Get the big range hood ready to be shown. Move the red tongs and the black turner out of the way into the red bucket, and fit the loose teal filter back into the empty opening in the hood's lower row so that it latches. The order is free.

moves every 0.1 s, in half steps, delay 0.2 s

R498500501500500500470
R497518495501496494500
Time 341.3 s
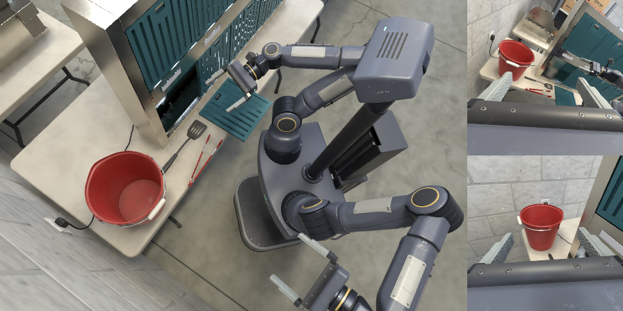C568 R495703388421526445440487579110e616671404 L539675262427526563551459576110e628663288

R492546488506488487500 L498500501
R487582480509480477500
R484610475512472468500
R481628472513470465500
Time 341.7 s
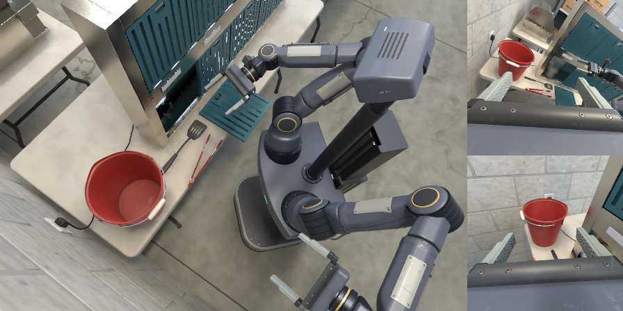C568 R494710386426532441435489576097e613668406 L539675262427526563551459576110e628663288

R479632475512472468500
R479630478511478476500
R475630483507484486500
R472626487506490494500
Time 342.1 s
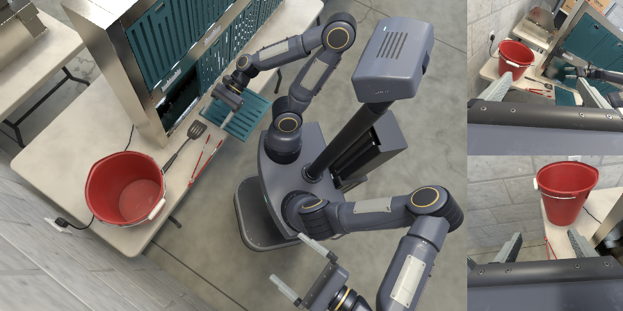C568 R490736381449552432420500560080e585657416 L539675262427526563551459576110e628663288

R475628490505492497500
R481628496508492497500
R486632497509488496500
R490630499511486495500
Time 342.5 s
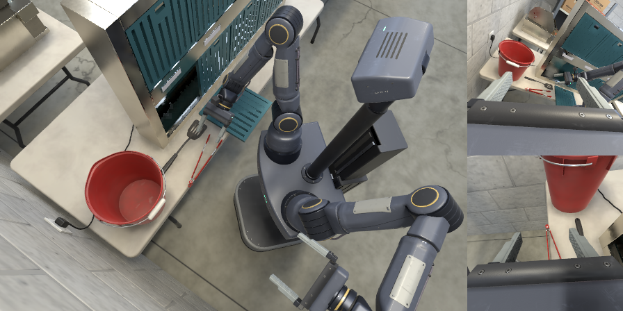C568 R485763378457557430415502553080e545656419 L539675262427526563551459576110e628663288

R493626500511486495500
R496612501509488496500
R498586501507490496500
R501550502505494497500
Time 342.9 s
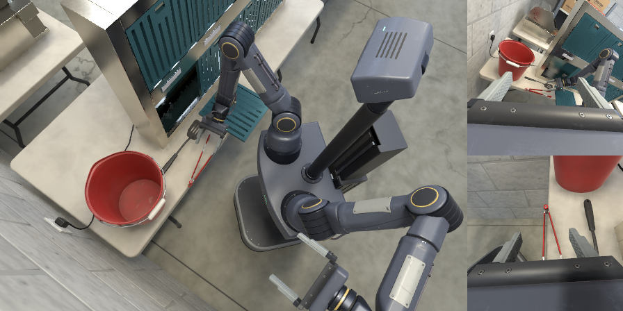C568 R482791378466564431411501545080e511673420 L539675262427526563551459576110e628663288

R502520499
R502502499
hold
hold
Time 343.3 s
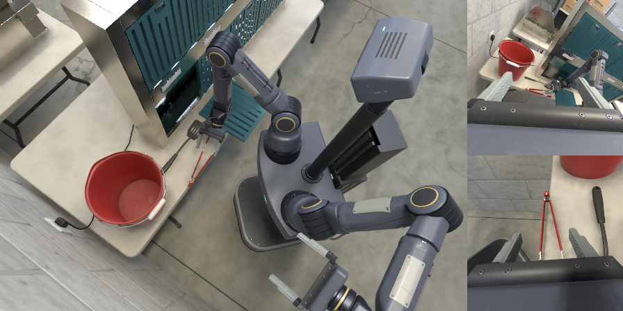C568 R482800378470566431409502542080e501683420 L539675262427526563551459576110e628663288

hold
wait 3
R497516495
R492536488
R489552483
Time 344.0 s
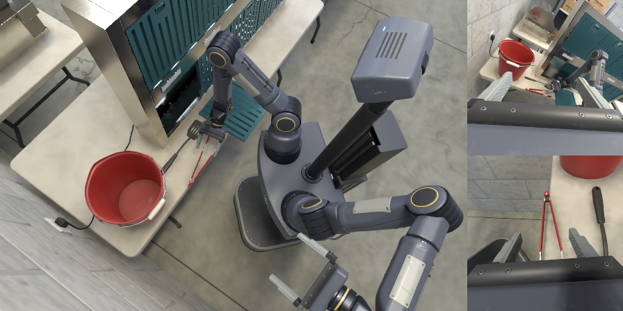C568 R482800378470566431409502542080e501683420 L539675262427526563551459576110e628663288

R489554483
R491548487
R495536492501500502500
R499526496
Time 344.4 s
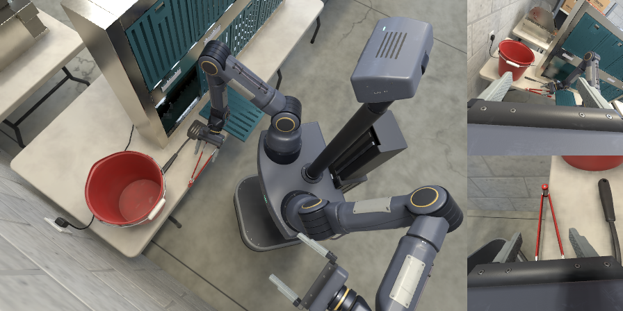C568 R480811374470566431409502541080e494693420 L539675262427526563551459576110e628663288

R500520500
R501512502
hold
hold
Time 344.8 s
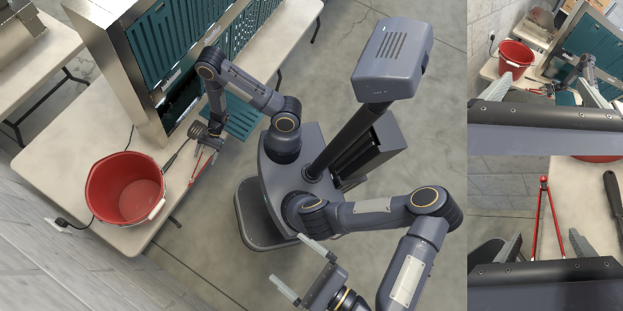C568 R479816373470566431409501541080e490699420 L539675262427526563551459576110e628663288

R502498499500500500460
R502498499500500500460
R502498499500500500460
R500498500500500500460
R500500500500500500460
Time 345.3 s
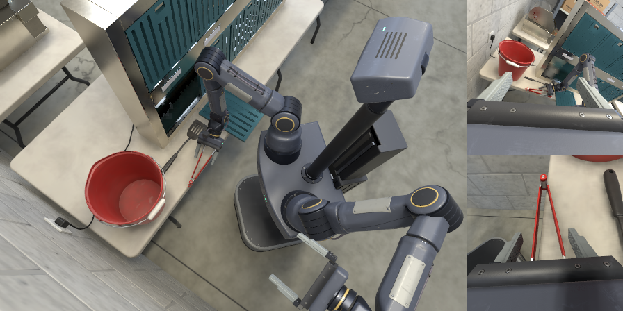C568 R479816373470566432409501541070e490700420 L539675262427526563551459576110e628663288

R503500501500500500460
R498500501500500500490
R492500505501500502490
R487500506499498503490
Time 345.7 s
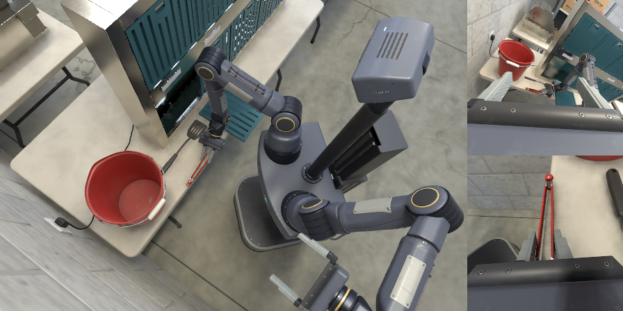C568 R481816373470566431409502542026e490700420 L539675262427526563551459576110e628663288

R497500502498496501494
R500500500500498500494
R500500500501500502494
R500500500501500502494
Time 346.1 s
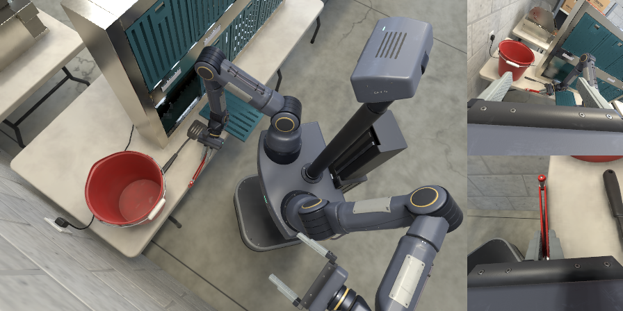C568 R479816373470566431409502542011e490700420 L539675262427526563551459576110e628663288

hold
hold
R508474495
R514444488
R510412482500496500500
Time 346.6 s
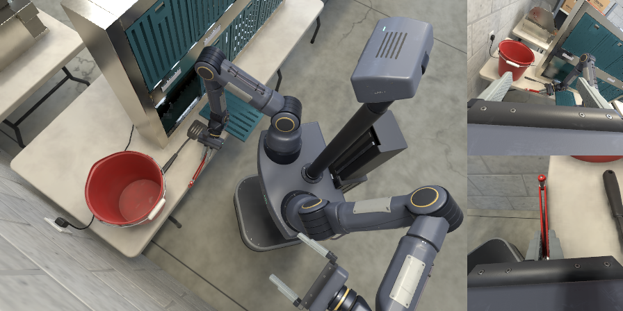C568 R479816373469566431409501542011e490700420 L539675262427526563551459576110e628663288

R498392475497492502500
R480384470495490503500
R468380466494490506500
R463380465494488506500
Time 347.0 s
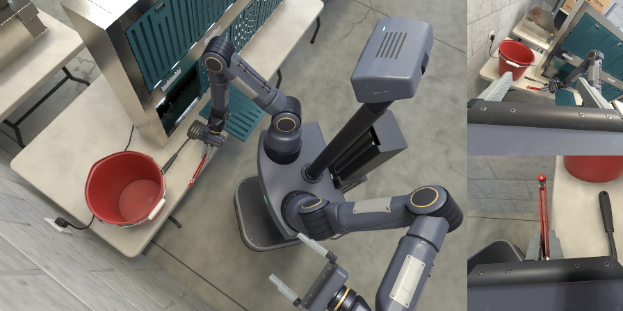C568 R480800370471566431408501539011e499684418 L539675262427526563551459576110e628663288

R462380468494488506500
R459378467494488506500
R458380465496488505500
R453386461501490504500
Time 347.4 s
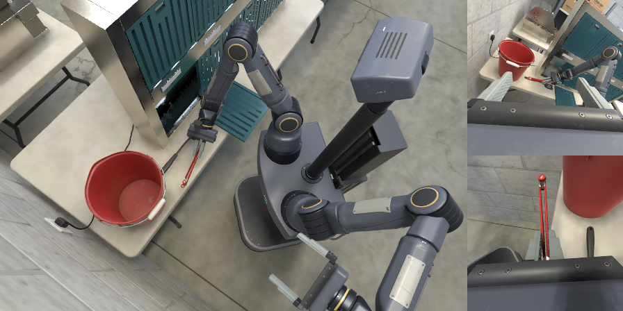C568 R473775363474562426405498532011e516666414 L539675262427526563551459576110e628663288

R442396459505492504500
R428412452513492501500
R413432447523494499500
R403464446534498497500
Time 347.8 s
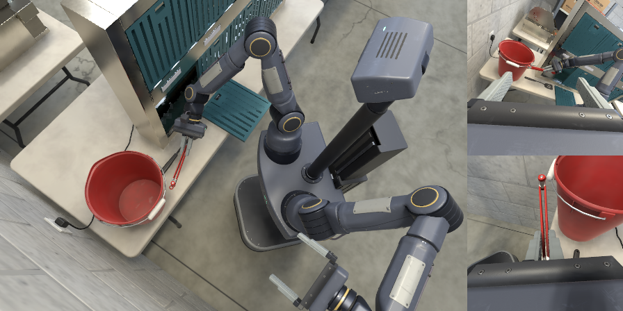C568 R463752355478562425403495524011e528659410 L539675262427526563551459576110e628663288

R396486446543502496500e444518396
R396508451546504496500e436532380
R401520455546504496500
R412534460544504495500
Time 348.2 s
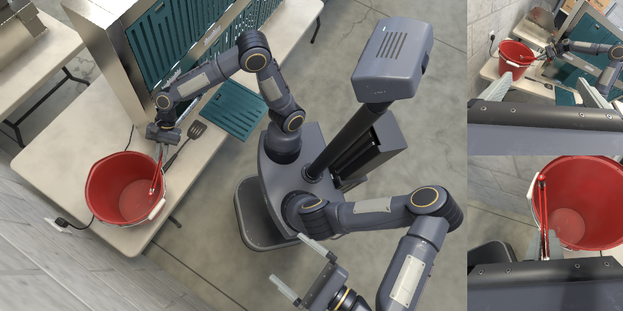C568 R443743344482578441402493519011e520660395 L539675262427526563551459576110e628663288

R423546467544504495500
R439558473541500497500
R447568477538498496500
R456574484536498496500
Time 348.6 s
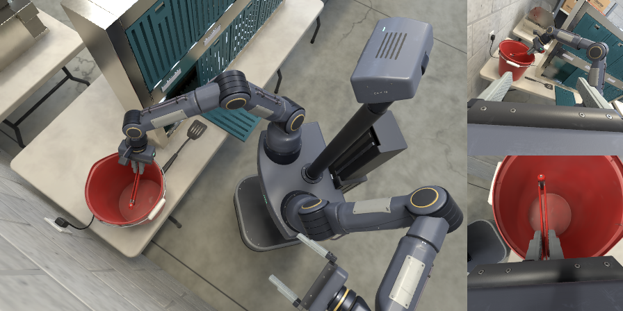C568 R424749335485594470402490519011e506673371 L539675262427526563551459576110e628663288

R460580486536498496500
R468578488531498496500
R476578489524498496500
R487572494513498498500
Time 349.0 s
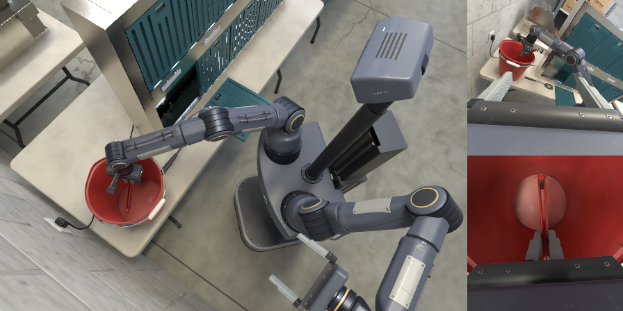C568 R413764331489599497402489514011e494696356 L539675262427526563551459576110e628663288

R494564499
R500554500501500502500
R504550502
R501530502
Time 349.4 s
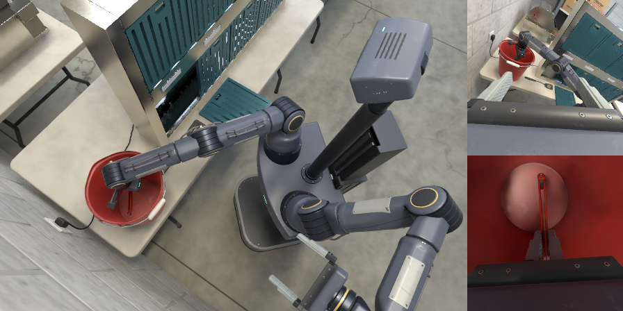C568 R410780329490599509401489512011e488716353 L539675262427526563551459576110e628663288

hold
hold
hold
hold
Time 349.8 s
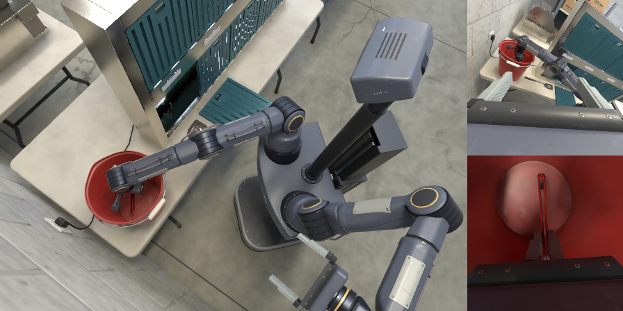C568 R410788329490599509401489512011e488719352 L539675262427526563551459575110e628663288

hold
R503498505
hold
hold
hold
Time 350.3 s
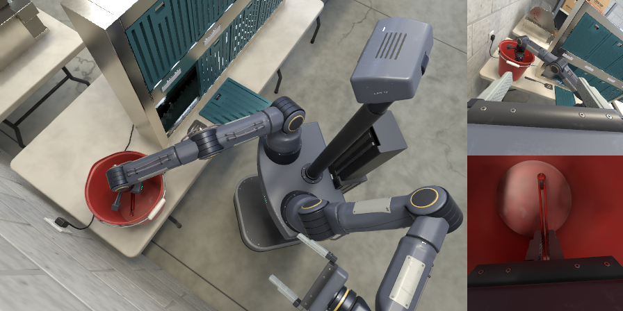C568 R410787329490599509401489512011e488718352 L539675262427526563551459575110e628663288

R501498502500500500540
R501498502500500500540
R502498503500500500540
R504498502500500500540
R503496501500500500540
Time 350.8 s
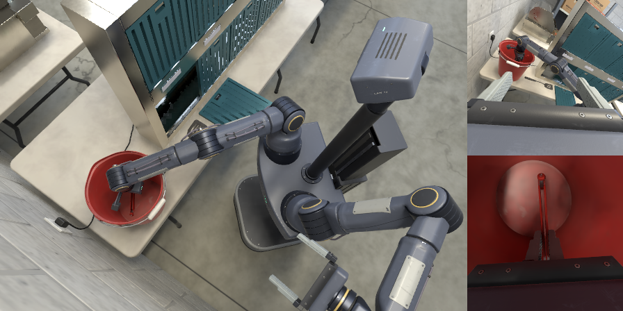C568 R410787329490599509401489512011e488719352 L539675262427526563551459575110e628663288

R501496502500500500540
R501498502500500500540
R502498503500500500540
R502498503500500500530
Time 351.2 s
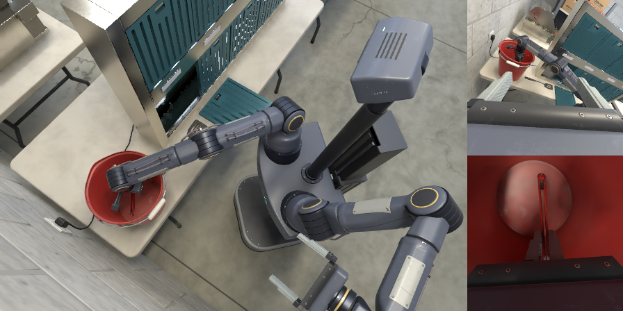C568 R410787329490599509401489512016e488719352 L539675262427526563551459575110e628663288

hold
hold
R503500501
R503494501
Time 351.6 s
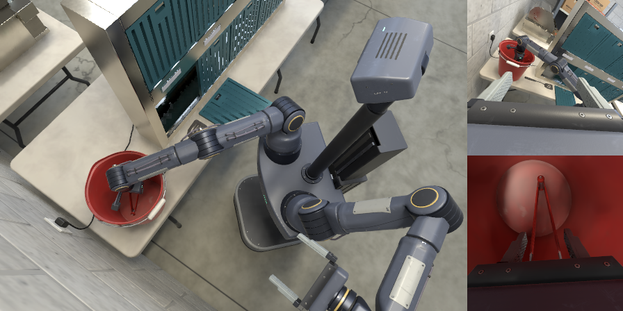C568 R410787329491599509401489512063e488719352 L539675262427526563551459575110e628663288

R504470499
R504440499497500502500
R504410499487500506500
R505386504478500510500
R505372508468500514500
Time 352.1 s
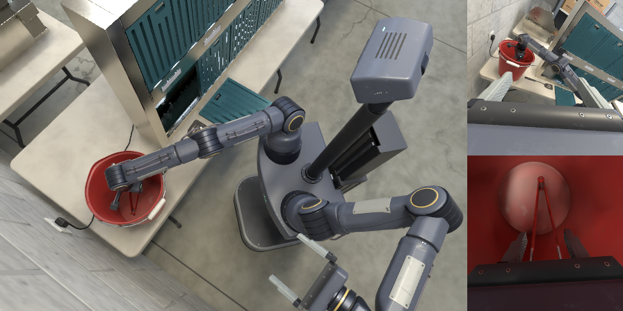C568 R410782329490599509401489512063e489715352 L539675262427526563551459575110e628663288

R509372513460502516469
R526386526455504515500
R549406535451506513500e571376587
R574434547449510507500
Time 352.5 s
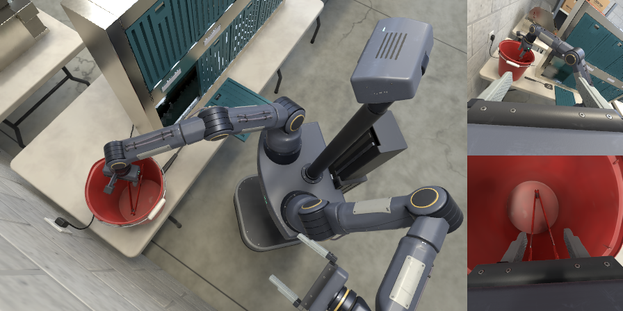C568 R411757330481597488403483516063e497689360 L539675262427526564551459575110e628663288

R595464557450512500500
R605486565451512498500
R604500568453510497500
R598524572458510499500
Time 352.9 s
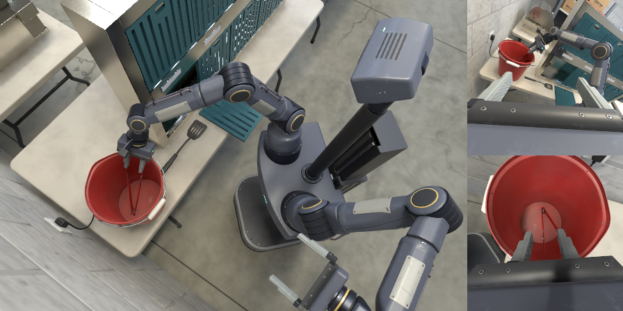C568 R425742339473585456405484528034e513666381 L539675262427526564551459575110e628663288

R583548575464512500500
R562574569472510501500
R547594568481510503500
R533604562488510503500
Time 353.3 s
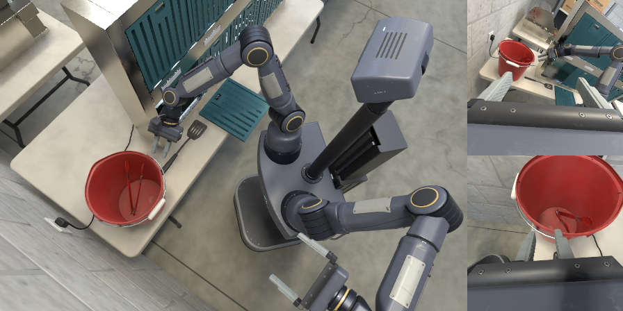C568 R444746353468569435408494540032e524659405 L539675262427526564551459575110e628663288

R525610560491510504500e441548534
R519610559494510506500e433556532
R519610562497512507500e435564536
R519606566502518506500
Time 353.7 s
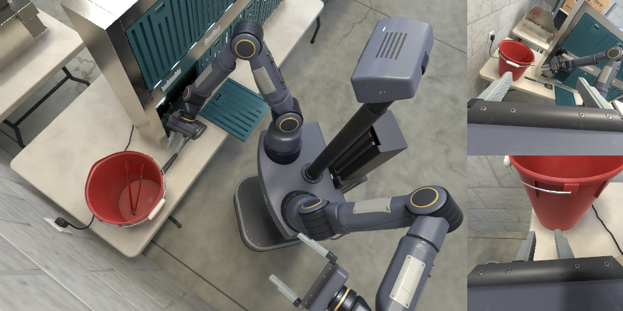C568 R452768366461560430412497547032e516667415 L539675262427526563551459575110e628663288

R519600569507526507500
R517584563510526505500
R514564551509522503500
R508536531507512503500
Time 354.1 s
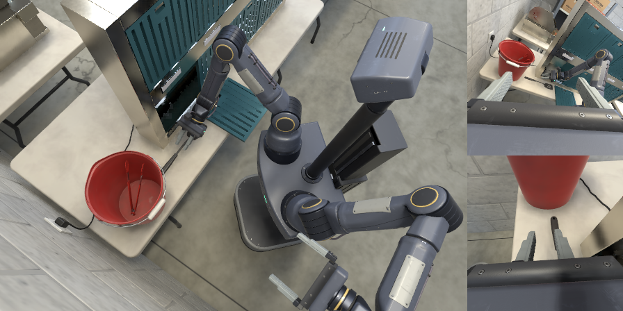C568 R456790380449558437419493558032e505680423 L539675262427526563551459576110e628663288

hold
R501500502502502499500
hold
R502498499500500500500
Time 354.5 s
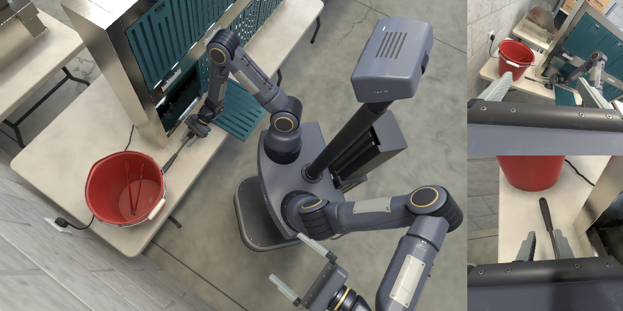C568 R457799387442560445425488566032e501687426 L539675262427526563551459576110e628663288

R500500500
R493512500
R483530499
R474546500
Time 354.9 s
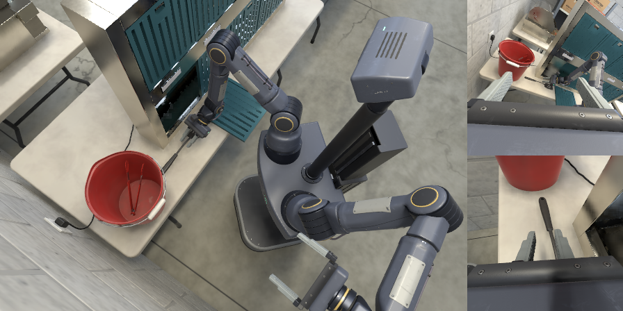C568 R457799387442560445426489566032e501686426 L539675262427526563551459576110e628663288

R469554501501502502500
R477550501
R488542500
R498526501
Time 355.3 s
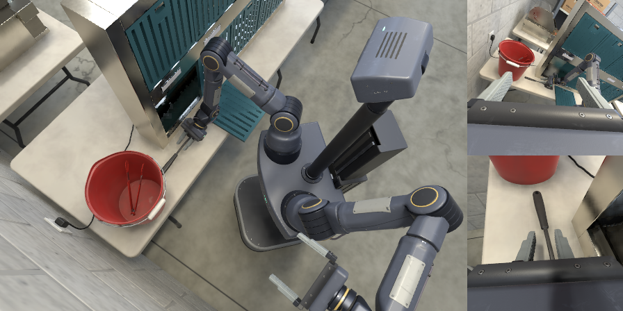C568 R451809387441560446426488566032e495695426 L539675262427526563551459576110e628663288

hold
hold
hold
hold
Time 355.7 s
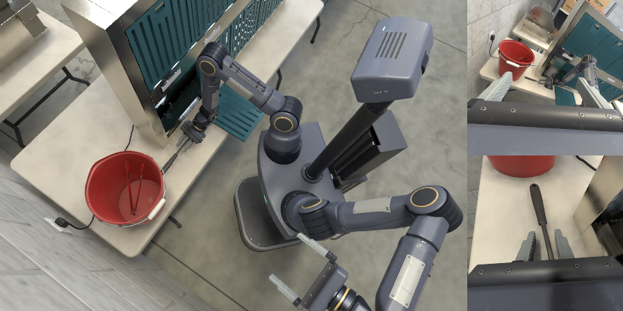C568 R451814387441560446426488567032e492701426 L539675262427526563551459576110e628663288

R500498500
R499498498
hold
hold
R502500499
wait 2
R503502501
R503506501
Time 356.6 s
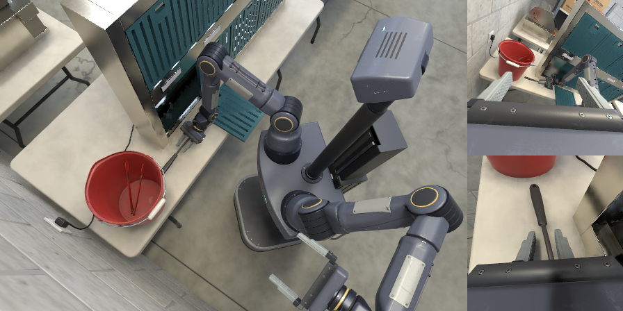C568 R450814387441560446426488567032e492701426 L539675262427526563551459576110e628663288

R500510500
R500512500
R502512499
R503510501
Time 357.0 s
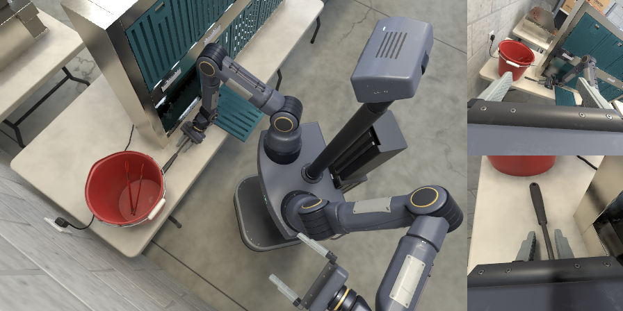C568 R450815387441560446426488567032e491703426 L539675262427526563551459576110e628663288

R503510501
R500510500
R500498500500500500500
hold
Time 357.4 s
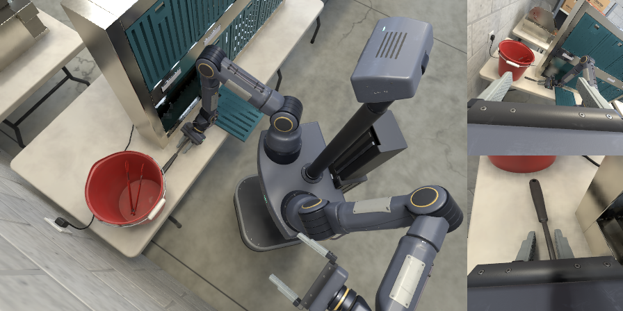C568 R450817387441560446426488567032e490705426 L539675262427526563551459576110e628663288

hold
R503500501
hold
hold
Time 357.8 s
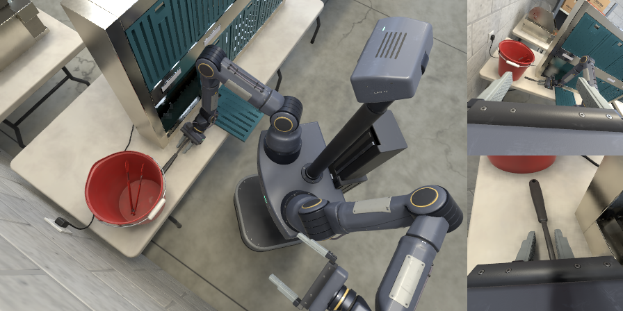C568 R450817387441560446426488567032e490705426 L539675262427526563551459576110e628663288

R502498499500500500468
hold
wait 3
R501500502
hold
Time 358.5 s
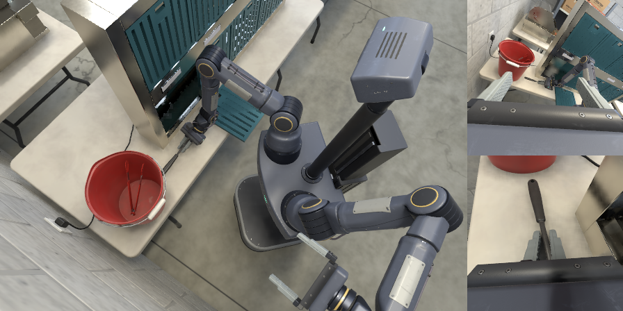C568 R450817387441560446426488567010e490705426 L539675262427526563551459576110e628663288

hold
R508474497
R517442493
R525410491499496498500
R529390490496494498500
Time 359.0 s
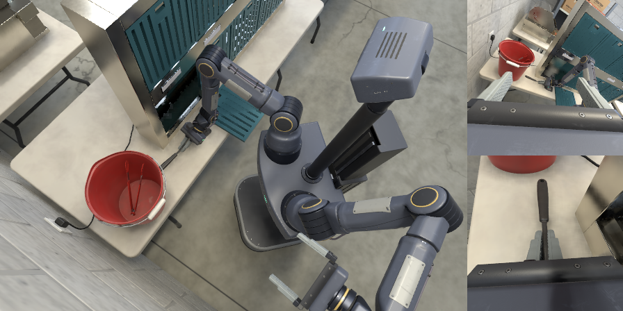C568 R451816387441560446426488567008e491703426 L539675262427526563551459576110e628663288

R531380492493490497500
R533372493491486497500
R533370493489484498500
R533372493489484498500
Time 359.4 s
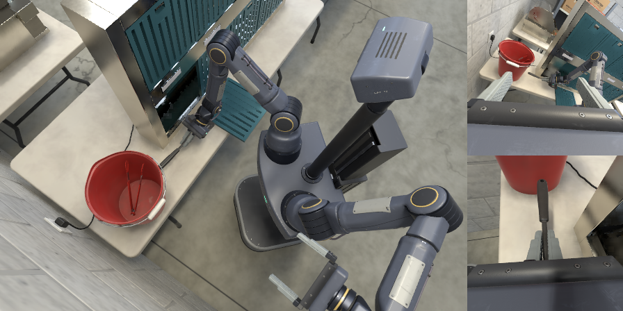C568 R456795385444560442424491564008e503683426 L539675262427526563551459576110e628663288

R533370493491482497500
R528370489492482495500
R517372479497482495500
R503382465506482494500
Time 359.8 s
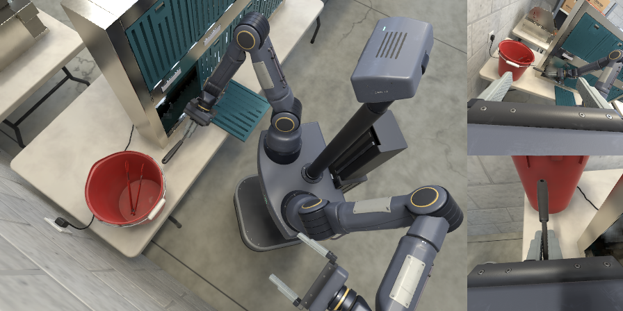C568 R463768384452556432417496555008e525665423 L539675262427526563551459576110e628663288

R477400443517480493500
R453422428527480494500
R432456418536484496500
R421484413541488497500
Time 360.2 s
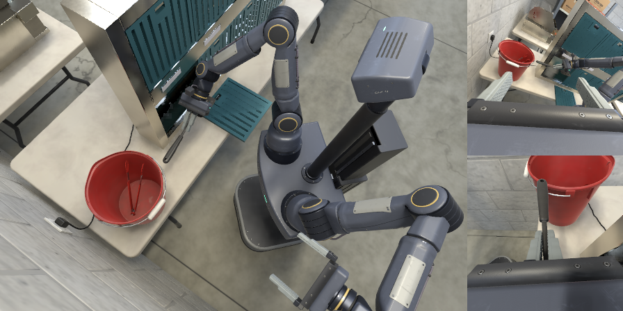C568 R464744376465561429410498543008e543656419 L539675262427526563551459576110e628663288

R415502410542490499500
R414508413542490499500
R415516414544490498500
R420524418546490496500
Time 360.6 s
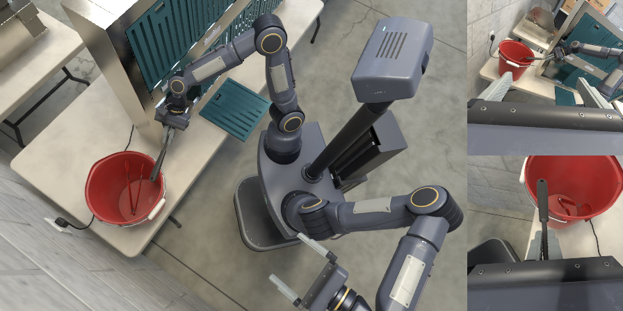C568 R448739359474580446406490532008e531657410 L539675262427526563551459576110e628663288

R429538425543488496500
R439550432539488494500
R451564444535488491500
R462570449533490488500
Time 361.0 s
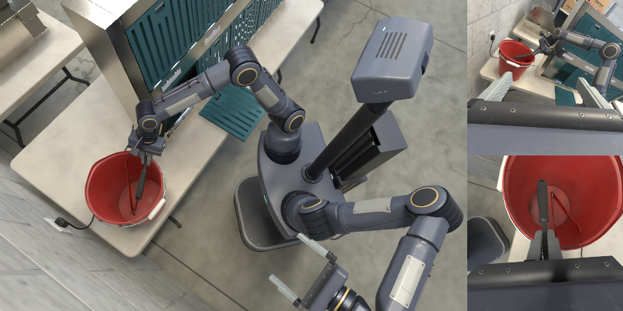C568 R431743341480594472403485520008e512665386 L539675262427526563551459576110e628663288

R467576453532490486500
R470576458528490489500
R475576466523490492500
R482572473519492492500
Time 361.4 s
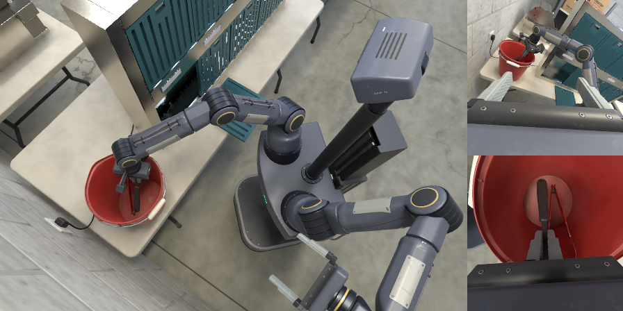C568 R422758329490599496401490508008e497686364 L539675262427526563551459576110e628663288

R490568485511496495500
R496564493
R498556501500500500500
R501550502
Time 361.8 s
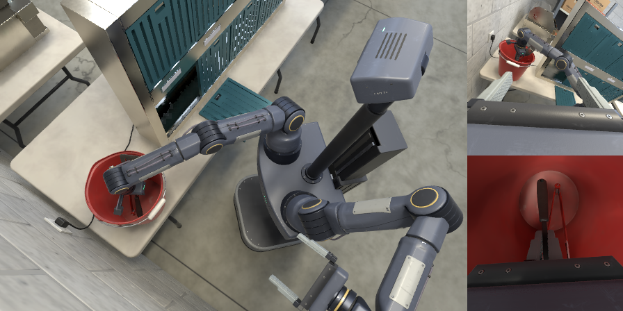C568 R418774323496599510400496502008e490710353 L539675261427526563551459576110e628663288

R501530502
R501510502
hold
hold
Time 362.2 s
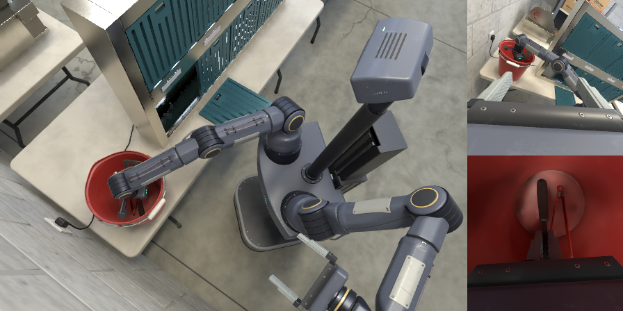C568 R417785323496599510400496502008e488716353 L539675262427526563551459576110e628663288

hold
hold
R502496503
hold
R502498503
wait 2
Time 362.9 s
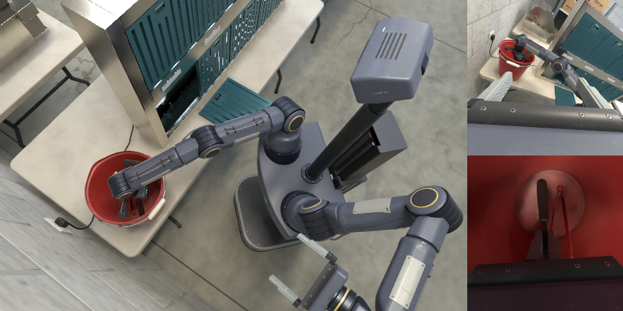C568 R417785323496599510400496502008e488715353 L539675262427526563551459575110e628663288

R501498502500500500520
hold
hold
hold
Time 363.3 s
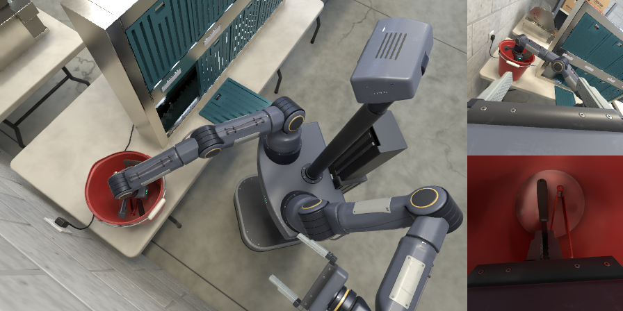C568 R417785323496599510400496502008e488715353 L539675262427526563551459575110e628663288

hold
hold
R502496503 L500500507501502502460
R504490502 L493512526500510507460
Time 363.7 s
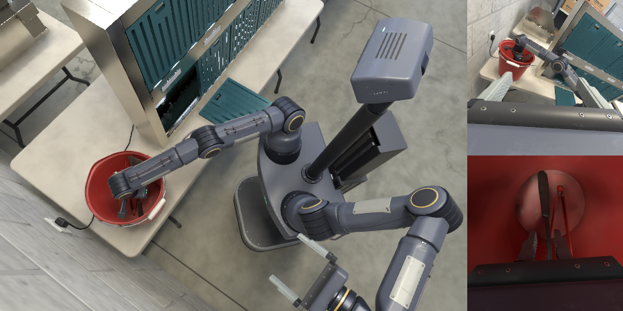C568 R417785323496599510400496502028e488716353 L539675262427526563551459575110e628663288

R503482501 L484528549498518516460
R502474499 L473544575499528524460
R502468499 L465556592499536532470
R503462501 L461562602499542534500
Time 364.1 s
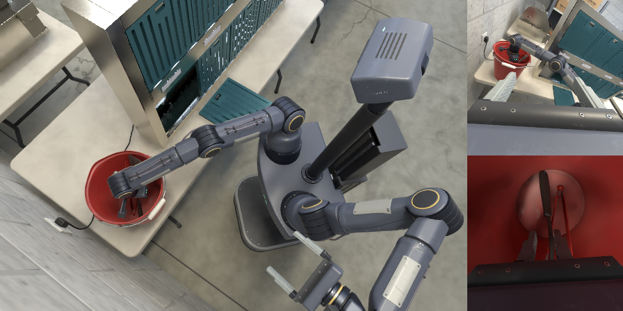C568 R417783323496599510400496502028e489715353 L537678266430522568558462572090e628663286

R504456502499498503500 L463564603500542536500
R506450506498494504500 L466568606498540537500
R510446508496492505500 L468574605498536537500
R509448511494492506500 L472574600495532537500
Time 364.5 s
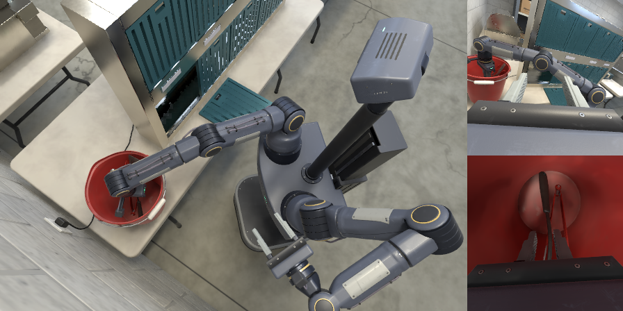C568 R417776323496599510400495501028e489711353 L529690286449508586583479551060e623662275

R510448512495490508500 L475578597495528537500
R513448516495488508500 L476584599495526539500
R514446515495486508500 L480586597495522539500
R513448516495486508500 L482586593495518539500
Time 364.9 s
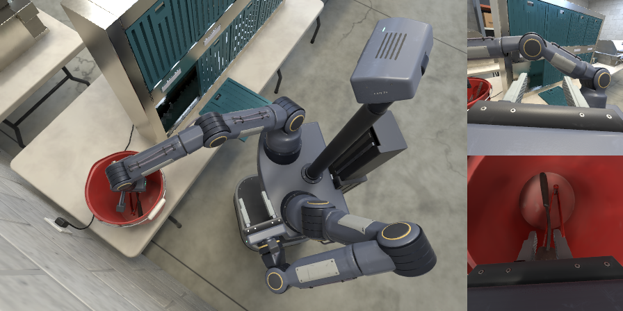C568 R419765324491599506401491495028e494697356 L523706307470498596595504530060e598655265

R515450516494484506500 L485588591495516539500
R518452520494480506500 L485592591494516542500
R519456521495478503500 L487592590496514541500
R520460523496478501500 L488594587497514540500
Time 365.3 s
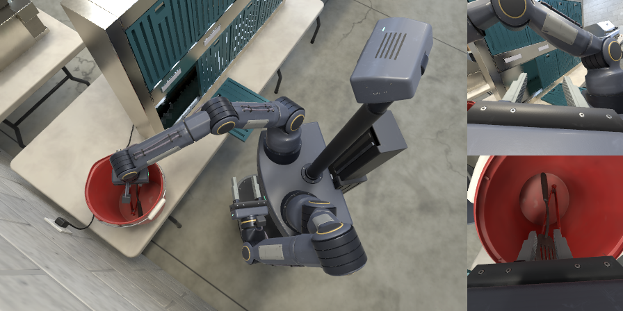C568 R422754327485599501402485485028e500684362 L518725327486495599593532515060e560657266

R520466523497478499500 L490598588497514540500
R520474523497476499500 L491598585497512540500e378592558
R521480522498476497500 L493598581499512539500e396596563
R521482525499476496500 L495600580502512539500e408604565
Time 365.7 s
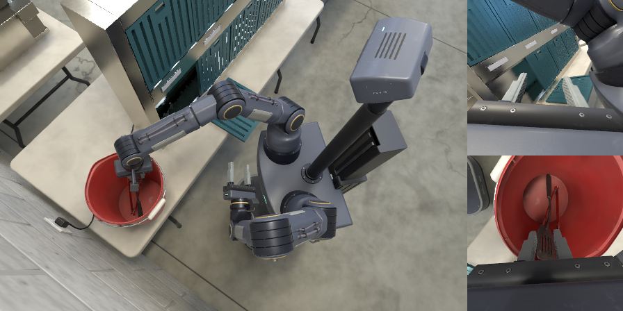C568 R425746331483598496406483470028e504676369 L516745345498494600581558505060e528672274

R520484523499476496500 L497602579502510539500e425608564
R519484521498476497500 L498604578503510541500e437608565
R520484523499478496500 L499602575503510541500e453604567
R521482522499476496500 L497604576503512541500
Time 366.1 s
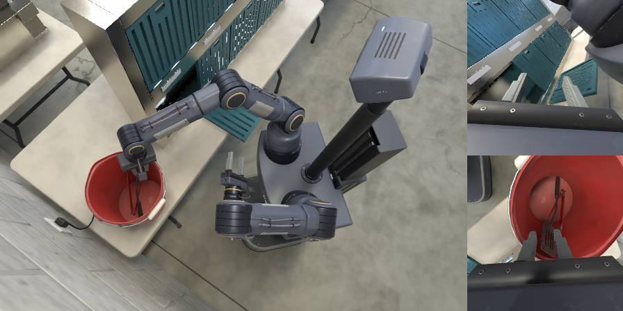C568 R429743336486599492413484454028e506672376 L515766362509494599562578499060e508693288

R521484522499476496500 L500604577504512538500
R519484521498478497500 L499606575504510538500
R518486517498480497500 L499606575504510538500e497598572
R514488515501484497500 L497600572504510538500
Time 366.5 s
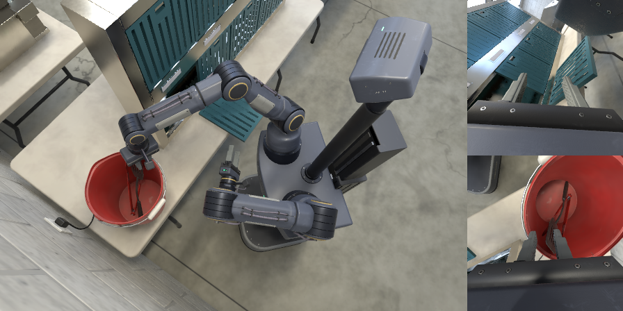C568 R433740341491599489422486440028e508669381 L515788378519495598537593498060e500715301

R513490513501486497500 L498598570502510537500
R511490510499488498500 L498582559502508532500
R510492508499490498500 L500560543501504523500
L500530522500502512500
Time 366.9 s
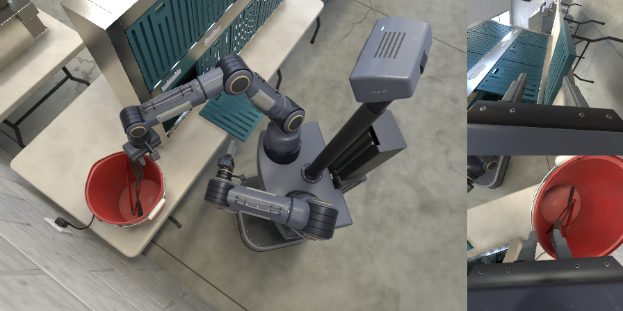C568 R435737344494599487430487430028e509668385 L515810394528497596511599499060e501736315

L499510506
hold
hold
L502498499
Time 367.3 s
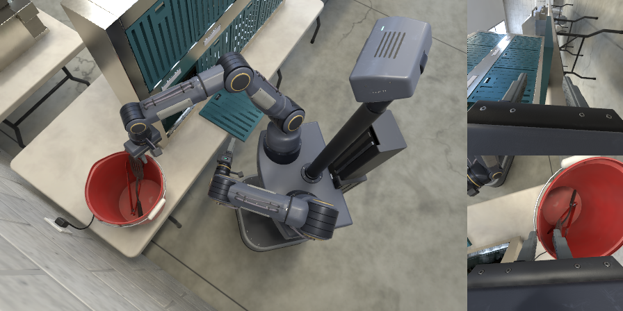C568 R436736345496599486433487427028e509667386 L514818400531500595500600500060e503744320

hold
R503498498
R505498497 L503496498
hold
R503498498
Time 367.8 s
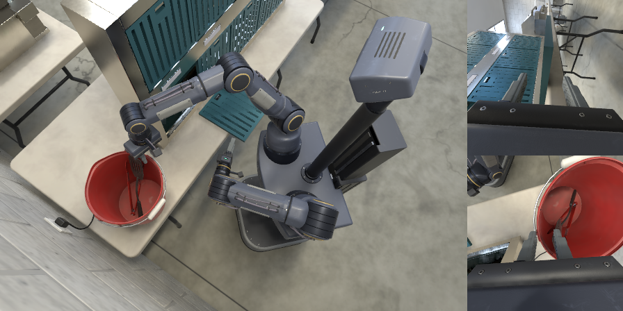C568 R436737345496599486433487427028e509668386 L514818400531500595500600500060e503744320

hold
hold
L513500520
L526500540e511504528
L534498552
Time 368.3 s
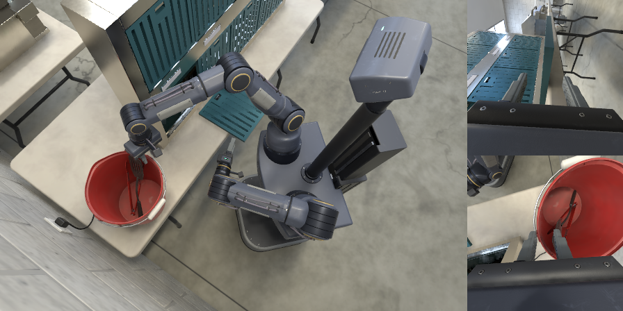C568 R437736345496599487433487427028e510667386 L515818400531500595500600500060e503744320

L535500554
L534500552
L530500542
L519498526
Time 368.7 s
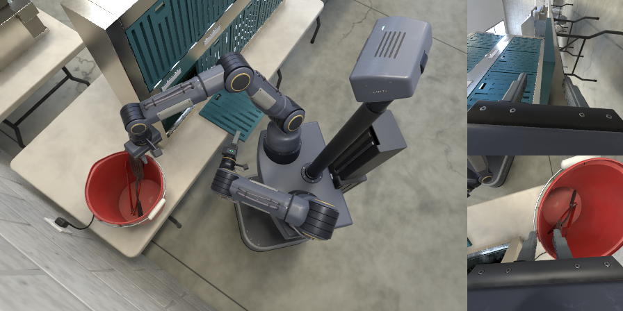C568 R437737345496599487433487427028e509667386 L521818411531500595500600500060e505745326

L508498509
hold
L502498499501500502460
L501498497501500502460
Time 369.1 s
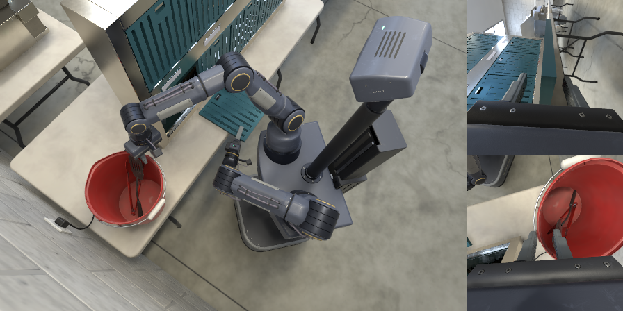C568 R437737345496599486433487427028e509667386 L524818416531500595500600500060e507746329

L501498497500500500460
hold
L502498499500500500460
L503500501500500500460
L503500501500500500473
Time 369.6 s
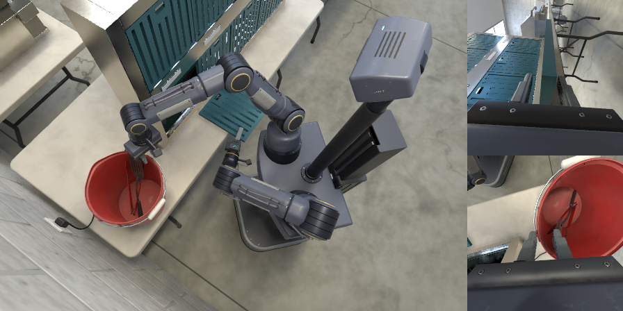C568 R437737345496599486433487427028e509667386 L524818415531500595500600500035e507746329

L502498499
hold
hold
hold
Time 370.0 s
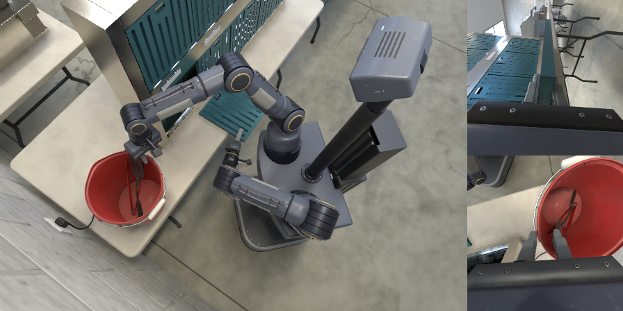C568 R437737345496599486433487427028e509667386 L524818416531500595500600500016e507746329

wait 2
R521494503502488499522 L502492499507498510500
R541490511501474497500 L502484496513498520500
R563484519502462496500 L500478488520498527500
R575482523501454494500 L498474475525496527500e492506481
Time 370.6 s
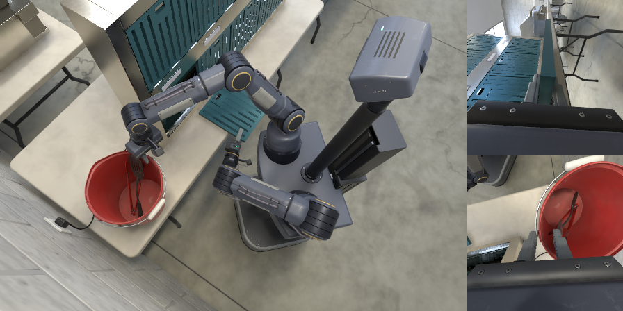C568 R439736346497599487437488423028e510667386 L524818415530500595496600501016e507746329

R584480526501448494500 L493474449528492525500e487508465
R584480533501444494500 L488476427529488522500e481510445
R579480544500444493500 L487472422528488520500e481512441
R574480554500446493500 L488468434529488522500e485508448
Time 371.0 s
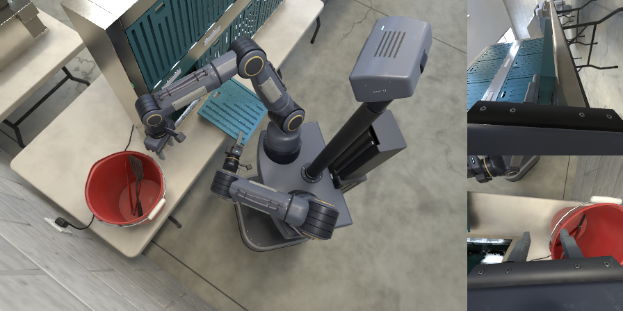C568 R454733351505599488466490406050e518661394 L523814408527492596477596515016e505745325

R570480571497444492500 L490460452530492524500
R568482582496444493500 L494456468531494525500
R562484591495446492500 L496452479530496524500
R560484599493446493500 L493450483529496526500
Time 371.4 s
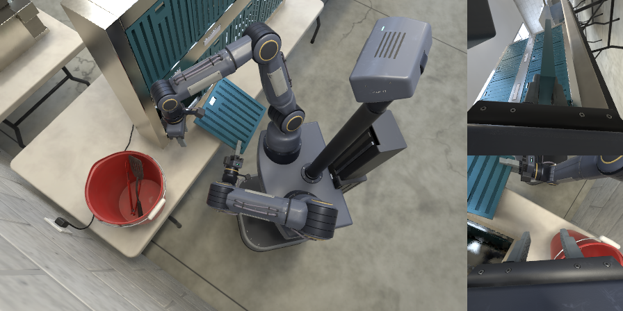C568 R469729364513599490505489401050e528657405 L520807396522478595461588529016e501747314

R558484603490446492500 L492454484526496526500
R559484605487448492500 L490458485526494526500
R560484606485450491500 L489462483528494527500e499500496
R560484606483452489500 L488464482528494527500e499498491
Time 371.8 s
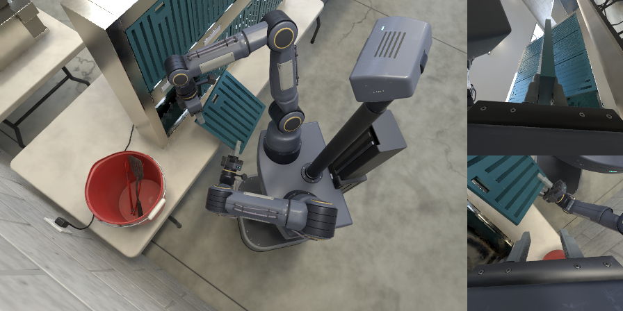C568 R481726385522597490543482411050e540655414 L518798392524466591445572542016e500746310

R558484608483452489500 L485466481525494527500e498498489
R555486598483456489500 L482468483524492525500
R545488580485464491500 L485472484523492523500
R534490559488474493500 L488476486519494521500
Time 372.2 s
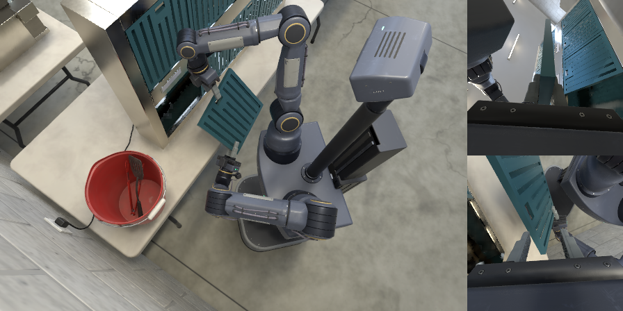C568 R493723407532594488568468434050e551655419 L515792388528457586431552549016e500745308

R518494531495486496500 L493486490510496512500
hold
R503498501
L503494501
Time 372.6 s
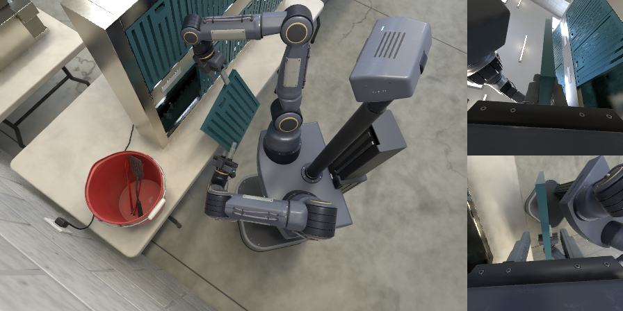C568 R499722418538591486576461449050e554655419 L512789386531453583423539551016e499745307

hold
hold
R511524495
R523548492501498502500
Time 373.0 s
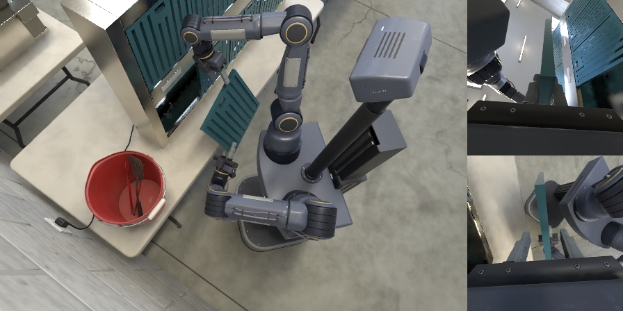C568 R499722418538591487576461448050e554655419 L512789386531453583423539551016e499744307

R531564492
R532566491
R529562490
R526556492
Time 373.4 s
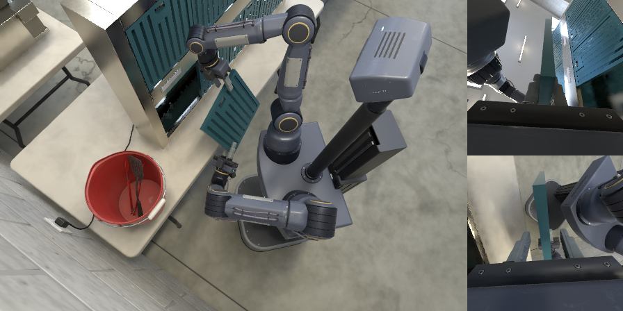C568 R503732417538592487577461449050e556655419 L512789386531453583423539551016e499744307

R517532493
hold
R503498498
R502498499498498501460
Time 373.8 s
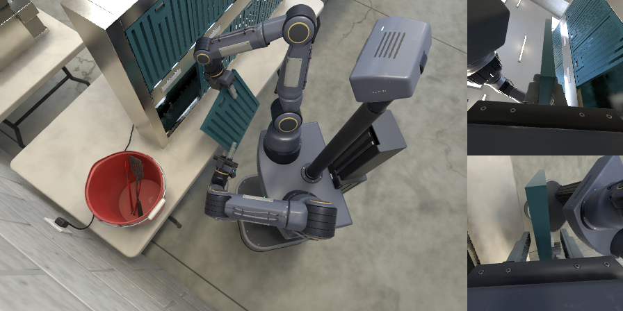C568 R507742416538592487577461449050e556655419 L512789386531453583423539551016e499744307

R502498499498498501460
R502498499500500500460
hold
R503498498501500502460
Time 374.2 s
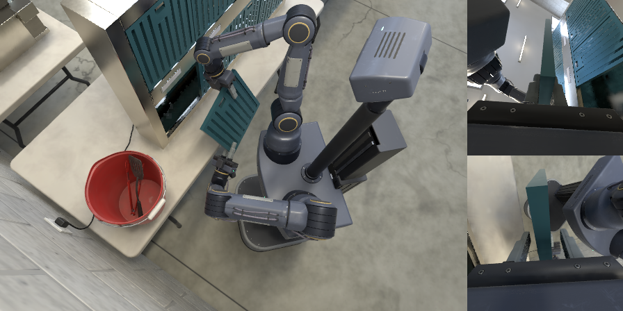C568 R507742416538592487577461450050e556655419 L512789386531453583423539551016e499744307

R503498498501500502467
R503498498500500500500
L503496498506500498500
hold
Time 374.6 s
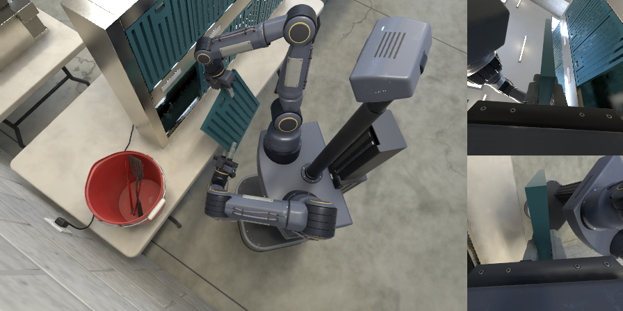C568 R507742416538592487577461450016e557655419 L512789386531453583423539550016e499744307

hold
hold
L502496496501500502529
hold
hold
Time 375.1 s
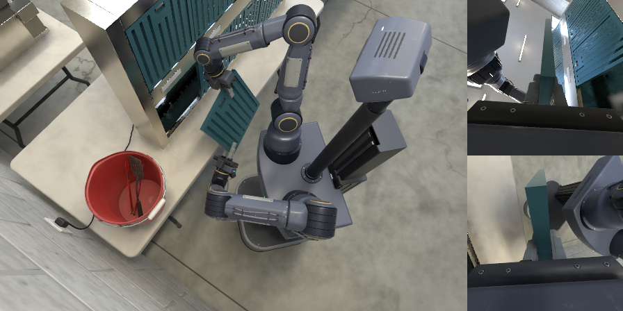C568 R507742416538592487577461450016e556655419 L512789386530453583423539550016e499745306

L503498501
hold
hold
L496502486
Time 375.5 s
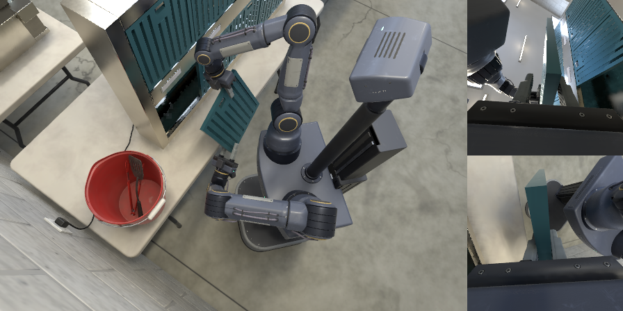C568 R507742416537592488577462449016e557655419 L512788386531453583423539551045e499744306

L482510462500502500500
R492498503501500504500 L469514439499502498500e496520450
R474506508504502514500 L460516428497500495500e497518440
R459512515505502523500 L459504441490500485500
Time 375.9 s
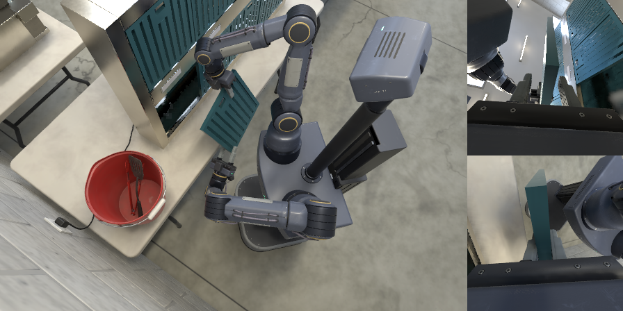C568 R507742416537592488578462449016e557655419 L509790381531453582423539551045e499745304

R445516526513504530500 L468486469479498468500
R440514529517506537500 L477468498470496458500
R440514525516508542500 L483458514467496453500
R444514520512510544500 L486456526465496451460
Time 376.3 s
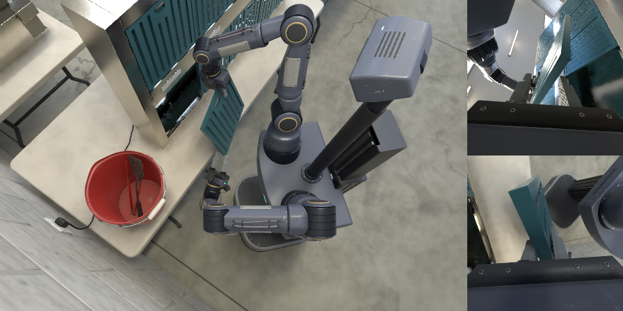C568 R499746419525596491582474450022e555654419 L501789372522457588430555545046e498744294

R449512514512510544500 L489458541465496451460e505406516
R457510507509510547500 L490462557465492451460
R464508504506510549500 L492466572465490454460
R472512490502512551500 L493466595465488454469
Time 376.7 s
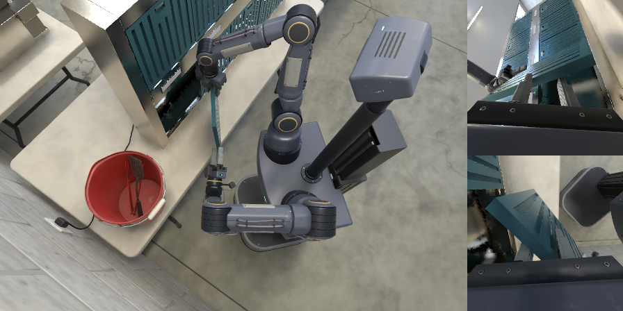C568 R490749424504600499587497450035e557654419 L495783377505478597452585522038e498725292

R478514481501512549500 L495466613464486456500
R479510483500510550500 L495474606466486463500
R500496500499502496500 L501500502500500500505
R505490504498504482500
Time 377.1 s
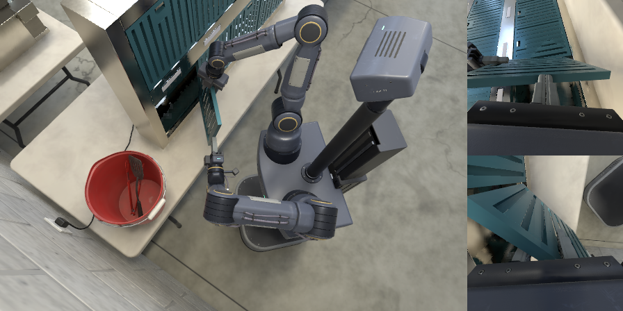C568 R486751426480598505586520453039e565654419 L491781387492499600474596499000e501710297

hold
hold
hold
R495494489499506510500 L505488516496498491500
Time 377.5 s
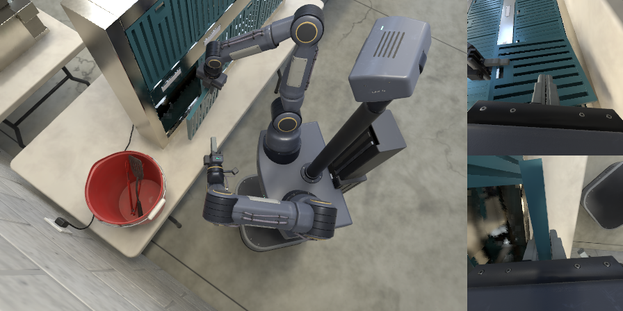C568 R486751427486599505587514453016e563654419 L491781387492499600473596499000e501710297

R487498484501508516500 L507480533491494479500
R486498478503506522500 L513468553487490470500
R485500477502508525500 L518466560486488464500
R486500478503508522500 L516468554485488467500
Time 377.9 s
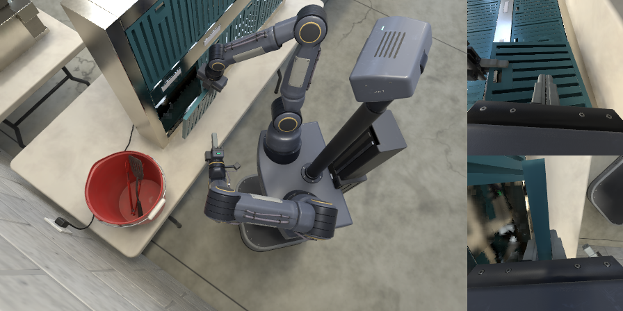C568 R484751425478597507583522449016e565654419 L492779392490504599483598494000e502707299

R488498482501506516500 L514476539489490476500
R494496487499502510500 L509484521494494487500
L504494507
L502498499500500500500
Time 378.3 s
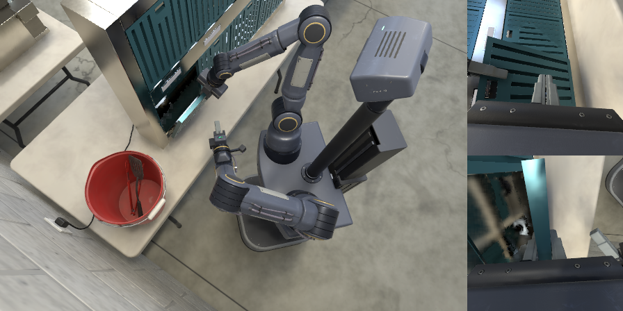C568 R481752421466593510577534446016e567654419 L495773403484516597505599485000e507697304

hold
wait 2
R503492498
hold
R502492496
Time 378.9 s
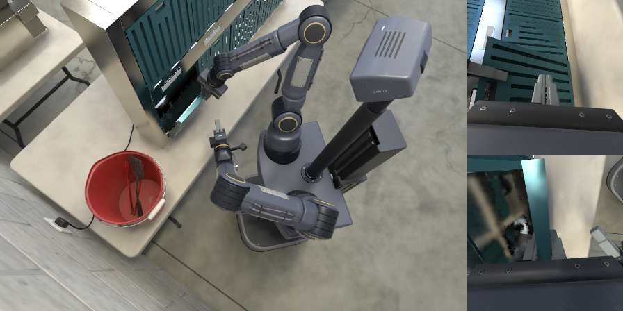C568 R481752421465593510577534446016e567654419 L495773403484516597506599485000e507696305

hold
hold
hold
R490502507501498502500 L484486508496492493500
R478508514502496503500 L464472519492482488500
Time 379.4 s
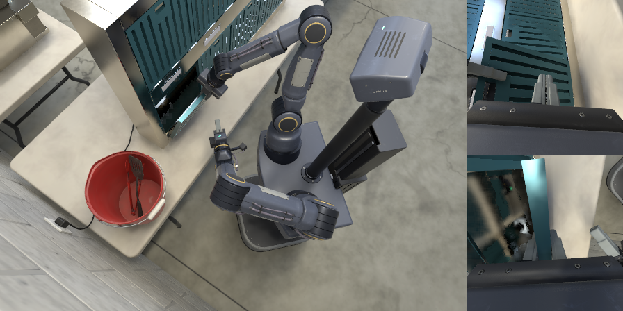C568 R481752421465593510577534446016e567654419 L495773403484516597506599485000e507696305

R475508516502496503500 L453460526490476485500
R482504512 L451458527488474482500
R487500509 L448454527488472482500
R488498508 L450456526491472482500
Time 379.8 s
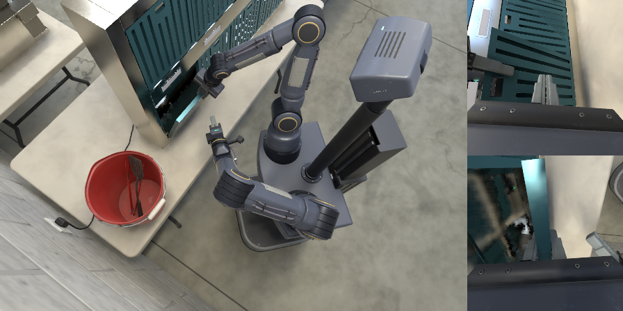C568 R477754423465593510578535448016e562654419 L488768407475522594515597481000e511691307

R493500504 L458466520494480487500
R494502502 L466474517496488493500
R494502502 L472482516498494497500
R493498504499500503500 L477486515
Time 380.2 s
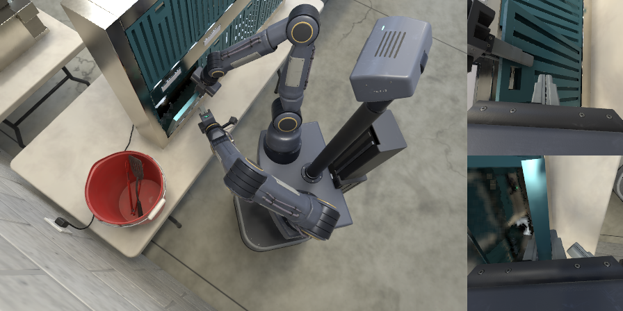C568 R474755425465593510578535448016e559654419 L478760412462532587530593478000e518683312

L487492509
hold
hold
hold
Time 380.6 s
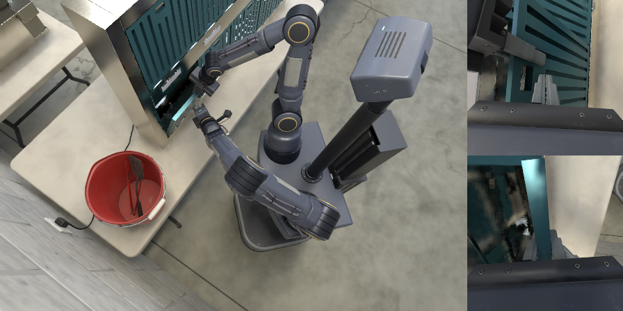C568 R473755426466594509579533448016e557654419 L472757415461534585532592478000e518683313

R502498499500500500500
hold
hold
hold
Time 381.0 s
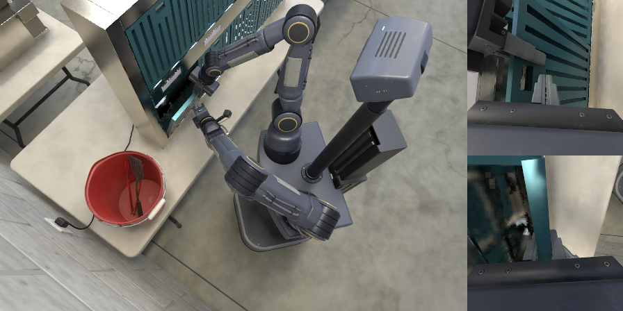C568 R473755426466594508579533448016e556654419 L472757416461534585532592478000e518683313

hold
R502498499500500500524
hold
hold
hold
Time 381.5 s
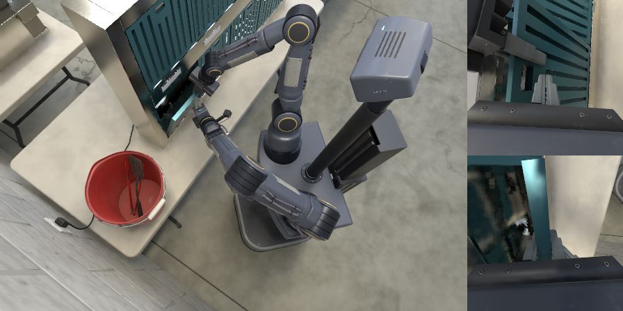C568 R473755426466594509579533448016e556654419 L472757416461534585532592478000e518683313

hold
hold
R506494498501500502500
R511478498503500505500
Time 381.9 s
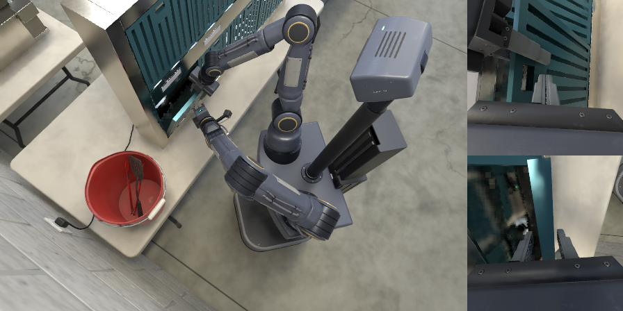C568 R473755426466594509579533448040e556654419 L472757415461534585532592478000e518683313

R517458496
R524438494
R536426493498500501520 L498496501
R552432495 L485486510498500501500
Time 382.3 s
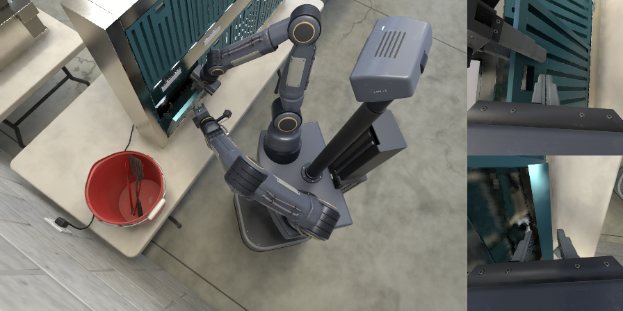C568 R475751426464593510578536449040e561654419 L472757415461534585532592478000e518683313

R564448499 L472474519
R558468500 L462466525
R546482501 L458468527
R524492501 L460474526
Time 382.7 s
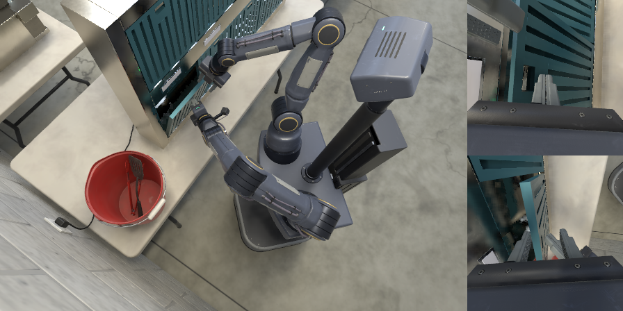C568 R484738425463593509578536448055e579656419 L469755418461535585532592477000e517684313

L464478521
R503500498 L473484518
L479486511
L486490512
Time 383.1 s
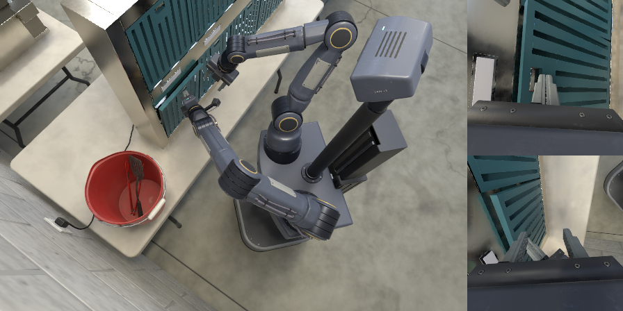C568 R490736425464593509578536448060e586658418 L460750424461535585532592477000e513690312

L485490510
hold
L497496499
hold
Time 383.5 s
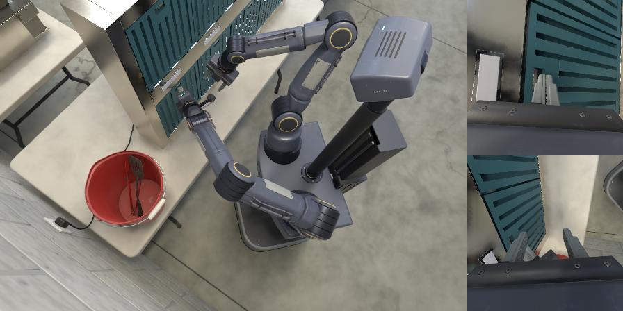C568 R490736425464593509578536448060e586658418 L456748426461535585532592477000e510695312

hold
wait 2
R502500499
hold
R502500499
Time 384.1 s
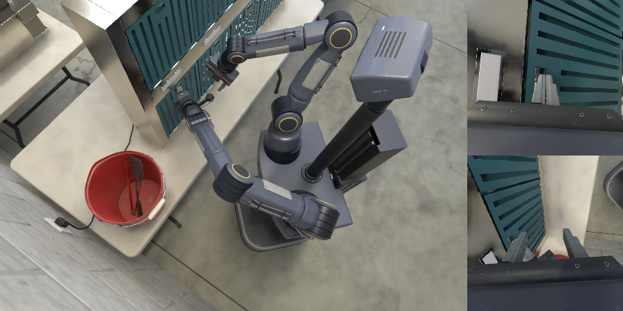C568 R490736425464593509578536448060e586658418 L455748427461534585532592477000e509695312

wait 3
L500494500
L497492502
L495488503
L493486504
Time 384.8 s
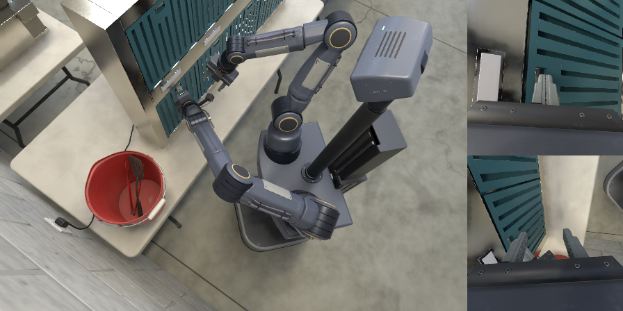C568 R490736425464593509578536448060e586658418 L455747427461535585532592477000e509696311

L495484503
L495480503
L493478504
L494476506
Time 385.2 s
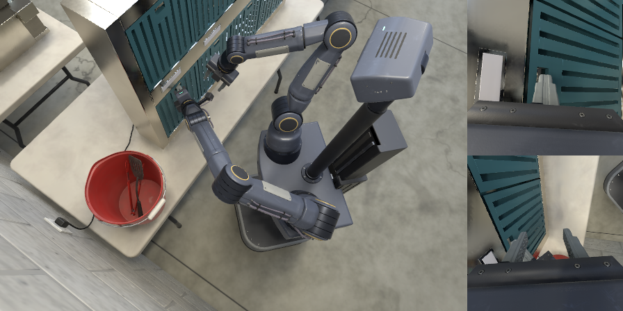C568 R490736425464593509578536448060e586658418 L455747427461536585532592476000e509697311

L494476506
L494474506
L495472508
R503498498
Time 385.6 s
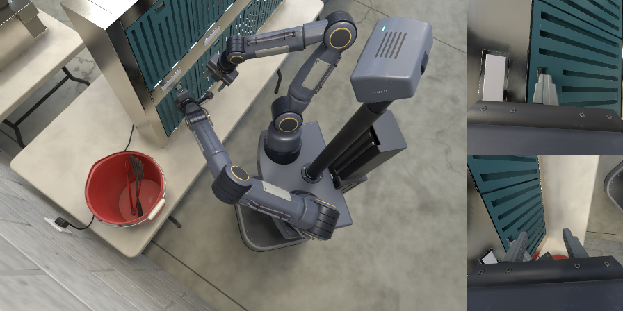C568 R490736425464593509578536448060e586658418 L455746427461537585533591475000e509697311

hold
hold
L496476505
L501484502
L511492495506500506540
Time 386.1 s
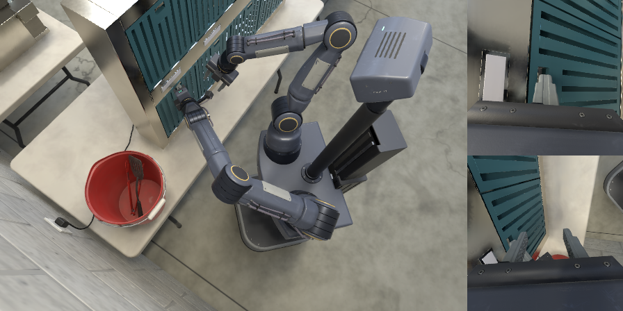C568 R490736425464593509578536448060e586658418 L455746427461538584534591475000e509696311

L532490479505500504540
L555482459502500503540
L563474435501500502540
L559470423501500502540e546430450
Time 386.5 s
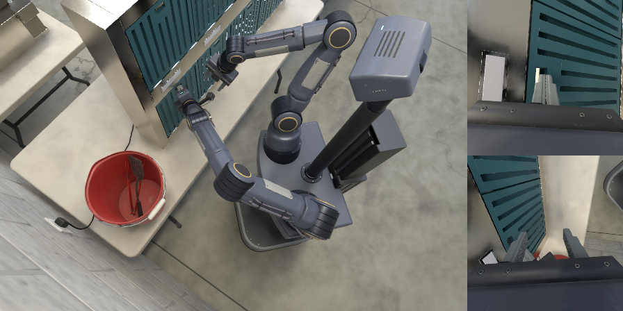C568 R490736425464593509578535448060e586658418 L458746426461535585532592477000e511691311

L552472426500500500537e539444446
L542478444
L525486469
L510496489
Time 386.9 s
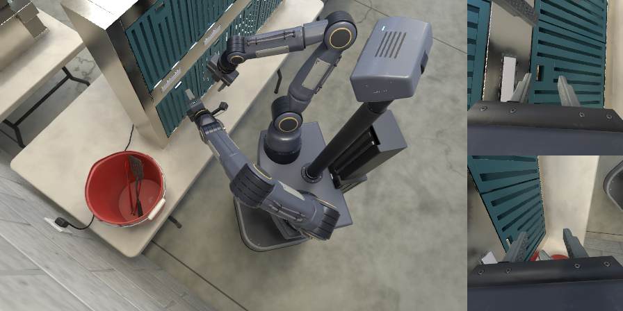C568 R490736425464593509578535448060e586658418 L469740412460534585531592478051e522676304

hold
hold
hold
L503498498
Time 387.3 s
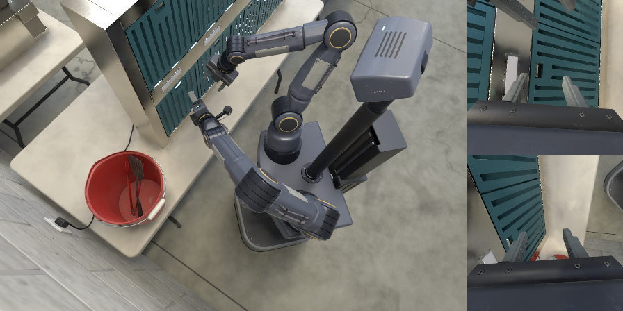C568 R490736425464593509578535448060e586658418 L472738408460534585531592477060e524673301

hold
hold
hold
hold
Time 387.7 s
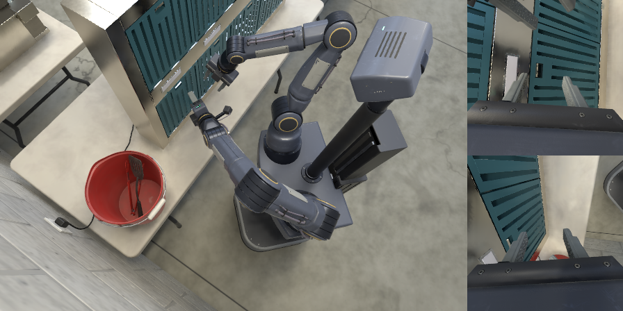C568 R490736425464593509578535448060e586658418 L472738408460535585531592477060e524673300

hold
hold
hold
hold
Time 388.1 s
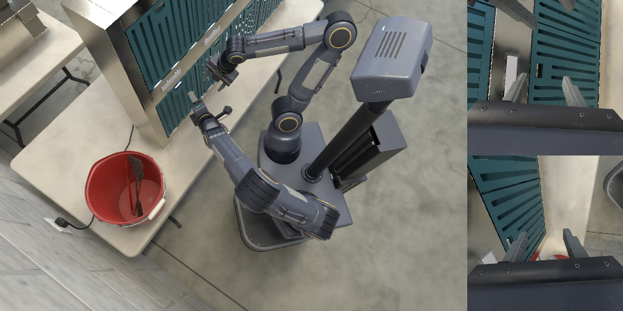C568 R490736425464593509578535448060e586658418 L472738408460535585532592477060e524673300

done
